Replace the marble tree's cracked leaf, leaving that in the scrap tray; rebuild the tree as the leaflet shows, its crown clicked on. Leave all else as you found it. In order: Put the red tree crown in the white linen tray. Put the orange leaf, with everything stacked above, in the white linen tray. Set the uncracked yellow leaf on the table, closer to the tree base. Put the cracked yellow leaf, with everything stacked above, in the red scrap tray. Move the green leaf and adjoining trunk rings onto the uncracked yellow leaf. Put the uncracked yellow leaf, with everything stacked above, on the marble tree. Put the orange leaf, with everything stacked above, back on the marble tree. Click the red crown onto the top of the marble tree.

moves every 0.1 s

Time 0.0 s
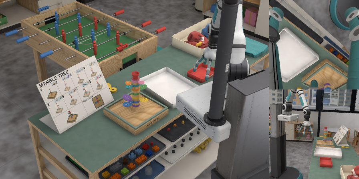C534 R604778713500600500414500449158t500410647i585472647m553573647r447573647l415472647e603634651

R501499499
Ri502499499l498499499
Ri510497495l490497495
Ri519494489l481494489
Ri518494489l482494489
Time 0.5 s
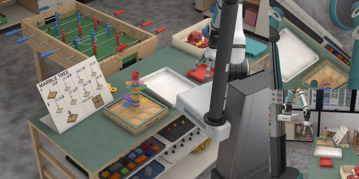C534 R604778713500600500414500449158t500410647i598468640m553573647r447573647l402468640e603634651

Ri516495489l484495489
Ri512496491l488496491
hold
hold
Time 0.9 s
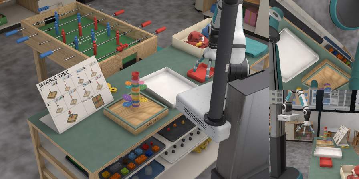C534 R604778713500600500414500449158t500410647i612463629m553573647r447573647l388463629e604634651

R498499498
R490495494500502500500t500504500m498497500r502497500
R480490489500504500500t500507500m496494500r504494500
R467486484500505500500t500510500m494492500r506492500
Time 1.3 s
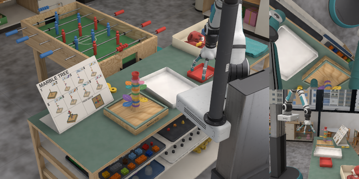C534 R598775710500600500412500452152t500416647i613463629m550568647r450568647l387463629e601633648

R458483480500506500500t500510500m494492500r506492500
R454481478500507500500t500509500m494492500r506492500
R454481478500507501500t500507500m494491500r506492500
R454481478500507501500t500505500m494491500r506491500
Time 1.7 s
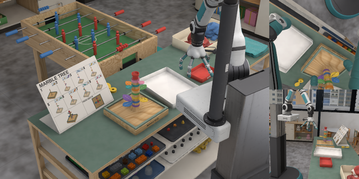C534 R580768702501600500408501461130t500426647i613463629m543559647r457559647l387463629e594627638

R454481478500507501500t500505500m494491500r506491500
R454481479500507501500t500506500m494491500r506491500
R454482479499507501500t500507500m493491500r507491500
R454482478499508501500t500508500m493491500r507491500
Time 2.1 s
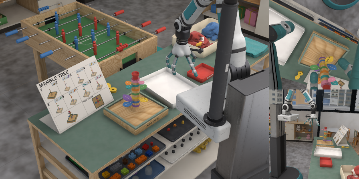C534 R557759691501600500404501473105t500434647i613463629m534547647r465547647l387463629e589624628

R454481479500508501500t500508500m493491500r507491500
R454480479500507501500t500508500m493491500r507491500
R453481479499507501500t500508500m493491500r507491500
R454481479499507501500t500508500m493490500r507490500
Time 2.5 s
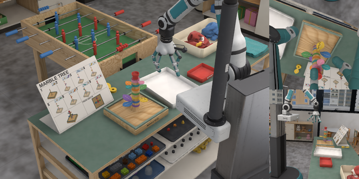C534 R536751682501600500401501484081t500445647i613463629m526536647r474537647l387463629e586623622

R454481479499507501500t500509500m497495500r503495500
R454481479499507501500t500510500m497495500r503495500
R454482479500507501500t500511500r502497500
R456482480500507501500t500511500
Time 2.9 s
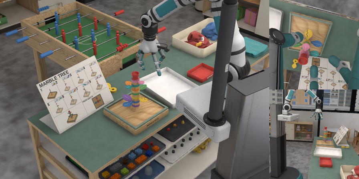C534 R517744674500600501400500493065t500455647i613463629m523531647r477531647l387463629e581623619

R460483481499507501500t500507498i499500501m495494498r505494498l501500501
R470487486499505501500t500502500i500501500m499499500r501499500l500501500
R480492490500503500500t500502500i500501500m499499500r501499500l500501500
R491495495i500500499m501502500r498502500l500500499
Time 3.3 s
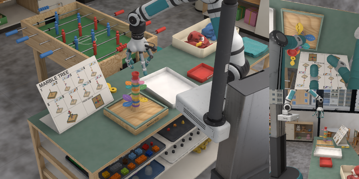C534 R502739667501600501400501502055t500462647i611465631m521528647r479528647l389465631e576624618

Rt500501500i503499497m501502500l497499497
Ri502499498l498499498
hold
R501499500i503499497l497499497
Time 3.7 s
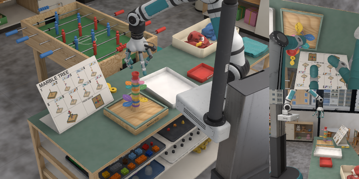C534 R502739667500600500400500502057t500463647i611464631m522530647r478530646l389464631e576625618

hold
B503499500
B511495500
B522489500
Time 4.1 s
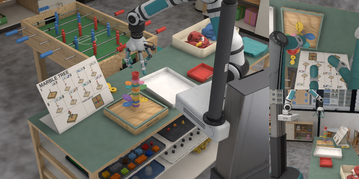C534 R502738669500600501400500501058t500463647i611464631m522530647r478530646l389464631e576625620

B532484500
B539481500
B542479500
B539480500
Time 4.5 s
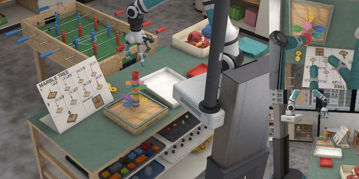C534 R500739690500600500400500502058t500463647i611464631m522530647r478530646l389464631e574625638

B533484500
B524489500
B512494500
hold
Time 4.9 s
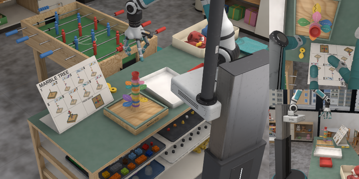C534 R499739699500600500400500502058t500463647i611464631m522530647r478530646l389464631e573624650

hold
hold
hold
hold
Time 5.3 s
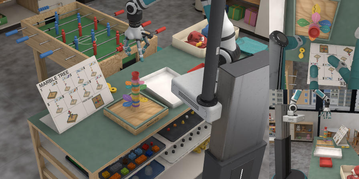C534 R499739698500600500400500502058t500463647i611464631m522530647r478530646l389464631e573625650

hold
hold
hold
hold
hold
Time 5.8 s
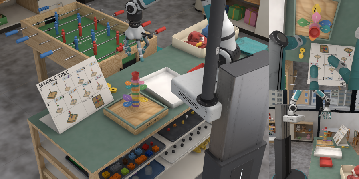C534 R499739699500600500400500502058t500463647i611464631m522530647r478530646l389464631e573625650

R502501500
R502507500e500508500
R502515499e500517500
R502522499e499522500
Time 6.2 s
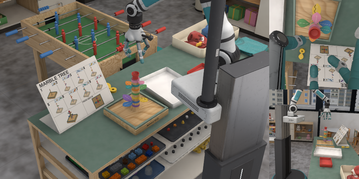C534 R499741699500600500400500502058t500463647i611464631m522530647r478530646l389464631e573628650

R501525500e497522502
R501523500e498521501
R502519500e500520500
R502518499e501520499
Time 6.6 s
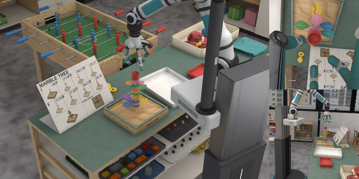C534 R499753699500600500400500502058t500463647i611464631m522530647r478530646l389464631e572638650

R502519499e500521500
R501519500e500521500
R501517500e500520500
R502513500e502519499
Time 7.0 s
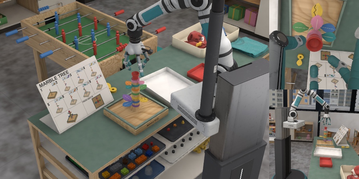C534 R499762699500600500400500502058t500463647i611464631m522530647r478530646l389464631e573647650

R502506499e502512498
hold
hold
hold
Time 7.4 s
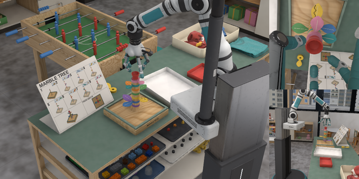C534 R499763698500600500400500502058t500463647i611464631m522530647r478530646l389464631e573650650

hold
R502505501
R502510502
R502508502
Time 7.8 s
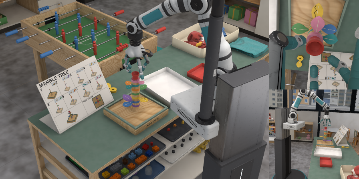C534 R500765699500600500400500502058t500463647i611464631m522530647r478530646l389464631e572650651

hold
hold
hold
hold
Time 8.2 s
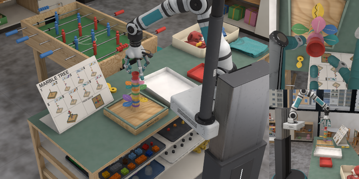C534 R500767699500600500400500502058t500463647i611464631m522530647r478530646l389464631e572650651

hold
R502498499
hold
hold
hold
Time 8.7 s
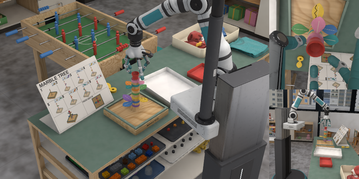C534 R500766699500600500400500502058t500463647i611464631m522530647r478530646l389464631e572650651

R500510500499500501500
R499521499t500502500i501499498m499499500r501500500l499499498
R500523499t500505500m497496500r503497500
R501519499t500509500m495493500r505494500
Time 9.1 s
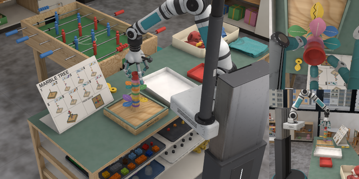C534 R499773699500600499400500502055t500465647i610464632m521529647r479529646l390464632e569652653

R502512499t500510500m494491500r506491500
R502506499t500511500m493490500r506491500
Rt500511500m493490500r507491500
Rt500505500m495494500r507491500
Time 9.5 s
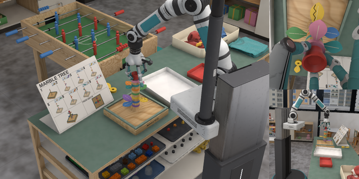C534 R499777699500600499400500502030t500477648i609464633m513519648r486519647l391464633e567653654

R501499500t500500499m500499499r503496500
Rt500506497i504499497m497496497r501498498l496499497
Rt500511495i501500499m495493496r503496496l499500499
Ri497501503l503501503
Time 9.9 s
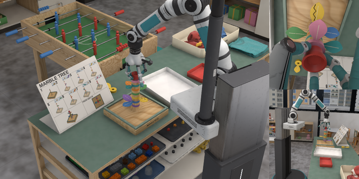C534 R499777699500600499400500502029t500478647i610464632m513518647r487519647l390464632e567653654

Ri494502505r503495497l506502505
Rt500509496i494502505r503494497l506502505
R501498500i494502505m495492496l506502505
R501493500i494502505l506502505
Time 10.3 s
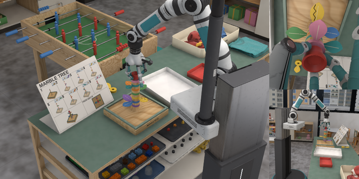C534 R499777699500600499400500502028t500478647i604466637m513518647r487519647l396466637e567653654

R501487500t500510496
R501483500t500511494i498501502m495491495r504493496l502501502
R502482500t500513494m495490495
R508484502500499500500r504493496
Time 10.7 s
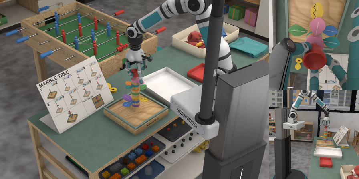C534 R499771699499600500400499501028t500478647i599468641m513518647r487518646l401468641e570651652

R514487506500497500500r504492496
R523499512500495500500
R532513517500495500500
R537524519500495500500
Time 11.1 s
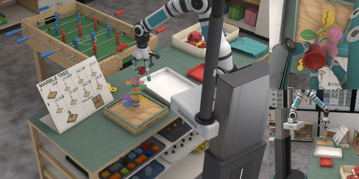C534 R510773705499600499400499495028t500478647i598468641m513518647r487518646l402468641e574650653

R539529520500494500500
R539532520501494500500
R539532520501494500500
R539533520500495499500
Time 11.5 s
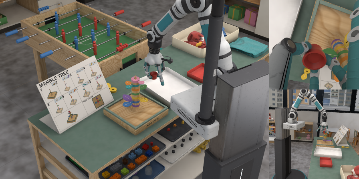C534 R527787714499600499401499485028t500478647i598468641m513518647r487518646l402468641e575652659

R539533520500495499500
R539533520501494500500
R539533520501494500500
R538534519501495500500m496489495
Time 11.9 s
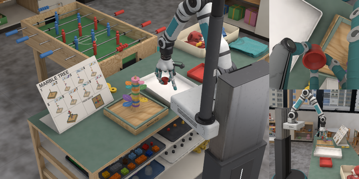C534 R544803723499600499403499477028t500478647i598468641m513518647r487518646l402468641e575657671

R536536519501495500500
R534538518501495500500
R532540517501495500500
R527541514501495499500
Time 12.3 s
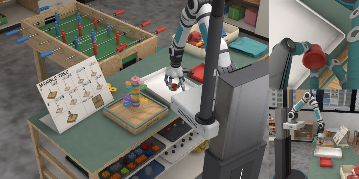C534 R556818730499600499405499470028t500478647i598468641m513518647r487518646l402468641e577666686

R521541510501495499500
R513533505500496500500
R506523502
R502511500
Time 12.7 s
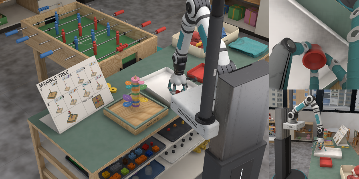C534 R563834734500600499406499465028t500478647i598468641m513518647r487518646l402468641e577676697

R500503500501500500500t500513494m496489495r503492497
R500499500
hold
R501500500
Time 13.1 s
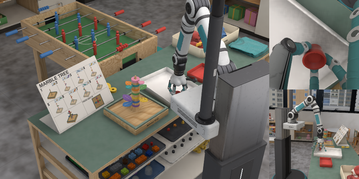C534 R562834734500600500406499465028t500478647i598468641m513518647r487518646l402468641e576677697

R501503500
R501507500501500500500
R501508500
R501507500t500510495i501499499m497492496r502494497l499499499
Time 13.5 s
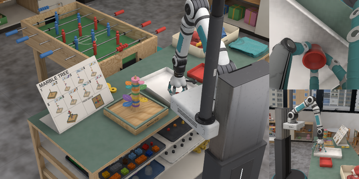C534 R563837734500600500406500465028t500478647i598468641m513518647r487518646l402468641e576679699

R501505500t500503499i501500500m499497499r501498499l499500500
R501503499t500499500m500501500r500501500
hold
Rm501501500r499501500
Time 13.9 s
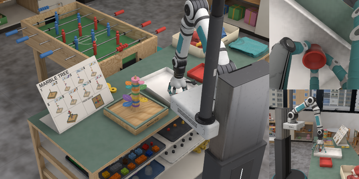C534 R563838734500600500406500465031t500476648i598468641m514519647r487520647l402468641e575680700

Rt500499500i499500501l501500501
Rt500497500i500500501m502502500r498502500
Rt500493499i504498497m504505499r496505500l496498497
Rt500491499i507497494m505507499r494507500l492497494
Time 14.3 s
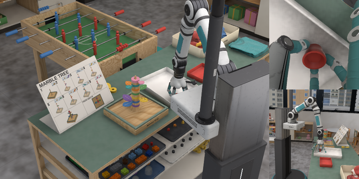C534 R563838734500600500406500465039t500471647i599468641m516522647r484523647l401468640e575680700

Rt500490499i511496491m506508499r493509500l490497492
Rm505507500l490497492
Rr497504500l493498494
R501497500r499501500l493498494
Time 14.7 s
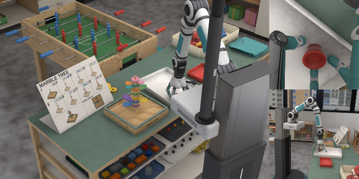C534 R563838734500600500406500465057t500463646i606465635m521529646r479530647l391465633e575680699

R501488499
R500476499i504499497
R496463497500498500500
R491456494500496500500i504499497
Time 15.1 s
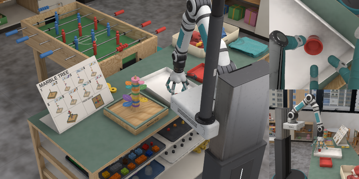C534 R562829734500600501407500464058t500463646i609464633m522530647r478530647l387464630e577673694

R482456489499495500500i504499496
R474458485499495500500
R469461482500494500500
R467464480500494500500i504499496
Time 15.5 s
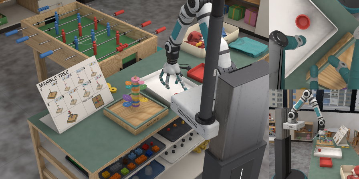C534 R549808726500600501411500455058t500463646i610464632m522530647r478530647l387464629e576661679

R466466480499494500500i503499497
R466466481499494500500
R466466481500494500500
R465466480500494501500i503499497
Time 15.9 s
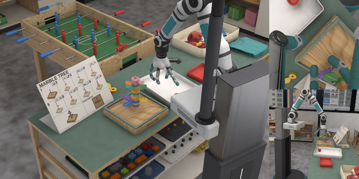C534 R535795719501600501414501448058t500463646i611464631m522530647r478530647l387464629e575654666

R465466480499494501500
R466466481499495500500
R466466481499495500500
R466466480499494501500
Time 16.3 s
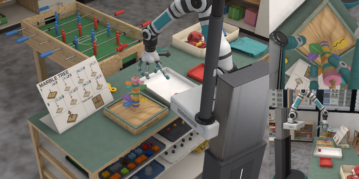C534 R519780710501600501419501441058t500463646i611464631m522530647r478530647l387464629e575651656

R466468480500494501500
R466471480500493500500
R469480482499493500500
R474490485499494501500
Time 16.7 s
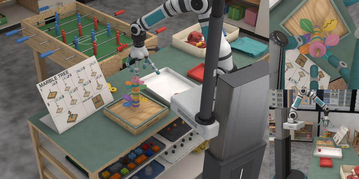C534 R504768702501600501425501433058t500463646i611464631m522530647r478530647l387464629e573650651

R484502490499496501500
R493510495500497500500
R498508498
hold
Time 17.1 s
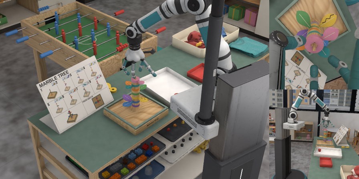C534 R499771699501600500429501430058t500463646i611464631m522530647r478530647l387464629e570651652

R502499500
hold
hold
hold
R502508500
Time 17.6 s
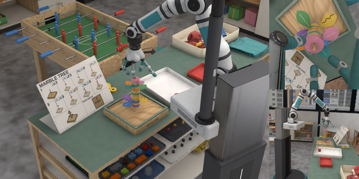C534 R499771699500600500429501430058t500463646i611464631m522530647r478530647l387464629e570651652

R502518500499500501500
R502529500
R501535500
R501534499
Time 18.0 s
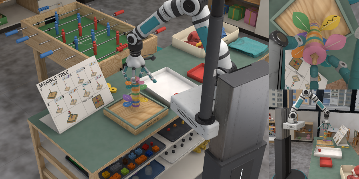C534 R499783699500600499429499430058t500463646i611464631m522530647r478530647l387464629e564655656

R501529499
R502522499
R502515500t500501500i502499498m499499500r501499500
R502509500t500505500m497496500r503496500
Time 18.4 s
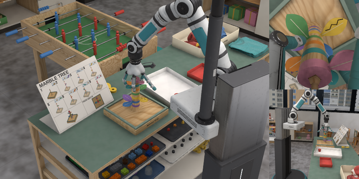C534 R499794699500600499429499430058t500463646i611464631m522530647r478530647l387464629e559658659

R501505500t500508500m495493500r505493500
R501502499t500510500i501500499m494491500r506491500
Rt500503500m499498500r501499500
Rt500504498i499500501m498497498r502497498l501500501
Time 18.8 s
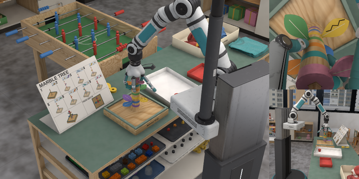C534 R499795699500600500429499430043t500470647i612464630m518524647r482524647l387464629e558659660

Rt500508496i497501503m496494496r504495496l504501503
Rt500510495i494502505m494492496r506492496l507502506
Rt500509496i492502506r505493497
R502497500t500509496i493502505l506502505
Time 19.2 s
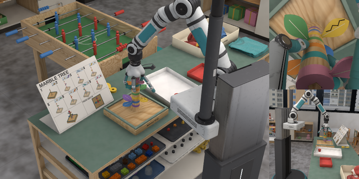C534 R499795699500600500429499430040t500472646i604466636m517524646r483523646l393465635e558659660

R502486500i494502505l506502505
R502474500i494502504l506502505
R502460499i494502504l506502504
R502451500i498501501l503501502
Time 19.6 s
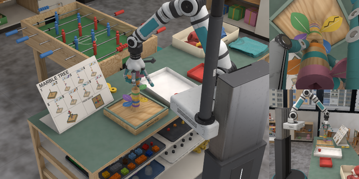C534 R499782699499600500429499430040t500472646i595469643m517524646r483523646l401468640e564655656

R502452500
R503461502500501500500l502501501
R508476509
R515492517
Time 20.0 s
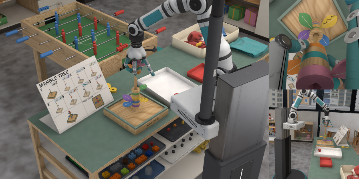C534 R501768702499600500428499430040t500472646i595469643m517524646r483523646l403469642e572651652

R522509525m496492497l503501502
R527521530500501500500
R530529532
R530531532
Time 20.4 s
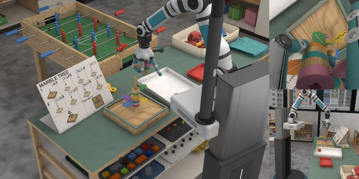C534 R513779715499600499428499431040t500472646i595469643m517523646r483523646l406470643e572653658

R529532532501501500500
R529532532
R529532532501501500500
R529532532
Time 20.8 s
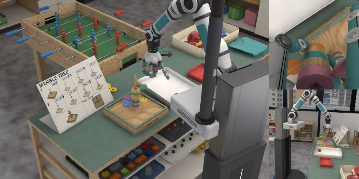C534 R525793730499600499427499432040t500472646i595469643m517523646r483523646l406470643e570658670

R529532532500501500500
R530532532
R529532533501501500500
R529533532
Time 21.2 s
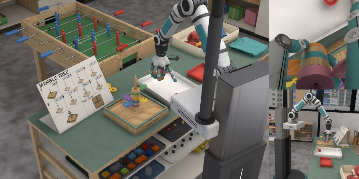C534 R537808744499600499426499433040t500472646i595469643m517523646r483523646l406470643e570667684

R528534530501501499500
R526536529
R523538526501501500500
R519538520
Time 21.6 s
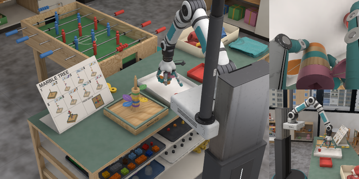C534 R548825756500600499425499434040t500472646i595469643m517523646r483523646l406470643e572680698

R512531512501501500500
R506521505
R502510501
hold
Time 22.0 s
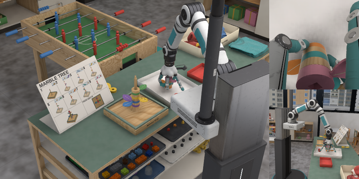C534 R550834759500600500424500434040t500472646i595469643m517523646r483523646l406470643e572688704

hold
hold
hold
R500506500
R500513500
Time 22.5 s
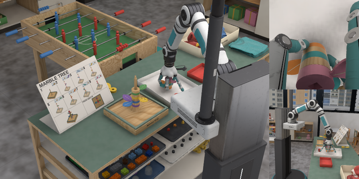C534 R550836759500600500424500434040t500472646i595469643m517523646r483523646l406470643e572689704

R500514499
R500510499t500507497i504499497m496494497r504496498
R500506500t500502499i501499499m499498499r501499499
R501503500t500499500i501500500m500501500r499500500
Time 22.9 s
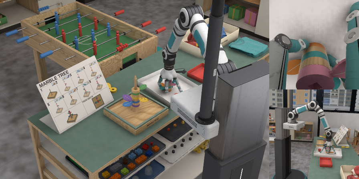C534 R550840759500600500424500434042t500471646i593470644m517524646r483523646l406470643e571693706

Rr499500500
R501500499t500499500m501501500r499501500
Rm501501500
Rt500497500i504499498m503503500r498504500l497499498
Rt500493500i508497495m504506500r496507500l492497494
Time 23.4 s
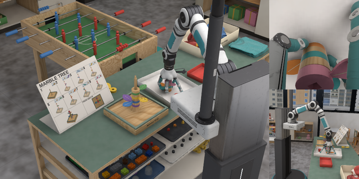C534 R550840759500600500424500435045t500469646i596469643m518525646r482524646l405470643e571693706

Rt500492501i511496491m505507501r495508501l490496493
Rt500492501i508497494m504506501r495507501l489496492
R501498499t500494501i508497494m503505501r496505501l489496491
R501489499t500498501i509497493m502502501r498502501l491497492
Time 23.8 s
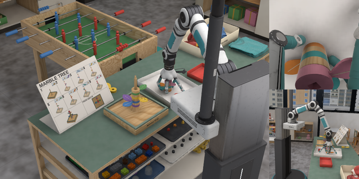C534 R550840759500600500424500434062t500461646i607465635m523531646r477532646l393465634e571692706

R501477500t500504499i505498495m498498499r502497499l495498496
R501465500t500509498i501500499m495493498r505493498l502501502
R500458499500501500500t500498500i502499498m501502500r499501500l499500499
R496460499500504500500t500491501m505507501r495507501
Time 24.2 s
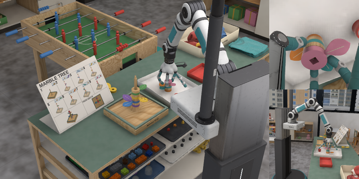C534 R550826759500600500424500435054t500465645i611464631m521528645r479529645l390464632e573683700

R490468499500507500500t500486501m508511501r492511501
R477479499500512500500t500488500i501500499m508510500r492510500
R464489498500516500500t500489500m507510500r493510500
R455498498500517500500t500491500m506508500r494508500
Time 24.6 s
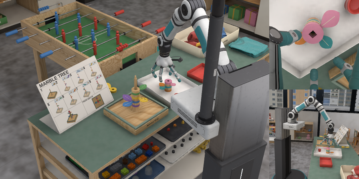C534 R540816759500600501414500449085t500449646i612463629m530541646r470541646l388464629e570679696

R452503498500517500500
R451506497499517501500
R451508497500516501500
R451509497500516501500
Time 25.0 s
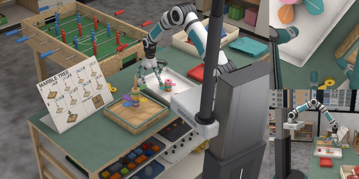C534 R521819758500600500405500470096t500444647i612464629m533546647r467546647l388464629e559686695

R451508497500516501500
R451508498500516501500
R451508498500516500500
R452508498500516500500
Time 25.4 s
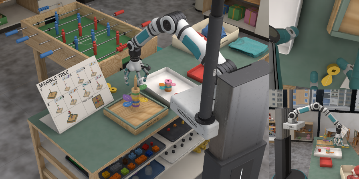C534 R496823757501600500400501498097t500443647i613464629m533546647r467546646l388464629e547698695

R452509498501516501500
R456513498501516501500
R462516498500515501500
R476517498500512501500
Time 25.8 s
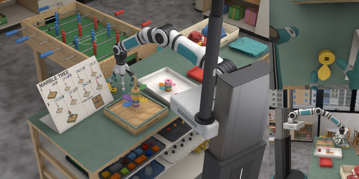C534 R476829756501600500402501522097t500443647i613464629m533546647r467546646l388464629e538715693

R489515499501508501500
R497508500
R500502500500501501500
hold
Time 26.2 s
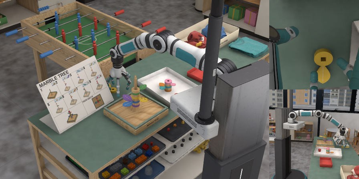C534 R472834756500600500404500529097t500443647i613464629m533546647r467546646l388464629e537722693

hold
R503505500
R503511499
R503513499
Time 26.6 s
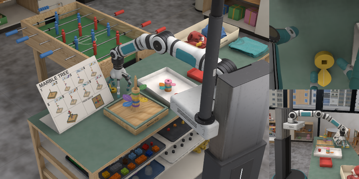C534 R473837756500600500404500529097t500443647i613464629m533546647r467546646l388464629e537724694

R502510500t500502500m499499500r501499500
R502507500t500505500m497496500r503496500
R501504499t500509500m495493500r505493500
R501502499t500510500m494491500r507491500
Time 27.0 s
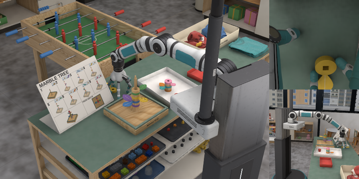C534 R473840756500600500404500529088t500448647i613464629m531543647r469543647l388464629e537727694

Rt500511500m493490500r507490500
Rt500511500m500501500r500501500
Rt500501499m498500499r502500499
Rt500501499i496501504m496498499r504498499l504501503
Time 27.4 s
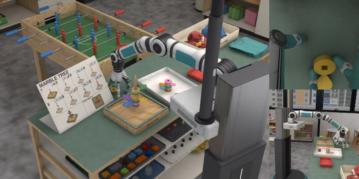C534 R473841756500600500404500529075t500460646i613464629m530538647r471538647l388464629e537727694

Rt500502498i494502505m494494498r506494498l506502505
Ri494502505l506502505
Rt500506499i494502505m493494499r507494499l506502505
Ri494502505l506502505
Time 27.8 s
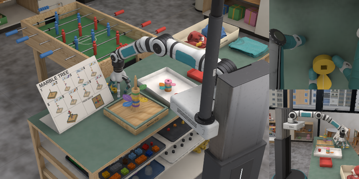C534 R473841756500600500404500529068t500462645i606466635m529534646r472534646l394466634e537727694

Ri494502505m493496499l506502504
Ri494502504l506502504
Ri495502504l506502504
Ri496501503l507502504
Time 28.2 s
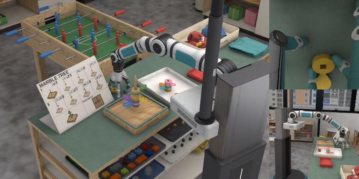C534 R473841756500600500404500529064t500465644i599468640m529532646r472532646l401468640e537727694

Ri496501502l507502504
Ri501500499l507502504
Ri502500499l505502503
Ri498501501l504501502
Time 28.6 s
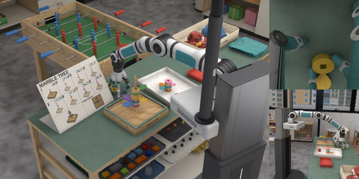C534 R473841756500600500404500529064t500465644i598468641m529532646r472532646l409470644e537727694

Ri497501502l502501501
R502492499i499500500
R502480499i499500500
R501466500
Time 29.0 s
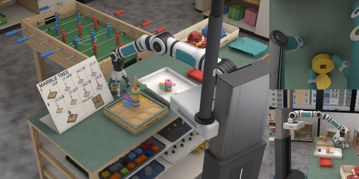C534 R473837756500600500404500529064t500465644i596469642m529532646r472532646l411471645e537723694

R501454500i497501502
R502446499i496501502
R502444499
R502444499500501500500i498500501
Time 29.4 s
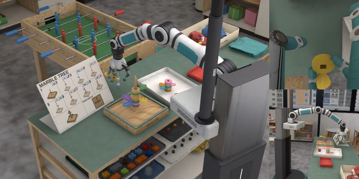C534 R473815756500600500404499529064t500465644i592470644m529532646r472532646l411471645e539707691

R501445498500504500500i498500500
R499449492500509500500
R497458481499516500500i498501500
R494470468499522500500i499501501
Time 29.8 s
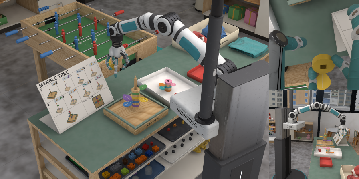C534 R472794752499600500410499543064t500465644i589471645m529532646r472532646l411471645e542693686

R490482456500526500500
R488492450500527500500
R487500447499526500500
R488506448499524500500
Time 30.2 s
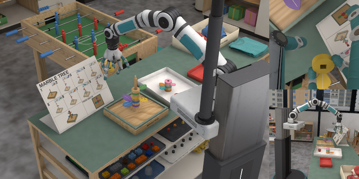C534 R466790731500600501433499575064t500465644i589471645m529532646r472532646l411471645e541683676

R488509448500523500500
R488511448500522500500
R488513448499522501500
R488515449499521501500
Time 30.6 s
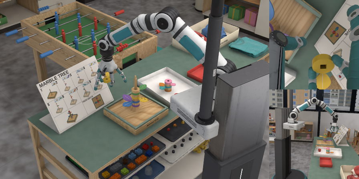C534 R460795708500600501463499593064t500465644i589471646m529532646r472532646l411471645e538679666

R488515450499520500500
R488516449500520500500
R488517449500520501500
R488517450499520501500
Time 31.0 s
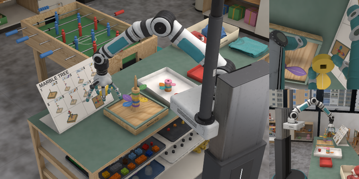C534 R454803685500600501493499600064t500465644i589471646m529532646r472532646l411471645e533680657

R489517450499520500500
R488517450500520500500
R488519451500521501500
R489522452500521501500
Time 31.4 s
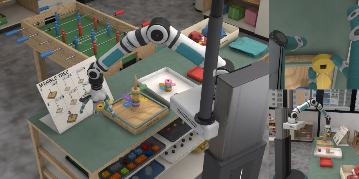C534 R449812663500600501524499597064t500465644i589471646m529532646r472532646l411471645e527685647

R489525454499521501500
R491530458499521501500
R492534465500520500500
R495533475500517500500
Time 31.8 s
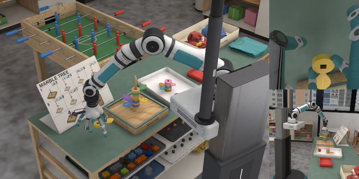C534 R444825645500600501553499585063t500465644i589471646m529532646r472532646l411471645e520694639

R498526487500512501500
R500516496500506501500
R501505499499502501500
R502500499
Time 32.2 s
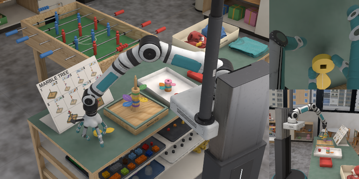C534 R443834642500600500563500578063t500465644i589471646m529532646r472532646l411471645e518700637

hold
hold
hold
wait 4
R501507500
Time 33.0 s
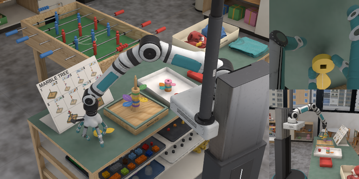C534 R443834642500600500563500578063t500465644i589471646m529532646r472532646l411471645e518700637

R500515500501500500500
R500516500
R501511500500500500500i500500499m494498499r506498499
R502506500t500495501i506498496m497501500r503501500l494498497
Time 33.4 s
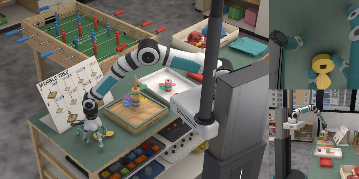C534 R442840642500600500563500578063t500465644i589471646m529532646r472532646l411471645e516705637

R502503499t500487502i515495491m501507501r499507501l487496492
R499500497t500482502i518494489m504511501r496511501l483494489
R497500495t500486501i514495491m503510500r496511500l484495489
R498500496i510497492m502509500r497511500l487496490
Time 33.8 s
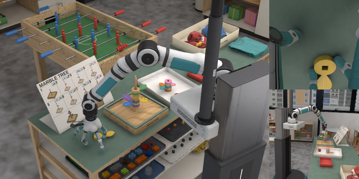C534 R442841641500600500563500578085t500449647i605466635m531541647r470539647l394466635e515707636

Ri507498494m501507500r497508500
Rm501505500r498506500
Rr498504500
R502498500t500497500m502503500r497505500
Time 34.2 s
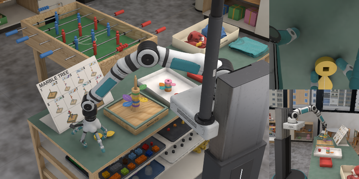C534 R441841640500600500563500578094t500446647i612464630m532546646r468546646l387464629e515707636

R502488500500499500500m503503500r497505500
R503475501500496500500t500497500m502501500r498501500
R510462507500488500500m500499500r500498500
R518456514501480500500m499498500r501497500
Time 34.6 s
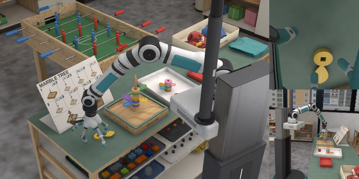C534 R443832642500600501556499583101t500443647i612464630m534548646r465549646l387464629e518699637

R525456519501477499500
R530460523501476499500r501498500
R532463526502476499500
R533464526502475499500
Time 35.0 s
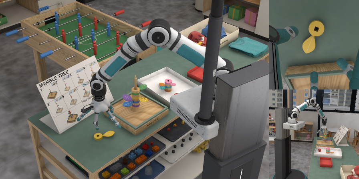C534 R455814652500600503523498597098t500443647i612464630m533547646r466547646l387464629e529680641

R533465526501475499500
R534465527501476499500
R534465527502476499500
R534464526502476499500
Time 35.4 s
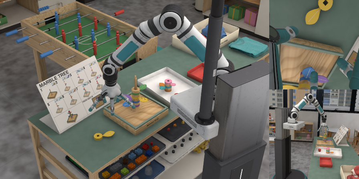C534 R468801662499600504490496599098t500443647i612464630m533547646r466546646l387464629e543666645

R534465526502476499500
R534465527501476500500
R533465527501476500500
R533465527502476500500
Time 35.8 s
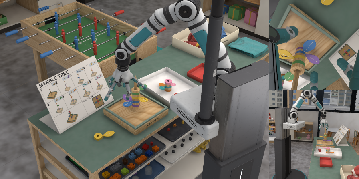C534 R484784675496600505450493586098t500443647i612464630m533547646r466546646l387464629e560655646

R534466527502475500500
R535467528501474500500
R536471529501472500500
R536476528501470500500
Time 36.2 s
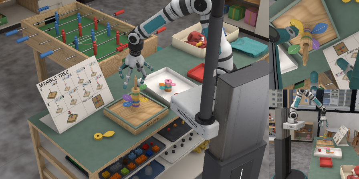C534 R497771686493600505424491564098t500443647i612464630m533547646r466546646l387464629e576648645

R530488524501471500500
R523500519501475501500
R514511512501481501500
R507515506501487500500
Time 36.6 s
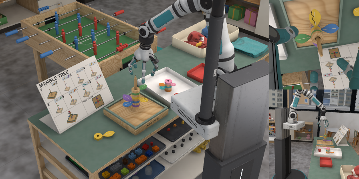C534 R508769696489599503404489525098t500443647i612464630m533547646r466546646l387464629e582647646

R504511501
hold
R502499500500500500500
hold
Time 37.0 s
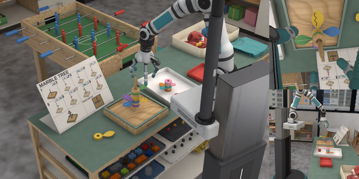C534 R509772696490599502403490520098t500443647i612464630m533547646r466546646l387464629e580647647

hold
R502510500501500503500
R502522500501500506500
R502534500501500509500
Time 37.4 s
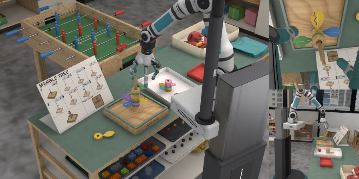C534 R509777697486599503403486520098t500443647i612464630m533547646r466546646l387464629e579648648

R501542500502500511500
R502542500502500509500
R503538500502500507500
R502537499502500505500
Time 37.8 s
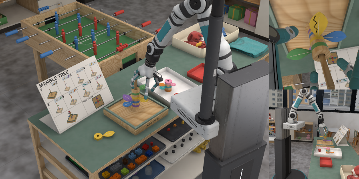C534 R509795697473596505406473519098t500443647i612464629m533547646r466546646l387464629e572652656

R502537499
R502534500
R502525500
R502516500t500503500m499497500r502498500
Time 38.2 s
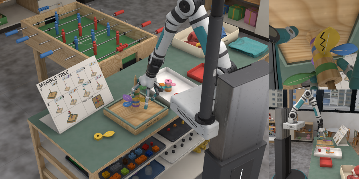C534 R509809697472596506406471519098t500443647i612464629m533547646r466546646l387464629e562659664

R501508500t500506500m497495500r504495500
R501504499t500509500m495492500r506492500
Rt500511500m493491500r506491500
Rt500511500m493490500r507490500
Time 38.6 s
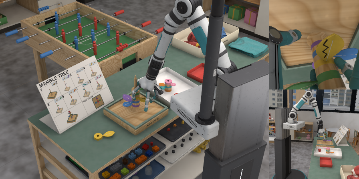C534 R509812697471596506406471519082t500452647i612464629m530540647r471540646l387464629e560660665

R501499500t500511500m500501500r499501500
R500499500t500500499i499500501m498499499r502499499l501500501
R499499500t500500499i496501504m496497499r504497499l506501505
R498498500t500502498i494502505m494494498r506494498l506502505
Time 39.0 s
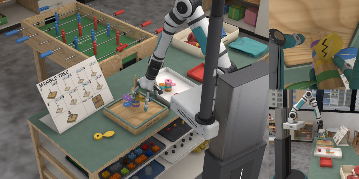C534 R508812697471596506406471519075t500458646i612464630m529538646r471537646l388464630e560660665

R499498500i494502505l506502505
R499498500t500506499i494502505m493494499r507494499l506502505
R499498500i494502505m493495499l506502505
R499498500i494502504l506502504
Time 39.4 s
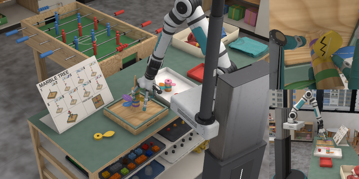C534 R507812697471596506406471519066t500463645i605466636m529533646r472533646l395466636e560660665

Ri494502504l506502504
R500499500i494502504l506502504
Ri493502504l507502504
Rl507502504
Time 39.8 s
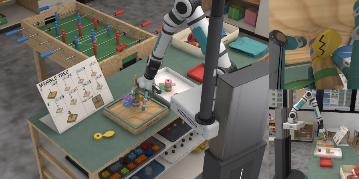C534 R507812697471596506406471519063t500465644i597469642m528531646r472531646l403469641e560660665

hold
Ri497501502l504501502
Ri497501502l503501501
Ri497501501
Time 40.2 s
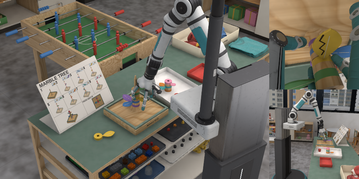C534 R507812697471596506406471519063t500465644i592470644m529531646r472531646l409470644e560660665

Ri499500500l502501501
R501498500
R501490500i499500500
R501479500
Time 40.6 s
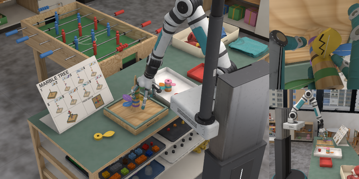C534 R507809697471596506406471519062t500465644i590471645m529531646r472530646l411471645e561659664

R501475499499500499500
R501478499499500496500
R500481500499500494500
R500481500498500490500
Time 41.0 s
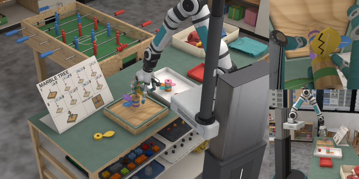C534 R507801697476597505405476519062t500465644i589471645m528530646r471530646l411471645e566655659

R499481500497500486500
R499481500496500483500
R499481501496500482500
R501479501499500490500
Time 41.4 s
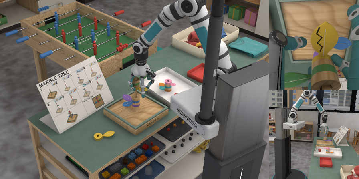C534 R507793697500600500402500520062t500465644i589471645m528530646r471530646l411471645e564656658

R503476500502500504500
R504467499502500509500
R503456499501500506500
R503453501500498502500
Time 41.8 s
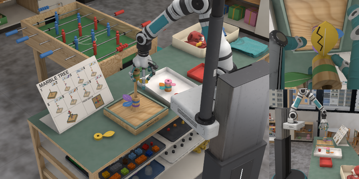C534 R507776697493600502402492520063t500465644i589471645m529531646r472531646l411471645e574650651

R505456504499496500500
R512466512499494499500m493499499
R522477522500492499500
R531489531500490499500
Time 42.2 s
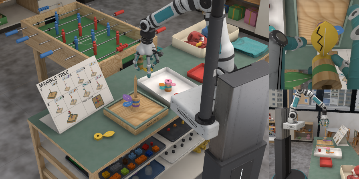C534 R514763704493600501401493509063t500465644i589471645m529531646r472531646l411471645e582647647

R536499536500489499500
R537507537500490499500
R537511537500491499500
R537513537501491499500
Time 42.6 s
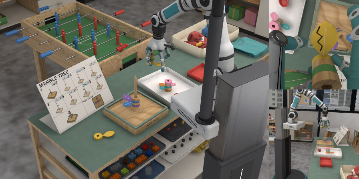C534 R530767721494600499400494494063t500465644i589471645m529531646r472531646l411471645e584647652

R537514537501491499500
R537515537501491499500
R537515537501492499500
R537515537501492499500
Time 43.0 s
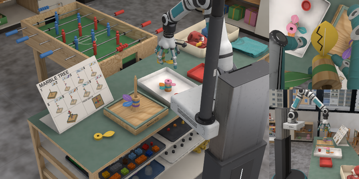C534 R545774738495600499402495481063t500465644i589471645m529531646r472531646l411471645e584651663

R537515537501491499500
R536515536501491499500
R536515536501492499500
R536515537501492499500
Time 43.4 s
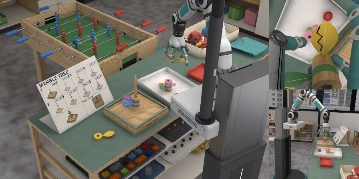C534 R561781754497600499405496468063t500465644i589471645m529531646r472531646l411471645e586656675

R537515537501491499500
R537515536501491499500
R536515536501491499500
R536515536501491499500
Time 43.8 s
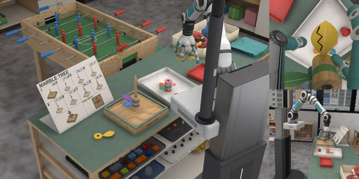C534 R577788771498600498411497454063t500465644i589471645m529531646r472531646l411471645e591664688

R536515536501492500500
R536514536501492500500
R536514536501492499500
R535515537502491499500
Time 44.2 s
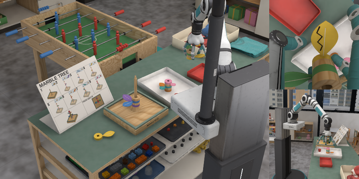C534 R593795787498600499418498443063t500465644i589471645m529531646r472531646l411471645e597676700

R535515536502491499500
R534517534501492499500
R531521531501492499500
R523522523501493499500
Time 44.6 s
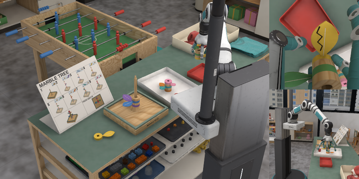C534 R606803801499600499425499434063t500465644i589471645m529531646r472531646l411471645e603692711

R512519512501495500500
R505512504501497500500
R501504500
hold
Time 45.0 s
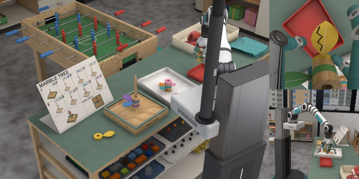C534 R610809805500600500428499430063t500465644i589471645m529531646r472531646l411471645e605699714

hold
hold
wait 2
R499498498
hold
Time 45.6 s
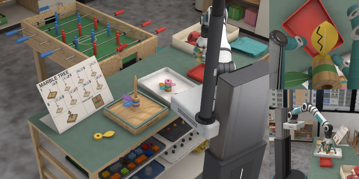C534 R609809804500600500428500430063t500465644i589471645m529531646r472531646l411471645e605698714

R499498499
hold
hold
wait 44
R500509498
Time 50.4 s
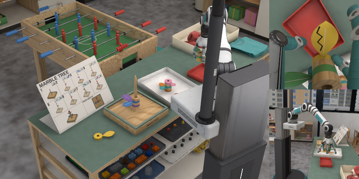C534 R609809804500600500428500430063t500465644i589471645m529531646r472531646l411471645e604698714

R500521498
R499533498
R499539498
R499539498
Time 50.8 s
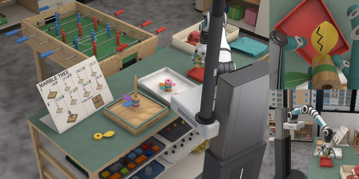C534 R609822804500600500428499430063t500465644i589471645m529531646r472531646l411471645e605707717

R500534499
R500528499
R500524498
R500517499
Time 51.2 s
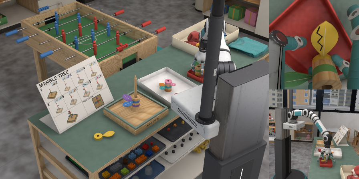C534 R609836804500600500428499430063t500465644i589471645m529531646r472531646l411471645e605716719

R500512499m495498499r505498499
R500506499t500496501i506498497m497501500r503501500l494498497
R500503499t500487502i513496492m501507500r499507500l485495491
R502500501t500482502i518494489m504511501r496512501l483494490
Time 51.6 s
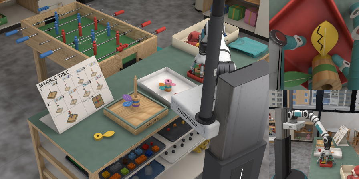C534 R609840804500600500428500430068t500460645i594469642m529532646r471532646l406469643e605720720

R504500503i514496491m504511500r496512500l482494487
R503500502i510497492m503511500r497511500
R501500499i507498494m502508500r498508500l493498494
R500500498501499499500m501506500r498506500
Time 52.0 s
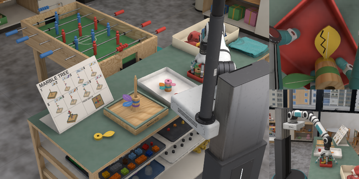C534 R610840805499600500428500430092t500447647i609464632m532545646r468545646l388464630e605721720

Rt500499500
R500500498500500500500
Rm500501501r500501501
R499499498t500502500m500500501r500500501
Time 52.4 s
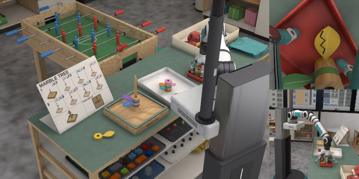C534 R610840805500600500429500430096t500446647i613463629m532547646r467547646l387463629e605721720

R495493494t500505500m498495500r502495500
R491488491t500509500m496492500r505492500
R491488492t500511500m494490500r506490500
R494493492t500511500m493490500r507490500
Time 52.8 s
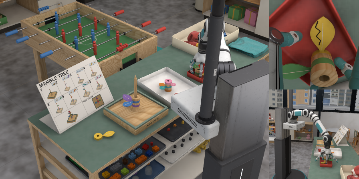C534 R608837803500600500429500430083t500453647i613463629m530541647r470542647l387463629e604715719

R495496493t500511500m493490500r507490500
R495497494t500511500m493490500r507490500
R495499494t500511500m500501500r500500499
R495499495t500511500r498503500
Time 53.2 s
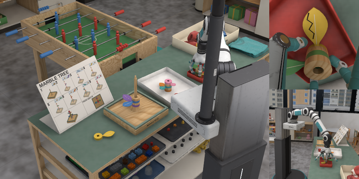C534 R605836800500600500429500430055t500469647i613463629m522530647r477530647l387463629e603712718

R496499495t500502499m498497499r503497499
R497499496t500502497i496501503m494492498r506492498l502501502
R497499496t500503500i500500499m498497500r502498500l500500499
R497499496t500503501i501500499m499498501r501499501l500500499
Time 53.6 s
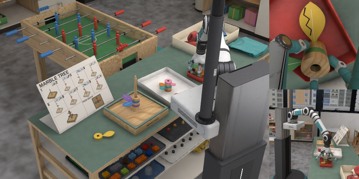C534 R604836799500600500429500430047t500473645i611464631m520528646r480528646l388464630e602710718

Rm498497501r502498501l499499499
Rt500501500m495493500r505494500
Rt500501500m494491500r506491500
Rt500502499m499499499r500499499
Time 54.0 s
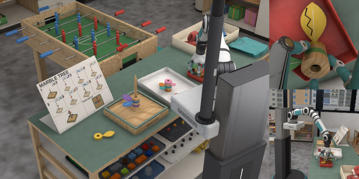C534 R603836798500600500429500430042t500475647i613463629m518525648r482525647l387463629e602710718

Rt500508497i497501503m498498498r501498498l502501502
Rt500512494i494502505m496495496r504496496l505502505
Rt500512494i494502505m495493496r505493496l507503506
Rt500511495i494502505m495491496r506492497l506502505
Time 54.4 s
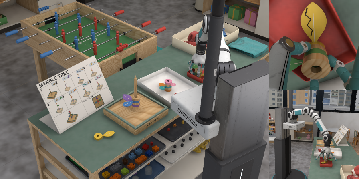C534 R603836798500600500429500430041t500477646i608465633m518526647r481526646l391465633e602710718

R500492499t500510496i494502505r505492497l506502505
R500480499i494502505l506502505
R498467497i494502504l506502505
R496455495i494502504l504501503
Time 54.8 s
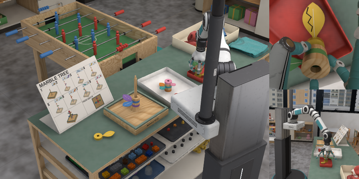C534 R603829798500600500429500430041t500477646i602467638m518525646r481526646l398467639e602704716

R492450491i493502504
R486450485500499500500i493502504
R480453479i493502504
R475457476i494502503
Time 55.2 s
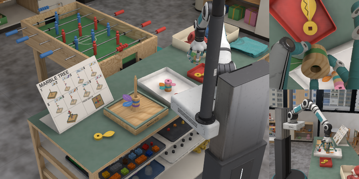C534 R597807792500600501429501429041t500477646i594470643m518525646r481526646l400467640e599686708

R472462472499499500500
R469466470
R468470468
R467473466
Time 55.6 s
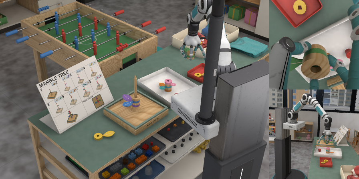C534 R584792780500600501430501429041t500477646i590471645m518525646r481526646l400467640e593671696

R465475465500499500500
R464478465
R464480464499499500500
R464482464
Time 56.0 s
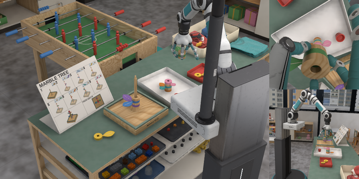C534 R568783764501600501431501428041t500477646i590471645m518525646r481526646l400467640e588661683

R464483464499499501500
R464484463
R464486463
R463487463499499500500
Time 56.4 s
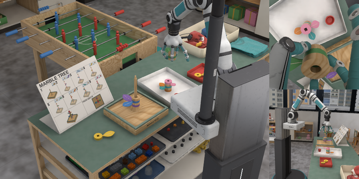C534 R554777750500600501431501427041t500477646i590471645m518525646r481526646l400467640e584654671

R463488463
R463489463
R463489463500499501500
R463490463m496491496
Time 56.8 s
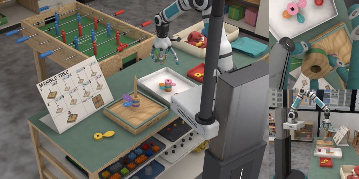C534 R535771732501600501432501427041t500477646i590471645m518525646r481526646l400467640e581651661

R463491463
R463492463
R463493463499499500500
R463494463
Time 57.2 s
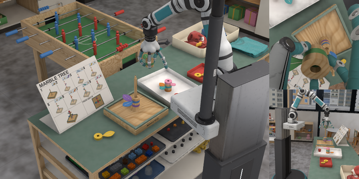C534 R520768717501600501432501426041t500477646i590471645m518525646r482526646l400467640e578650655

R463495463
R464496462499499501500
R463497462
R463499463
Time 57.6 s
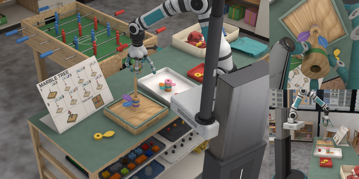C534 R500767699501600501434501425041t500477646i590471645m518525646r482526646l400467640e572650650

R463502463500499501500
R463504463
R463507463
R463509463
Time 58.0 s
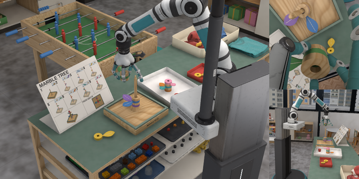C534 R483769682501600501434501425041t500477646i590471645m518525646r482526646l400467640e563653648

R464513464499499501500
R466517465
R467521466500499501500
R468525467500499501500
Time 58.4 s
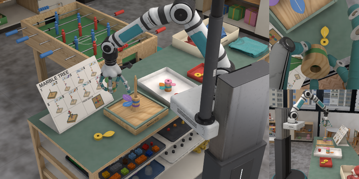C534 R467777667501600501435501424041t500477646i590471645m518525646r482526646l400467640e551660645

R471530470
R474535473500499501500
R477540477
R480544480499499501500
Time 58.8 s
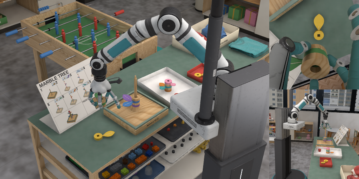C534 R454793655501600501436501423041t500477646i590471645m518525646r482526646l400467640e537671642

R485547484
R489549488
R492549491500499501500
R496548494
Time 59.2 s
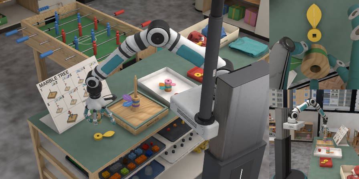C534 R448815649501600500437501422041t500477646i590471645m518525646r482526646l400467640e525685640

R499541497
R500529499
R501516500
R502506500
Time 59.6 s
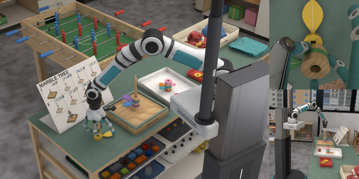C534 R447829648500600500437500422041t500477646i590471645m518525646r482526646l400467640e520694640

hold
hold
hold
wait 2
R502498501t500511495m497492498r504492497
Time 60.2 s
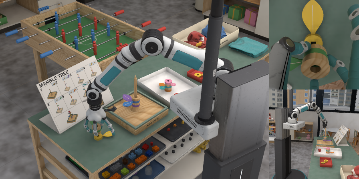C534 R448829648500600500437500422041t500477646i590471645m518525646r482526646l400467640e520694640

hold
R502499500
Rm496491497
hold
R502499500
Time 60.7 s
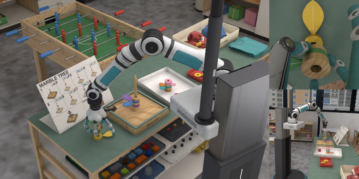C534 R448829648500600500437500422041t500477646i590471645m519525647r482526646l400467640e520694640

R503502502500504500500
R504505504500508500500
R503510503500506500500
R502513501
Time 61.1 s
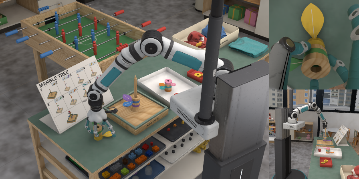C534 R449833649500600500431500427041t500477646i590471645m519525647r482526646l400467640e520696641

R501512500
R501510500t500508496m497494497r503494498
R501506500t500503499m499498499r501498499
R501502500t500499500m500501500r500501500
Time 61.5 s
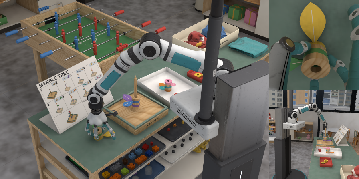C534 R449837649500600500431500427041t500477646i590471645m519525647r481526646l400467640e518700641

hold
Rt500499500m501500500r499501500
Rt500499500m501501500
Rt500497500m502502500r498502500
Rt500491500i508498496m504505500r496505500l496499497
Rt500489500i513496492m503505500r496505500l492497493
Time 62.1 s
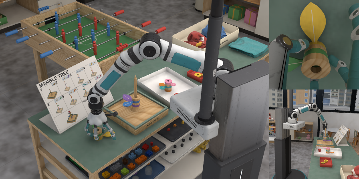C534 R449837649500600500431500427053t500469647i593470643m522529647r478530646l399467639e518700641

Ri513496492m502503500
Ri513496491m499500500r499501500l494498495
Rt500498500i509497493m499500500l494498496
R502499500500497500500t500495500i508497494m502503500r498503500l495499496
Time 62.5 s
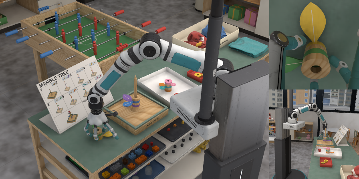C534 R449837649500600500432500427060t500463647i608465633m522531647r477532647l394465635e518700641

R502498501500495500500t500492500i506498495m504506500r496506500l492498493
R503498502t500489500m506508500r494508500
R505498503500499501500t500489500m507509500r493509500
R506499504t500489500m507509500r493509500
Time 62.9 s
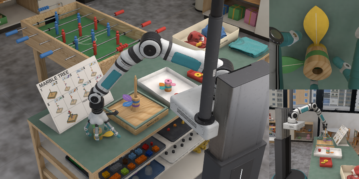C534 R449837650500600500435500424080t500452647i612464630m528538647r471540647l388464630e519699642

R506499505t500491500m506508500r494508500
R505499505i502499498r497504500
R506498506
R507499506
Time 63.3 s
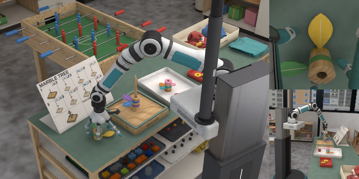C534 R452837653500600500435500424097t500443647i613463629m533546647r466546647l388464630e519698643

R507500506i500500499
R507502506
R506503506i500500499
R505503504i502499498
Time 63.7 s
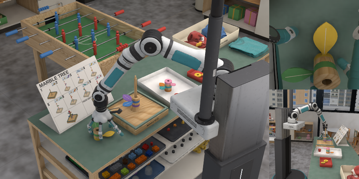C534 R454838656500600500435500424098t500443647i609464632m534546647r466546647l388464630e520697645

R504503502i502499498
hold
Ri504499496
R501499500i504499496
hold
Rt500502500i503499497m499499500r501499500
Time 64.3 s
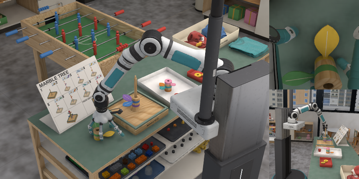C534 R455840656500600500435500424098t500443647i610464632m534546647r466546647l388464630e519698645

R501501500t500505500m497496500r503496500
R501503500500500499500t500509500m495493500r505493500
R501502500t500510500m494491500r506491500
Rt500511500m493491500r507491500
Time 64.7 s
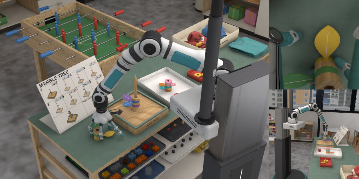C534 R454841656501600500435500424081t500453647i610464632m529540647r471539647l388464630e519699646

Rt500511500m497497500
Rt500501499m498499499r502500499
Rt500501499i501500499m496497499r503499499l502500502
Rt500503498i497501503m494494498r505496498l505502505
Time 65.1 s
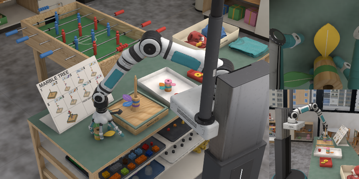C534 R455841656501600500435500424074t500458646i609464632m529537647r471537646l388464630e519699646

Rt500505498i494502505l506502505
Rt500507498i494502505m493493498r507494498l507502506
Ri494502504m493495498r507495499l506502505
Ri495502504l506502505
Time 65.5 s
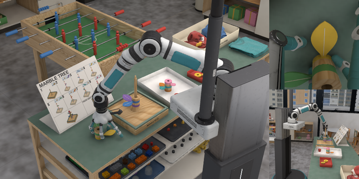C534 R455841656501600500435501424064t500465644i602467638m528532646r472532646l396466637e519699646

Rt500501500i496501503m493497499
Ri495502503l504501502
Ri499500501
Ri499500500l501500501
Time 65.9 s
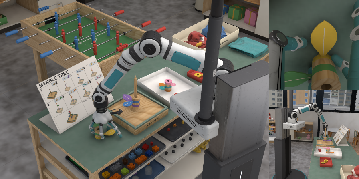C534 R455841656501600500435501424063t500466644i598468641m528531646r471532646l401468640e519699646

Ri498501501l505502503
Ri498501501
Ri496501502l503501502
Ri496501502l503501501
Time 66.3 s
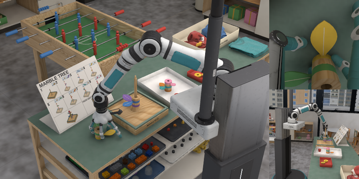C534 R455841656501600500435501424063t500466644i595469642m528531646r471532646l405469643e519699646

R501495500
R501484500500502501500i497501502
R503471501500505501500i497501501l503501501
R507459504500508500500l504501502
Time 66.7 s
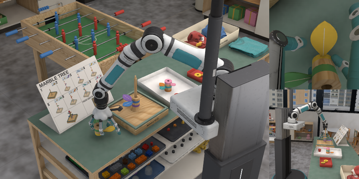C534 R455834657500600500432500426063t500466644i592470644m528531646r471532646l408470644e521694645

R512453508499511500500
R517452513499513501500i498501501
R521454516499514501500
R524456517499515500500
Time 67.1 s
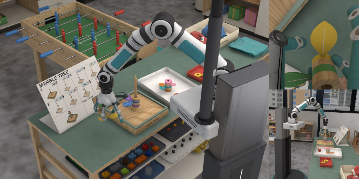C534 R462812663498600499418498443063t500466644i589471645m528531646r471531646l411471645e532678647

R527458519500515500500
R529459521500514500500
R530461522500514500500
R531463523500515500500
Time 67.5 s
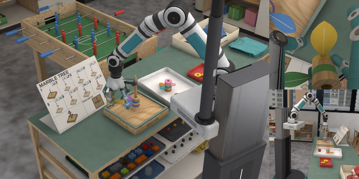C534 R475795672497600499407497463063t500466644i589471645m528531646r471531646l411471645e546664649

R532464524499515501500
R533465524499514501500
R533466525500514500500
R533466525500515500500
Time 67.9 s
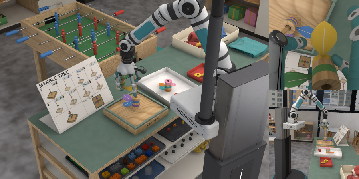C534 R489779683495600499401495485063t500466644i589471645m528531646r471531646l411471645e562654650

R533467525500515500500
R533469525501515501500
R532475523501516501500
R528487519500515500500
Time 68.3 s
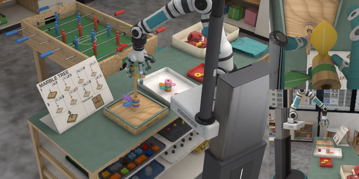C534 R501768693493600501400493506062t500466644i589471645m528531646r471531646l411471645e576648647

R520499515500512500500
R511509509500509500500
R506512503500505500500
R503507500
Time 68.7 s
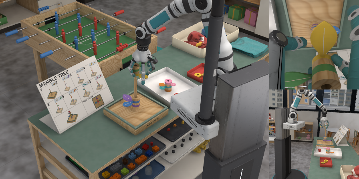C534 R506771697494600501402493520062t500466644i589471645m528531646r471531646l411471645e577648648

hold
hold
R501499500
hold
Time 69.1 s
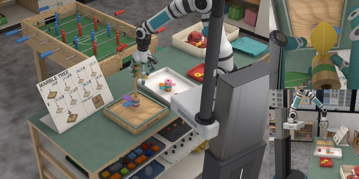C534 R507772697494600501402494520062t500466644i589471645m528531646r471531646l411471645e577648649

hold
hold
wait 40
R502500499500501499500
R502502499500502497500
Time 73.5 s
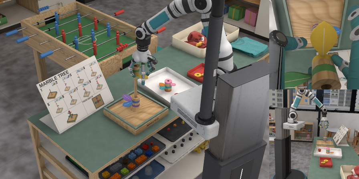C534 R507772697495600501402495521062t500466644i589471645m528531646r471531646l411471645e577648649

R501505499
R501509499500500499500
R502512499
R502513500
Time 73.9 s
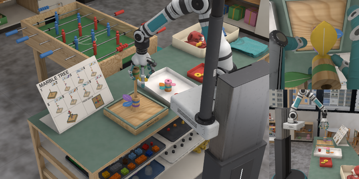C534 R507776697497600501402497521062t500466644i589471645m528531646r471531646l411471645e574650650

R502513500
R502514500
R502514500
R502514500
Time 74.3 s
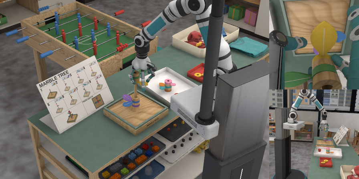C534 R507784697497600501402497521062t500466644i589471645m528531646r472531646l411471645e571651653

R501514500501500502500
R501516499501500504500
R502521499501500508500
R503524499502500512500
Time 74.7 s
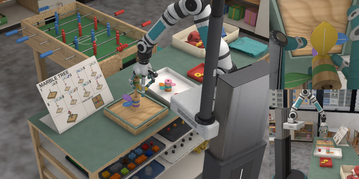C534 R507792697488599502403488521062t500466644i589471645m528530646r472531646l411471645e568653655

R503521499503500512500
R503517499503500510500
R502516499502500509500
R502519500501500508500
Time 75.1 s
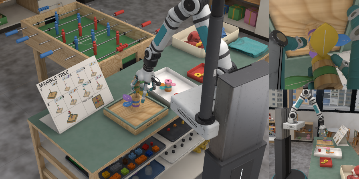C534 R507800697475597506405475520062t500466644i589471645m528530646r471531646l411471645e567654658

R502525501
R502525500501500502500
R501519500
R502511500t500498500i502499499m495499499r505499499l498499499
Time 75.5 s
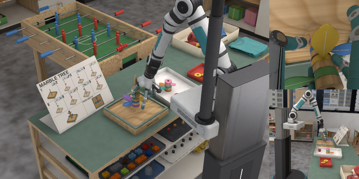C534 R507810697471596507407471520062t500466644i589471645m529530646r472531646l411471645e561659664

R502505500500500500500t500490502i511496494m500505500r500505500l489497494
R502502499t500481503i517494489m505512501r495512501l484495490
R503501499t500479502i517494488m506514501r493515501l483495489
R504500499i512496491m505514500r494514500l485495489
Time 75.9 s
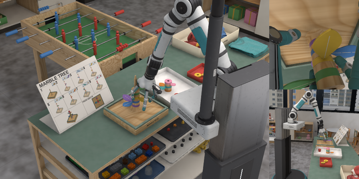C534 R507812697471596507407471520091t500446647i605466635m534542647r467542647l395466636e560660665

R505500498i508498494m502508500r497507500
R505500498i505499496l495498495
R505500499i504499497m500501500
Rr501500500l499500499
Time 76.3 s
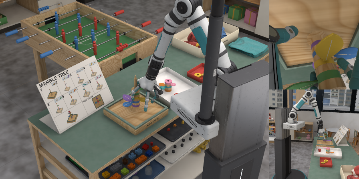C534 R509812697471596507407471520100t500442646i612464630m534547647r465547647l390464631e560660665

hold
Rl498499498
Rl496499496
hold
R502494499
R502483499
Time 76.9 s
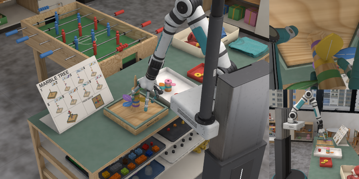C534 R509812697471596507407471520100t500442646i613464629m535547647r466547647l389464631e561660664

R501470499t500503500m498498500r502497500l498499498
R501460500500499500500t500507500m496495500r504495500
R502453501500497499500t500510500m494492500r505492500
R504449503499494498500t500511500m493491500r506491500
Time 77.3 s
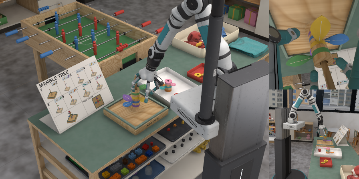C534 R509798697471596506406471519092t500447647i613464629m532544647r468544647l389464631e572652656

R506447506499491497500t500511500m493490500r507490500
R509450513500488496500t500511500m493490500r507490500
R513458520500485495500t500502499m499498499r501498499
R519473528500483494500t500506499i498500502m497496499r503496499l501500500
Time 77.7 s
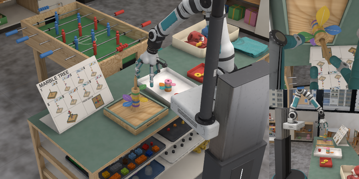C534 R513774702476597501403476501064t500460646i613464629m524533647r476533647l389464631e584647648

R524489536500483494500t500502500i500499500m498498500r502498500l498499498
R526506540500483494500t500501500i500500499m499499500r501499500l498499498
R527518541501484494500t500503499i499501501m497496499r503497499l498500498
R527527540501486495500t500501500i501500499m499498500r501499500l498500498
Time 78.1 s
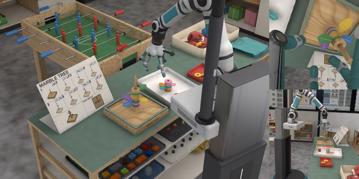C534 R522774716484599497404484479061t500462646i611464631m523532646r477531646l388464630e581649657

R526531538501488496500t500502500i502499498m499498500r501498500l499500499
R525533536502489497500t500499501i503499497m500500501r499500501
R525534535503489497500t500501500m499499500r501499500
R525534535503489497500t500499500i503499497m500500501r500500501
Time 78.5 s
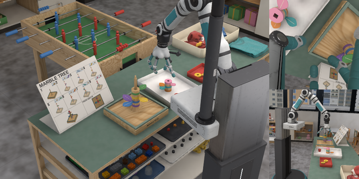C534 R533788733491599496409490461057t500464646i610464632m522530646r478530646l387464629e577657673

R524534536502489496500t500499500
R524535536502489496500m500501500
R523536534503489497500i503499497
R521536530503490498500
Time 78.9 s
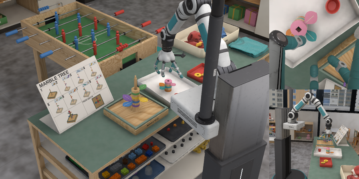C534 R544803749497600497416495446057t500463646i611464631m521530647r478530647l387464629e575668688

R518535525503491498500
R512529516503493498500
R506521508502495499500
R502511502
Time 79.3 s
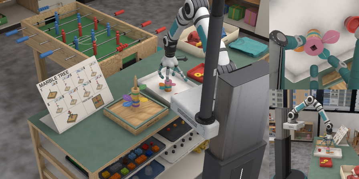C534 R550817759500600500424499435058t500463646i611464631m521530647r478530647l387464629e575678697

hold
hold
hold
hold
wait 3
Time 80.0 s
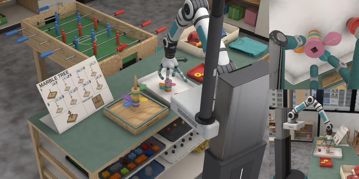C534 R551819759500600500424500435058t500463646i611464631m521530647r478530647l387464629e575678698

R500511499500501500500
R499524499
R499533500
R500536500
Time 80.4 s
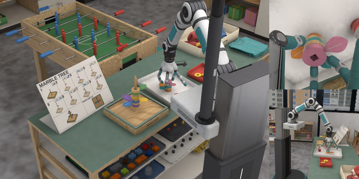C534 R550829759500600500424500435058t500463646i611464631m521530647r478530647l387464629e573685702

R501531499
R501521500t500501500i501500499m499498500r502498499
R501511499t500504500m497496500r504495499
R501505499t500507500m495493500r506492499
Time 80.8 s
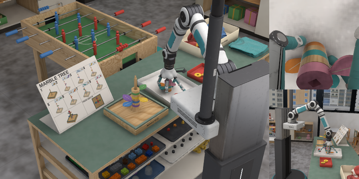C534 R550839759500600500424500435054t500464646i611464631m520529647r480528647l387464629e571692706

Rt500510500i502499498m494491500r506491500
Rt500510500m497496500r502496500
Rt500499500m499498500r501499500
Rt500502498m498496498r502497498l501500501
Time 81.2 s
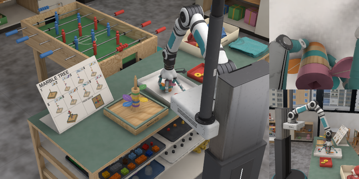C534 R550839759500600500424500435042t500471647i611464631m517524647r483523647l387464629e571692706

Rt500506496i498501502m495493496r505493496l505501504
Rt500511495i495502505m494491495r506492495l506502505
R501497500i492503507m494492496r505493497l506502505
R500487499i493502506l506502505
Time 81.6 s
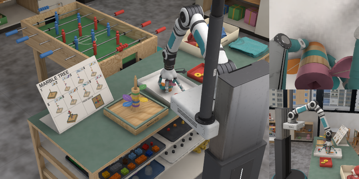C534 R550839759500600500424500435040t500470646i607465634m516523646r484522646l393465634e571692706

R498474496i494502505l506502505
R492463489i496501503l506502504
R485456481500499499500i497501502l506502504
R480456475l506502504
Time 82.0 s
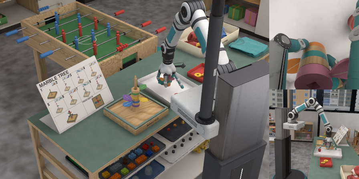C534 R546825755500600501424501435040t500470646i601467639m516523646r484522646l400467639e571680698

R477459472499499500500l507502504
R475461470
R474462468500499500500l505502503
R474463467500498500500i502499498l504502502
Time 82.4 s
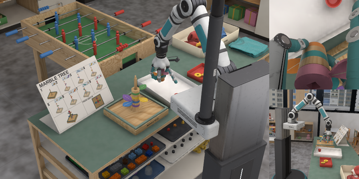C534 R537810744500600501425501434040t500471646i597468642m516523646r484522646l406469643e569667684

R474464468
R473464468499499500500
R473464468499499500500l502500501
R474463468499499501500
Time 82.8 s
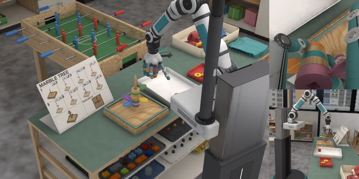C534 R523792727501600501426501432040t500471646i595469643m516523646r484522646l410471645e569658670

R474463468499499501500
R474464468499498500500
R474464468
R473465468
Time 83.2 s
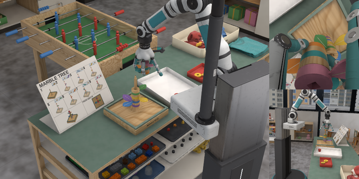C534 R512778715501600501428501431040t500471646i595469643m516523646r484522646l411471645e571652658

R473469468500499501500
R477480472
R482492477499499500500
R489505486499499500500
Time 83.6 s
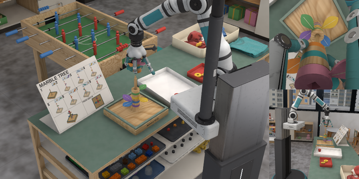C534 R500767701501600501429501430040t500471646i595469643m516523646r484522646l411471645e572651651

R496513494
R500510498
Rm496492497r506493496
hold
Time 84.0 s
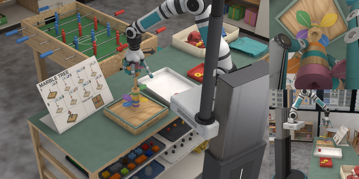C534 R498771699501600500429501430040t500471646i595469643m516523646r484522646l411471645e569652652

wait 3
R502499500
hold
R502498500
R502498500
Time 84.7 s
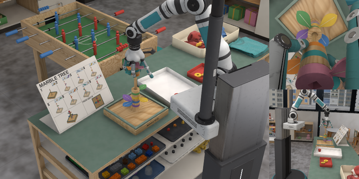C534 R499771699500600500429501430040t500471646i595469643m517523646r485522646l411471645e569652652

hold
hold
R501504499500499500500
R501508498
R501511499499499501500
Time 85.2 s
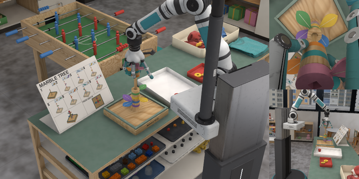C534 R499773699500600500430501429040t500471646i595469643m517523646r485522646l411471645e569652653

R501513499
R501513499m494493496r504493497
R501512499
R502513500
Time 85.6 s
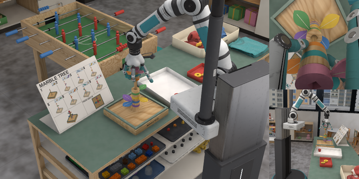C534 R498779699500600499430499429039t500470646i595469643m516522646r484521646l411471645e566654655

R502513500
R501513500
R501513499
R501512500
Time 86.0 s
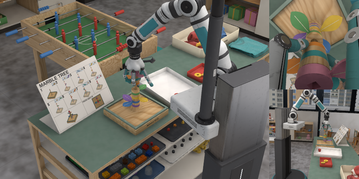C534 R498786699500600499430499429040t500470646i595469643m516523646r484521646l411471645e563656657

R501512500
R501513499
R501513499
R502512500
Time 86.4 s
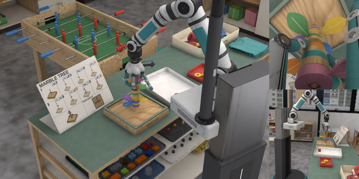C534 R498792699500600499430499429039t500470646i595469643m516523646r484521646l411471645e560658659

R501511500t500508497i504499497m496495498r504495498
R501507499t500503499i501500499m499498499r501498499
R501503500t500499500i501500500m501500500r499500500
Rr500501500
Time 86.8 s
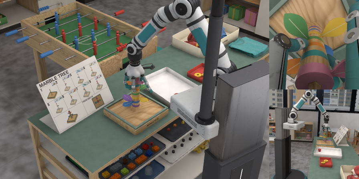C534 R498795699500600500430499429041t500469646i593470645m517523646r484522646l411471645e558659660

Rt500499500m500501500r499501500
Rt500499500m500501500
Rt500497500i504499498m502504500r497504500l496499498
R502499499t500494500i508497494m504506500r495507500l489497494
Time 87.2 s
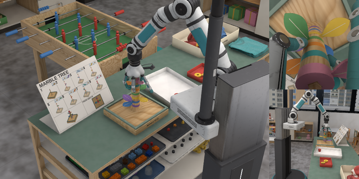C534 R498796699500600499430499429047t500467646i597468642m518526647r482524646l409470645e558659660

Ri512496491l487496492
Rt500497500i508497494l485495490
R501497500i513496490l488496491
R502488500i509497493l490497492
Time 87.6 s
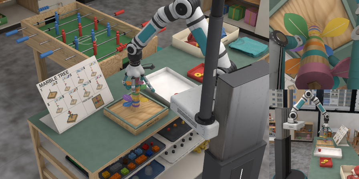C534 R498795699500600499430499429057t500463646i607465635m521530647r478529646l393465634e558659660

R502476500i507498494l494498494
R503463500i504499496l496499496
R503455500
R503453500l499499499
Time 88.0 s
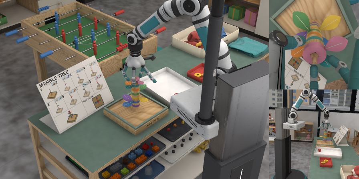C534 R499781699499600500430499429058t500463646i611464631m522530647r478530646l388464630e566654655

R505457501500501499500i503499497
R510469505500504499500
R517483509500505500500l499500500
R526500513500506500500
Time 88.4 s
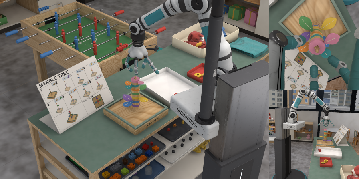C534 R503767701500600500427500432058t500463646i611464631m522530647r478530646l387463629e573650651

R533513517500507500500
R536523519500507500500
R537528520500506500500
R537532519500506500500
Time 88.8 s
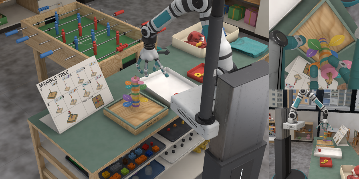C534 R520778711499600499420499441058t500463646i611464631m522530647r478530646l387463629e576650655

R536533518500506500500
R535533518501506499500
R535533518501506499500
R536533518501505500500
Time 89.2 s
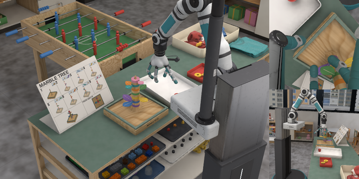C534 R533792718500600499415500447058t500463646i611464630m522530647r478530646l387463629e575653664

R536533518501505500500
R535533518500506500500
R535534518500506500500
R535534518501506500500
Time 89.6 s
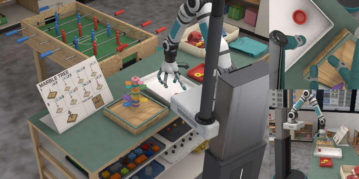C534 R550809727500600499410499456058t500463646i611464630m522530647r478530646l387463629e576660677

R534534518501506500500
R530534516501505500500
R525534513501504499500
R516528508501504499500
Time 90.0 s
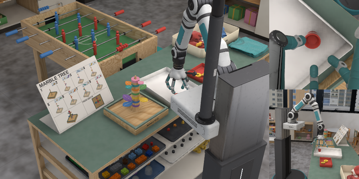C534 R561823733500600499408499462058t500463646i611464630m522530647r478530646l387463629e578669690

R508520503
R503509500501501500500
R501502499
R501499499500500500500
hold
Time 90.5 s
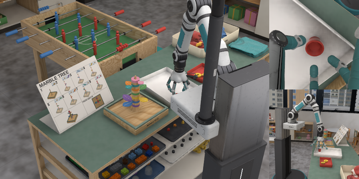C534 R563828734500600500407500464058t500463646i611464630m522530647r478530646l387463629e578673694

hold
hold
hold
R500499499
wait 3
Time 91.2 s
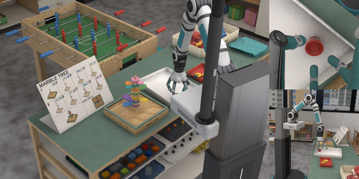C534 R563828734500600500407500464058t500463646i611464630m522530647r478530646l387463629e577673694

R500506500
R500513500
R500518499
R501518500t500501500i501500499m499498500r501499500
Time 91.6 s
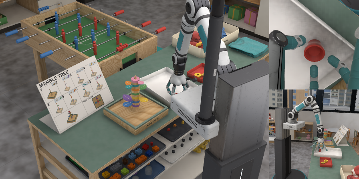C534 R562835734500600500407500464058t500463646i611464630m522530647r478530646l387463629e576677697

R501516499t500504500m497496500r503497500
R501512499t500508500m495493500r505494500
R501507500t500510500i502499498m494491500r506492500
R501504500t500511500m493490500r507491500
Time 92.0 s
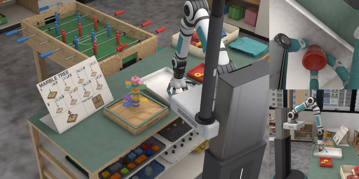C534 R563839734500600500407500464040t500472646i611464631m516523647r483523646l387463629e575681700

Rt500511500m493490500r507491500
Rt500511500m497495499r506491500
Rt500499500m500500499r503496500
Rt500504497i501500499m497496497r502497497l501500501
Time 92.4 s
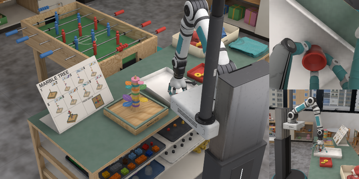C534 R563839734500600500407500464030t500476648i611464630m514519647r488518648l387463629e575681700

Rt500508495i498501502m494492496r503494496l503501503
Rt500511494i495502505m494492496r503494495l507502506
Rt500509496i493502506m496494497r503495497l507502506
Ri493502506l507502505
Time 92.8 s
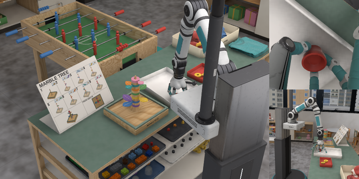C534 R563840734500600500407500464028t500477646i606466635m512518646r487518646l393465635e575682700

R501498499i494502505m497493497l506502505
R500488499r504494497l506502505
R497476498t500509496i497501502l506502504
R489465493l503501502
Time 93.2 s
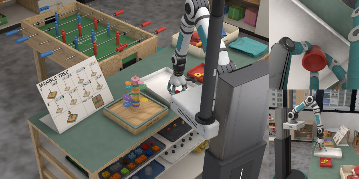C534 R561833734500600500407500464028t500477646i599468640m513517646r488518646l401468640e576677697

R481459488l501501501
R474458484t500510495i501500499m496492496r504493497l503501502
R470460482t500511495m495491496l503501502
R468462481r504493496l501500500
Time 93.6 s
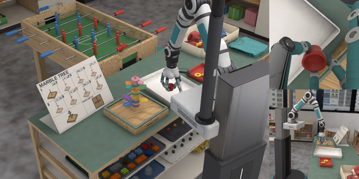C534 R549815727500600500407500464028t500477646i596469643m512517647r488518646l403469642e574665683

R468463482l501500500
R468463481r504492496
R468462481t500512494l504501502
R468462481
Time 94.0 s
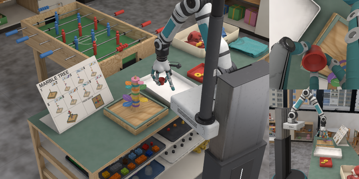C534 R536800719500600500407501464027t500477646i595469643m512517647r488518646l404469642e573657669

R468463482l504502502
R468463482
R468462482m496491495l503501501
R467462482l503501501
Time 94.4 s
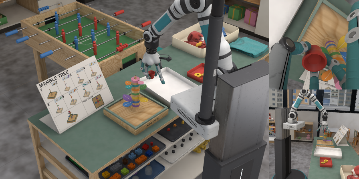C534 R519782710500600500407500464027t500477646i595469643m512517647r488518646l409471644e574652658

R468463481
R468465481
R468469482
R472480484
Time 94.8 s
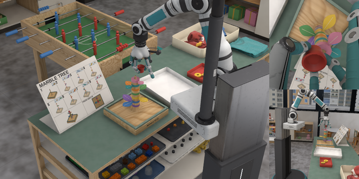C534 R504768702500600500407500464027t500477646i595469643m512517646r488518646l411471645e574650652

R478492487
R487505492
R495512496
R499509499
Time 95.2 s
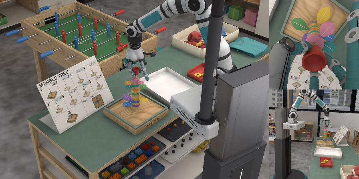C534 R499770699500600500407500464027t500477646i595469643m512517646r488518646l411471645e570651652

hold
Rm497491496
hold
R502499499
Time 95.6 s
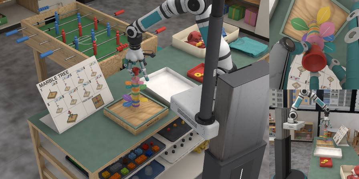C534 R499771699500600500407500464027t500477646i595469643m513517646r488518646l411471645e570651652

hold
R501501499t500517491i505498496m493487494r506488494l499499500
R501504499t500521488m491484491r508485491
R501508499t500522487
R502510499m491484490l501501500
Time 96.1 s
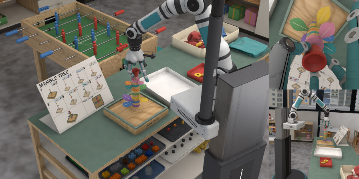C534 R499773699500600500407500464026t500478646i595469643m512516646r488517646l410470645e569652653

R502510499r508485491
R502509500
R502508500t500516492i504499497m495488494r505489494l501500500
R501507500t500515492m495489494
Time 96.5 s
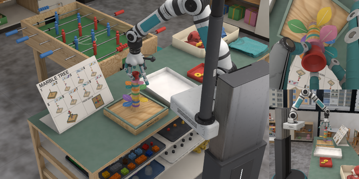C534 R499777699500600500407500464026t500478646i595469643m512516646r488517646l411471645e567653654

R502505499t500517490m494488493r506488493
R502504500t500520489m492486492r507486492l499500500
R502502500t500521488m491485491r508484491
R502497500
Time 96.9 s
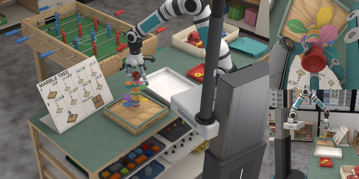C534 R499777699500600500407500464026t500478646i594470644m512516646r488517646l411471645e567653654

R502495500
R502495500t500519490m493486493r506486493l501500500
Rt500520489m492485492r507485492
Rt500521488m491484491r508484491
Rr508483490
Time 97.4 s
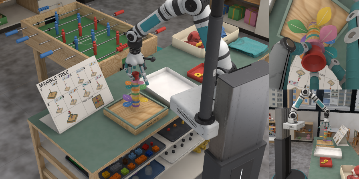C534 R499777699500600500407500464026t500478646i594470644m512517647r488518646l412471645e567653654

R501497500t500511495i503499498m495491496r504491496
R501498500t500499500i501500500m501500500r500500501
R501499500r500501500
Rm500501499r499501499
Rt500500499m500501499
Rm501501500r498501500l498500499
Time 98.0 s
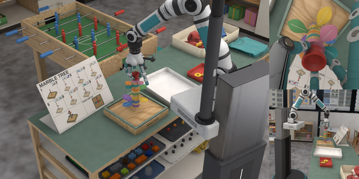C534 R499777699500600500407500464031t500476646i595470643m514518647r487520646l412471645e567653654

R502499499t500495500i505498497m504505500r497504500l493498497
Rt500490500i510497493m506508500r495506500l488496494
Rt500488500i512496491m507510500r493508500l483494490
Rt500489500i507497494m507510500r493509500
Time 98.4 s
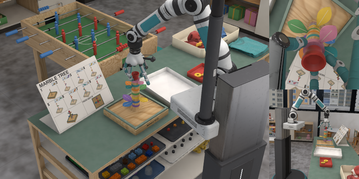C534 R499777699500600500407500464051t500465646i604466637m520527647r481526646l397467637e567653654

R501494500t500490500i507497494m506510500r492510500l489496491
R502483500t500489500i507497494m506509500r493510500l493498494
R503472499t500489500m507509500r493510500
R504465498t500489500i504499497m507509500r493510500l497499497
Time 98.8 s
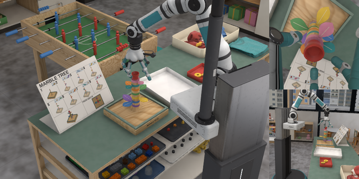C534 R499768699500600500407500464078t500451646i612463630m527538647r473538646l388464630e570651652

R508467495t500489500m507510500r493510500
R516474490t500489500m507510500r493510500
R525482484t500489500i502500498m507510500r493510500
R532489479t500489500m507510500r493510500
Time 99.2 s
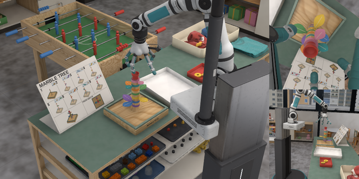C534 R507758693500600500407500464106t500438646i611464631m536549647r464549646l388463629e580647645

R531493480
R524496485i503499497r497504500
R514498491
R506499496m501501500
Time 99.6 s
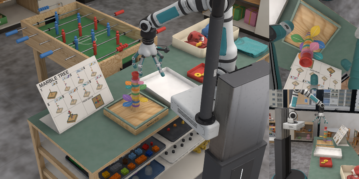C534 R515757688500600500407500464118t500432646i612464630m539554647r461555647l388463629e590644639

Ri502499498
hold
hold
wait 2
R502499501
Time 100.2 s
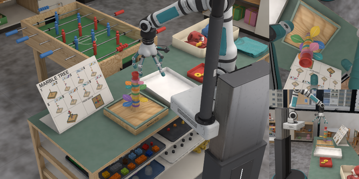C534 R516757687500600500407500464119t500432646i613463629m540555647r461555647l388463629e590644639

Ri499500500
hold
hold
hold
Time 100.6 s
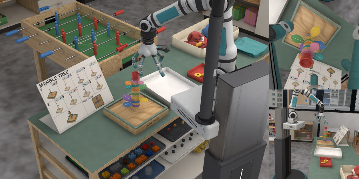C534 R516757688500600500407500464119t500432646i608464633m540555647r461555647l388463629e590644639

Ri502499498
Ri502499498
hold
Ri504499496
hold
Ri503500498
hold
Ri504499496
hold
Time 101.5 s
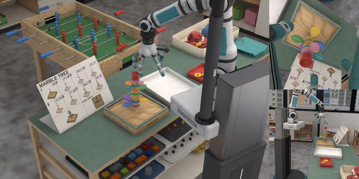C534 R516757688500600500407500464119t500432646i611464631m540555647r461555647l388463629e590644639

hold
hold
hold
hold
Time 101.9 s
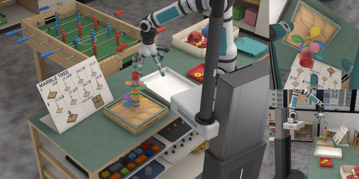C534 R516757688500600500407500464119t500432646i612464630m540555647r461555647l388463629e590644639

done
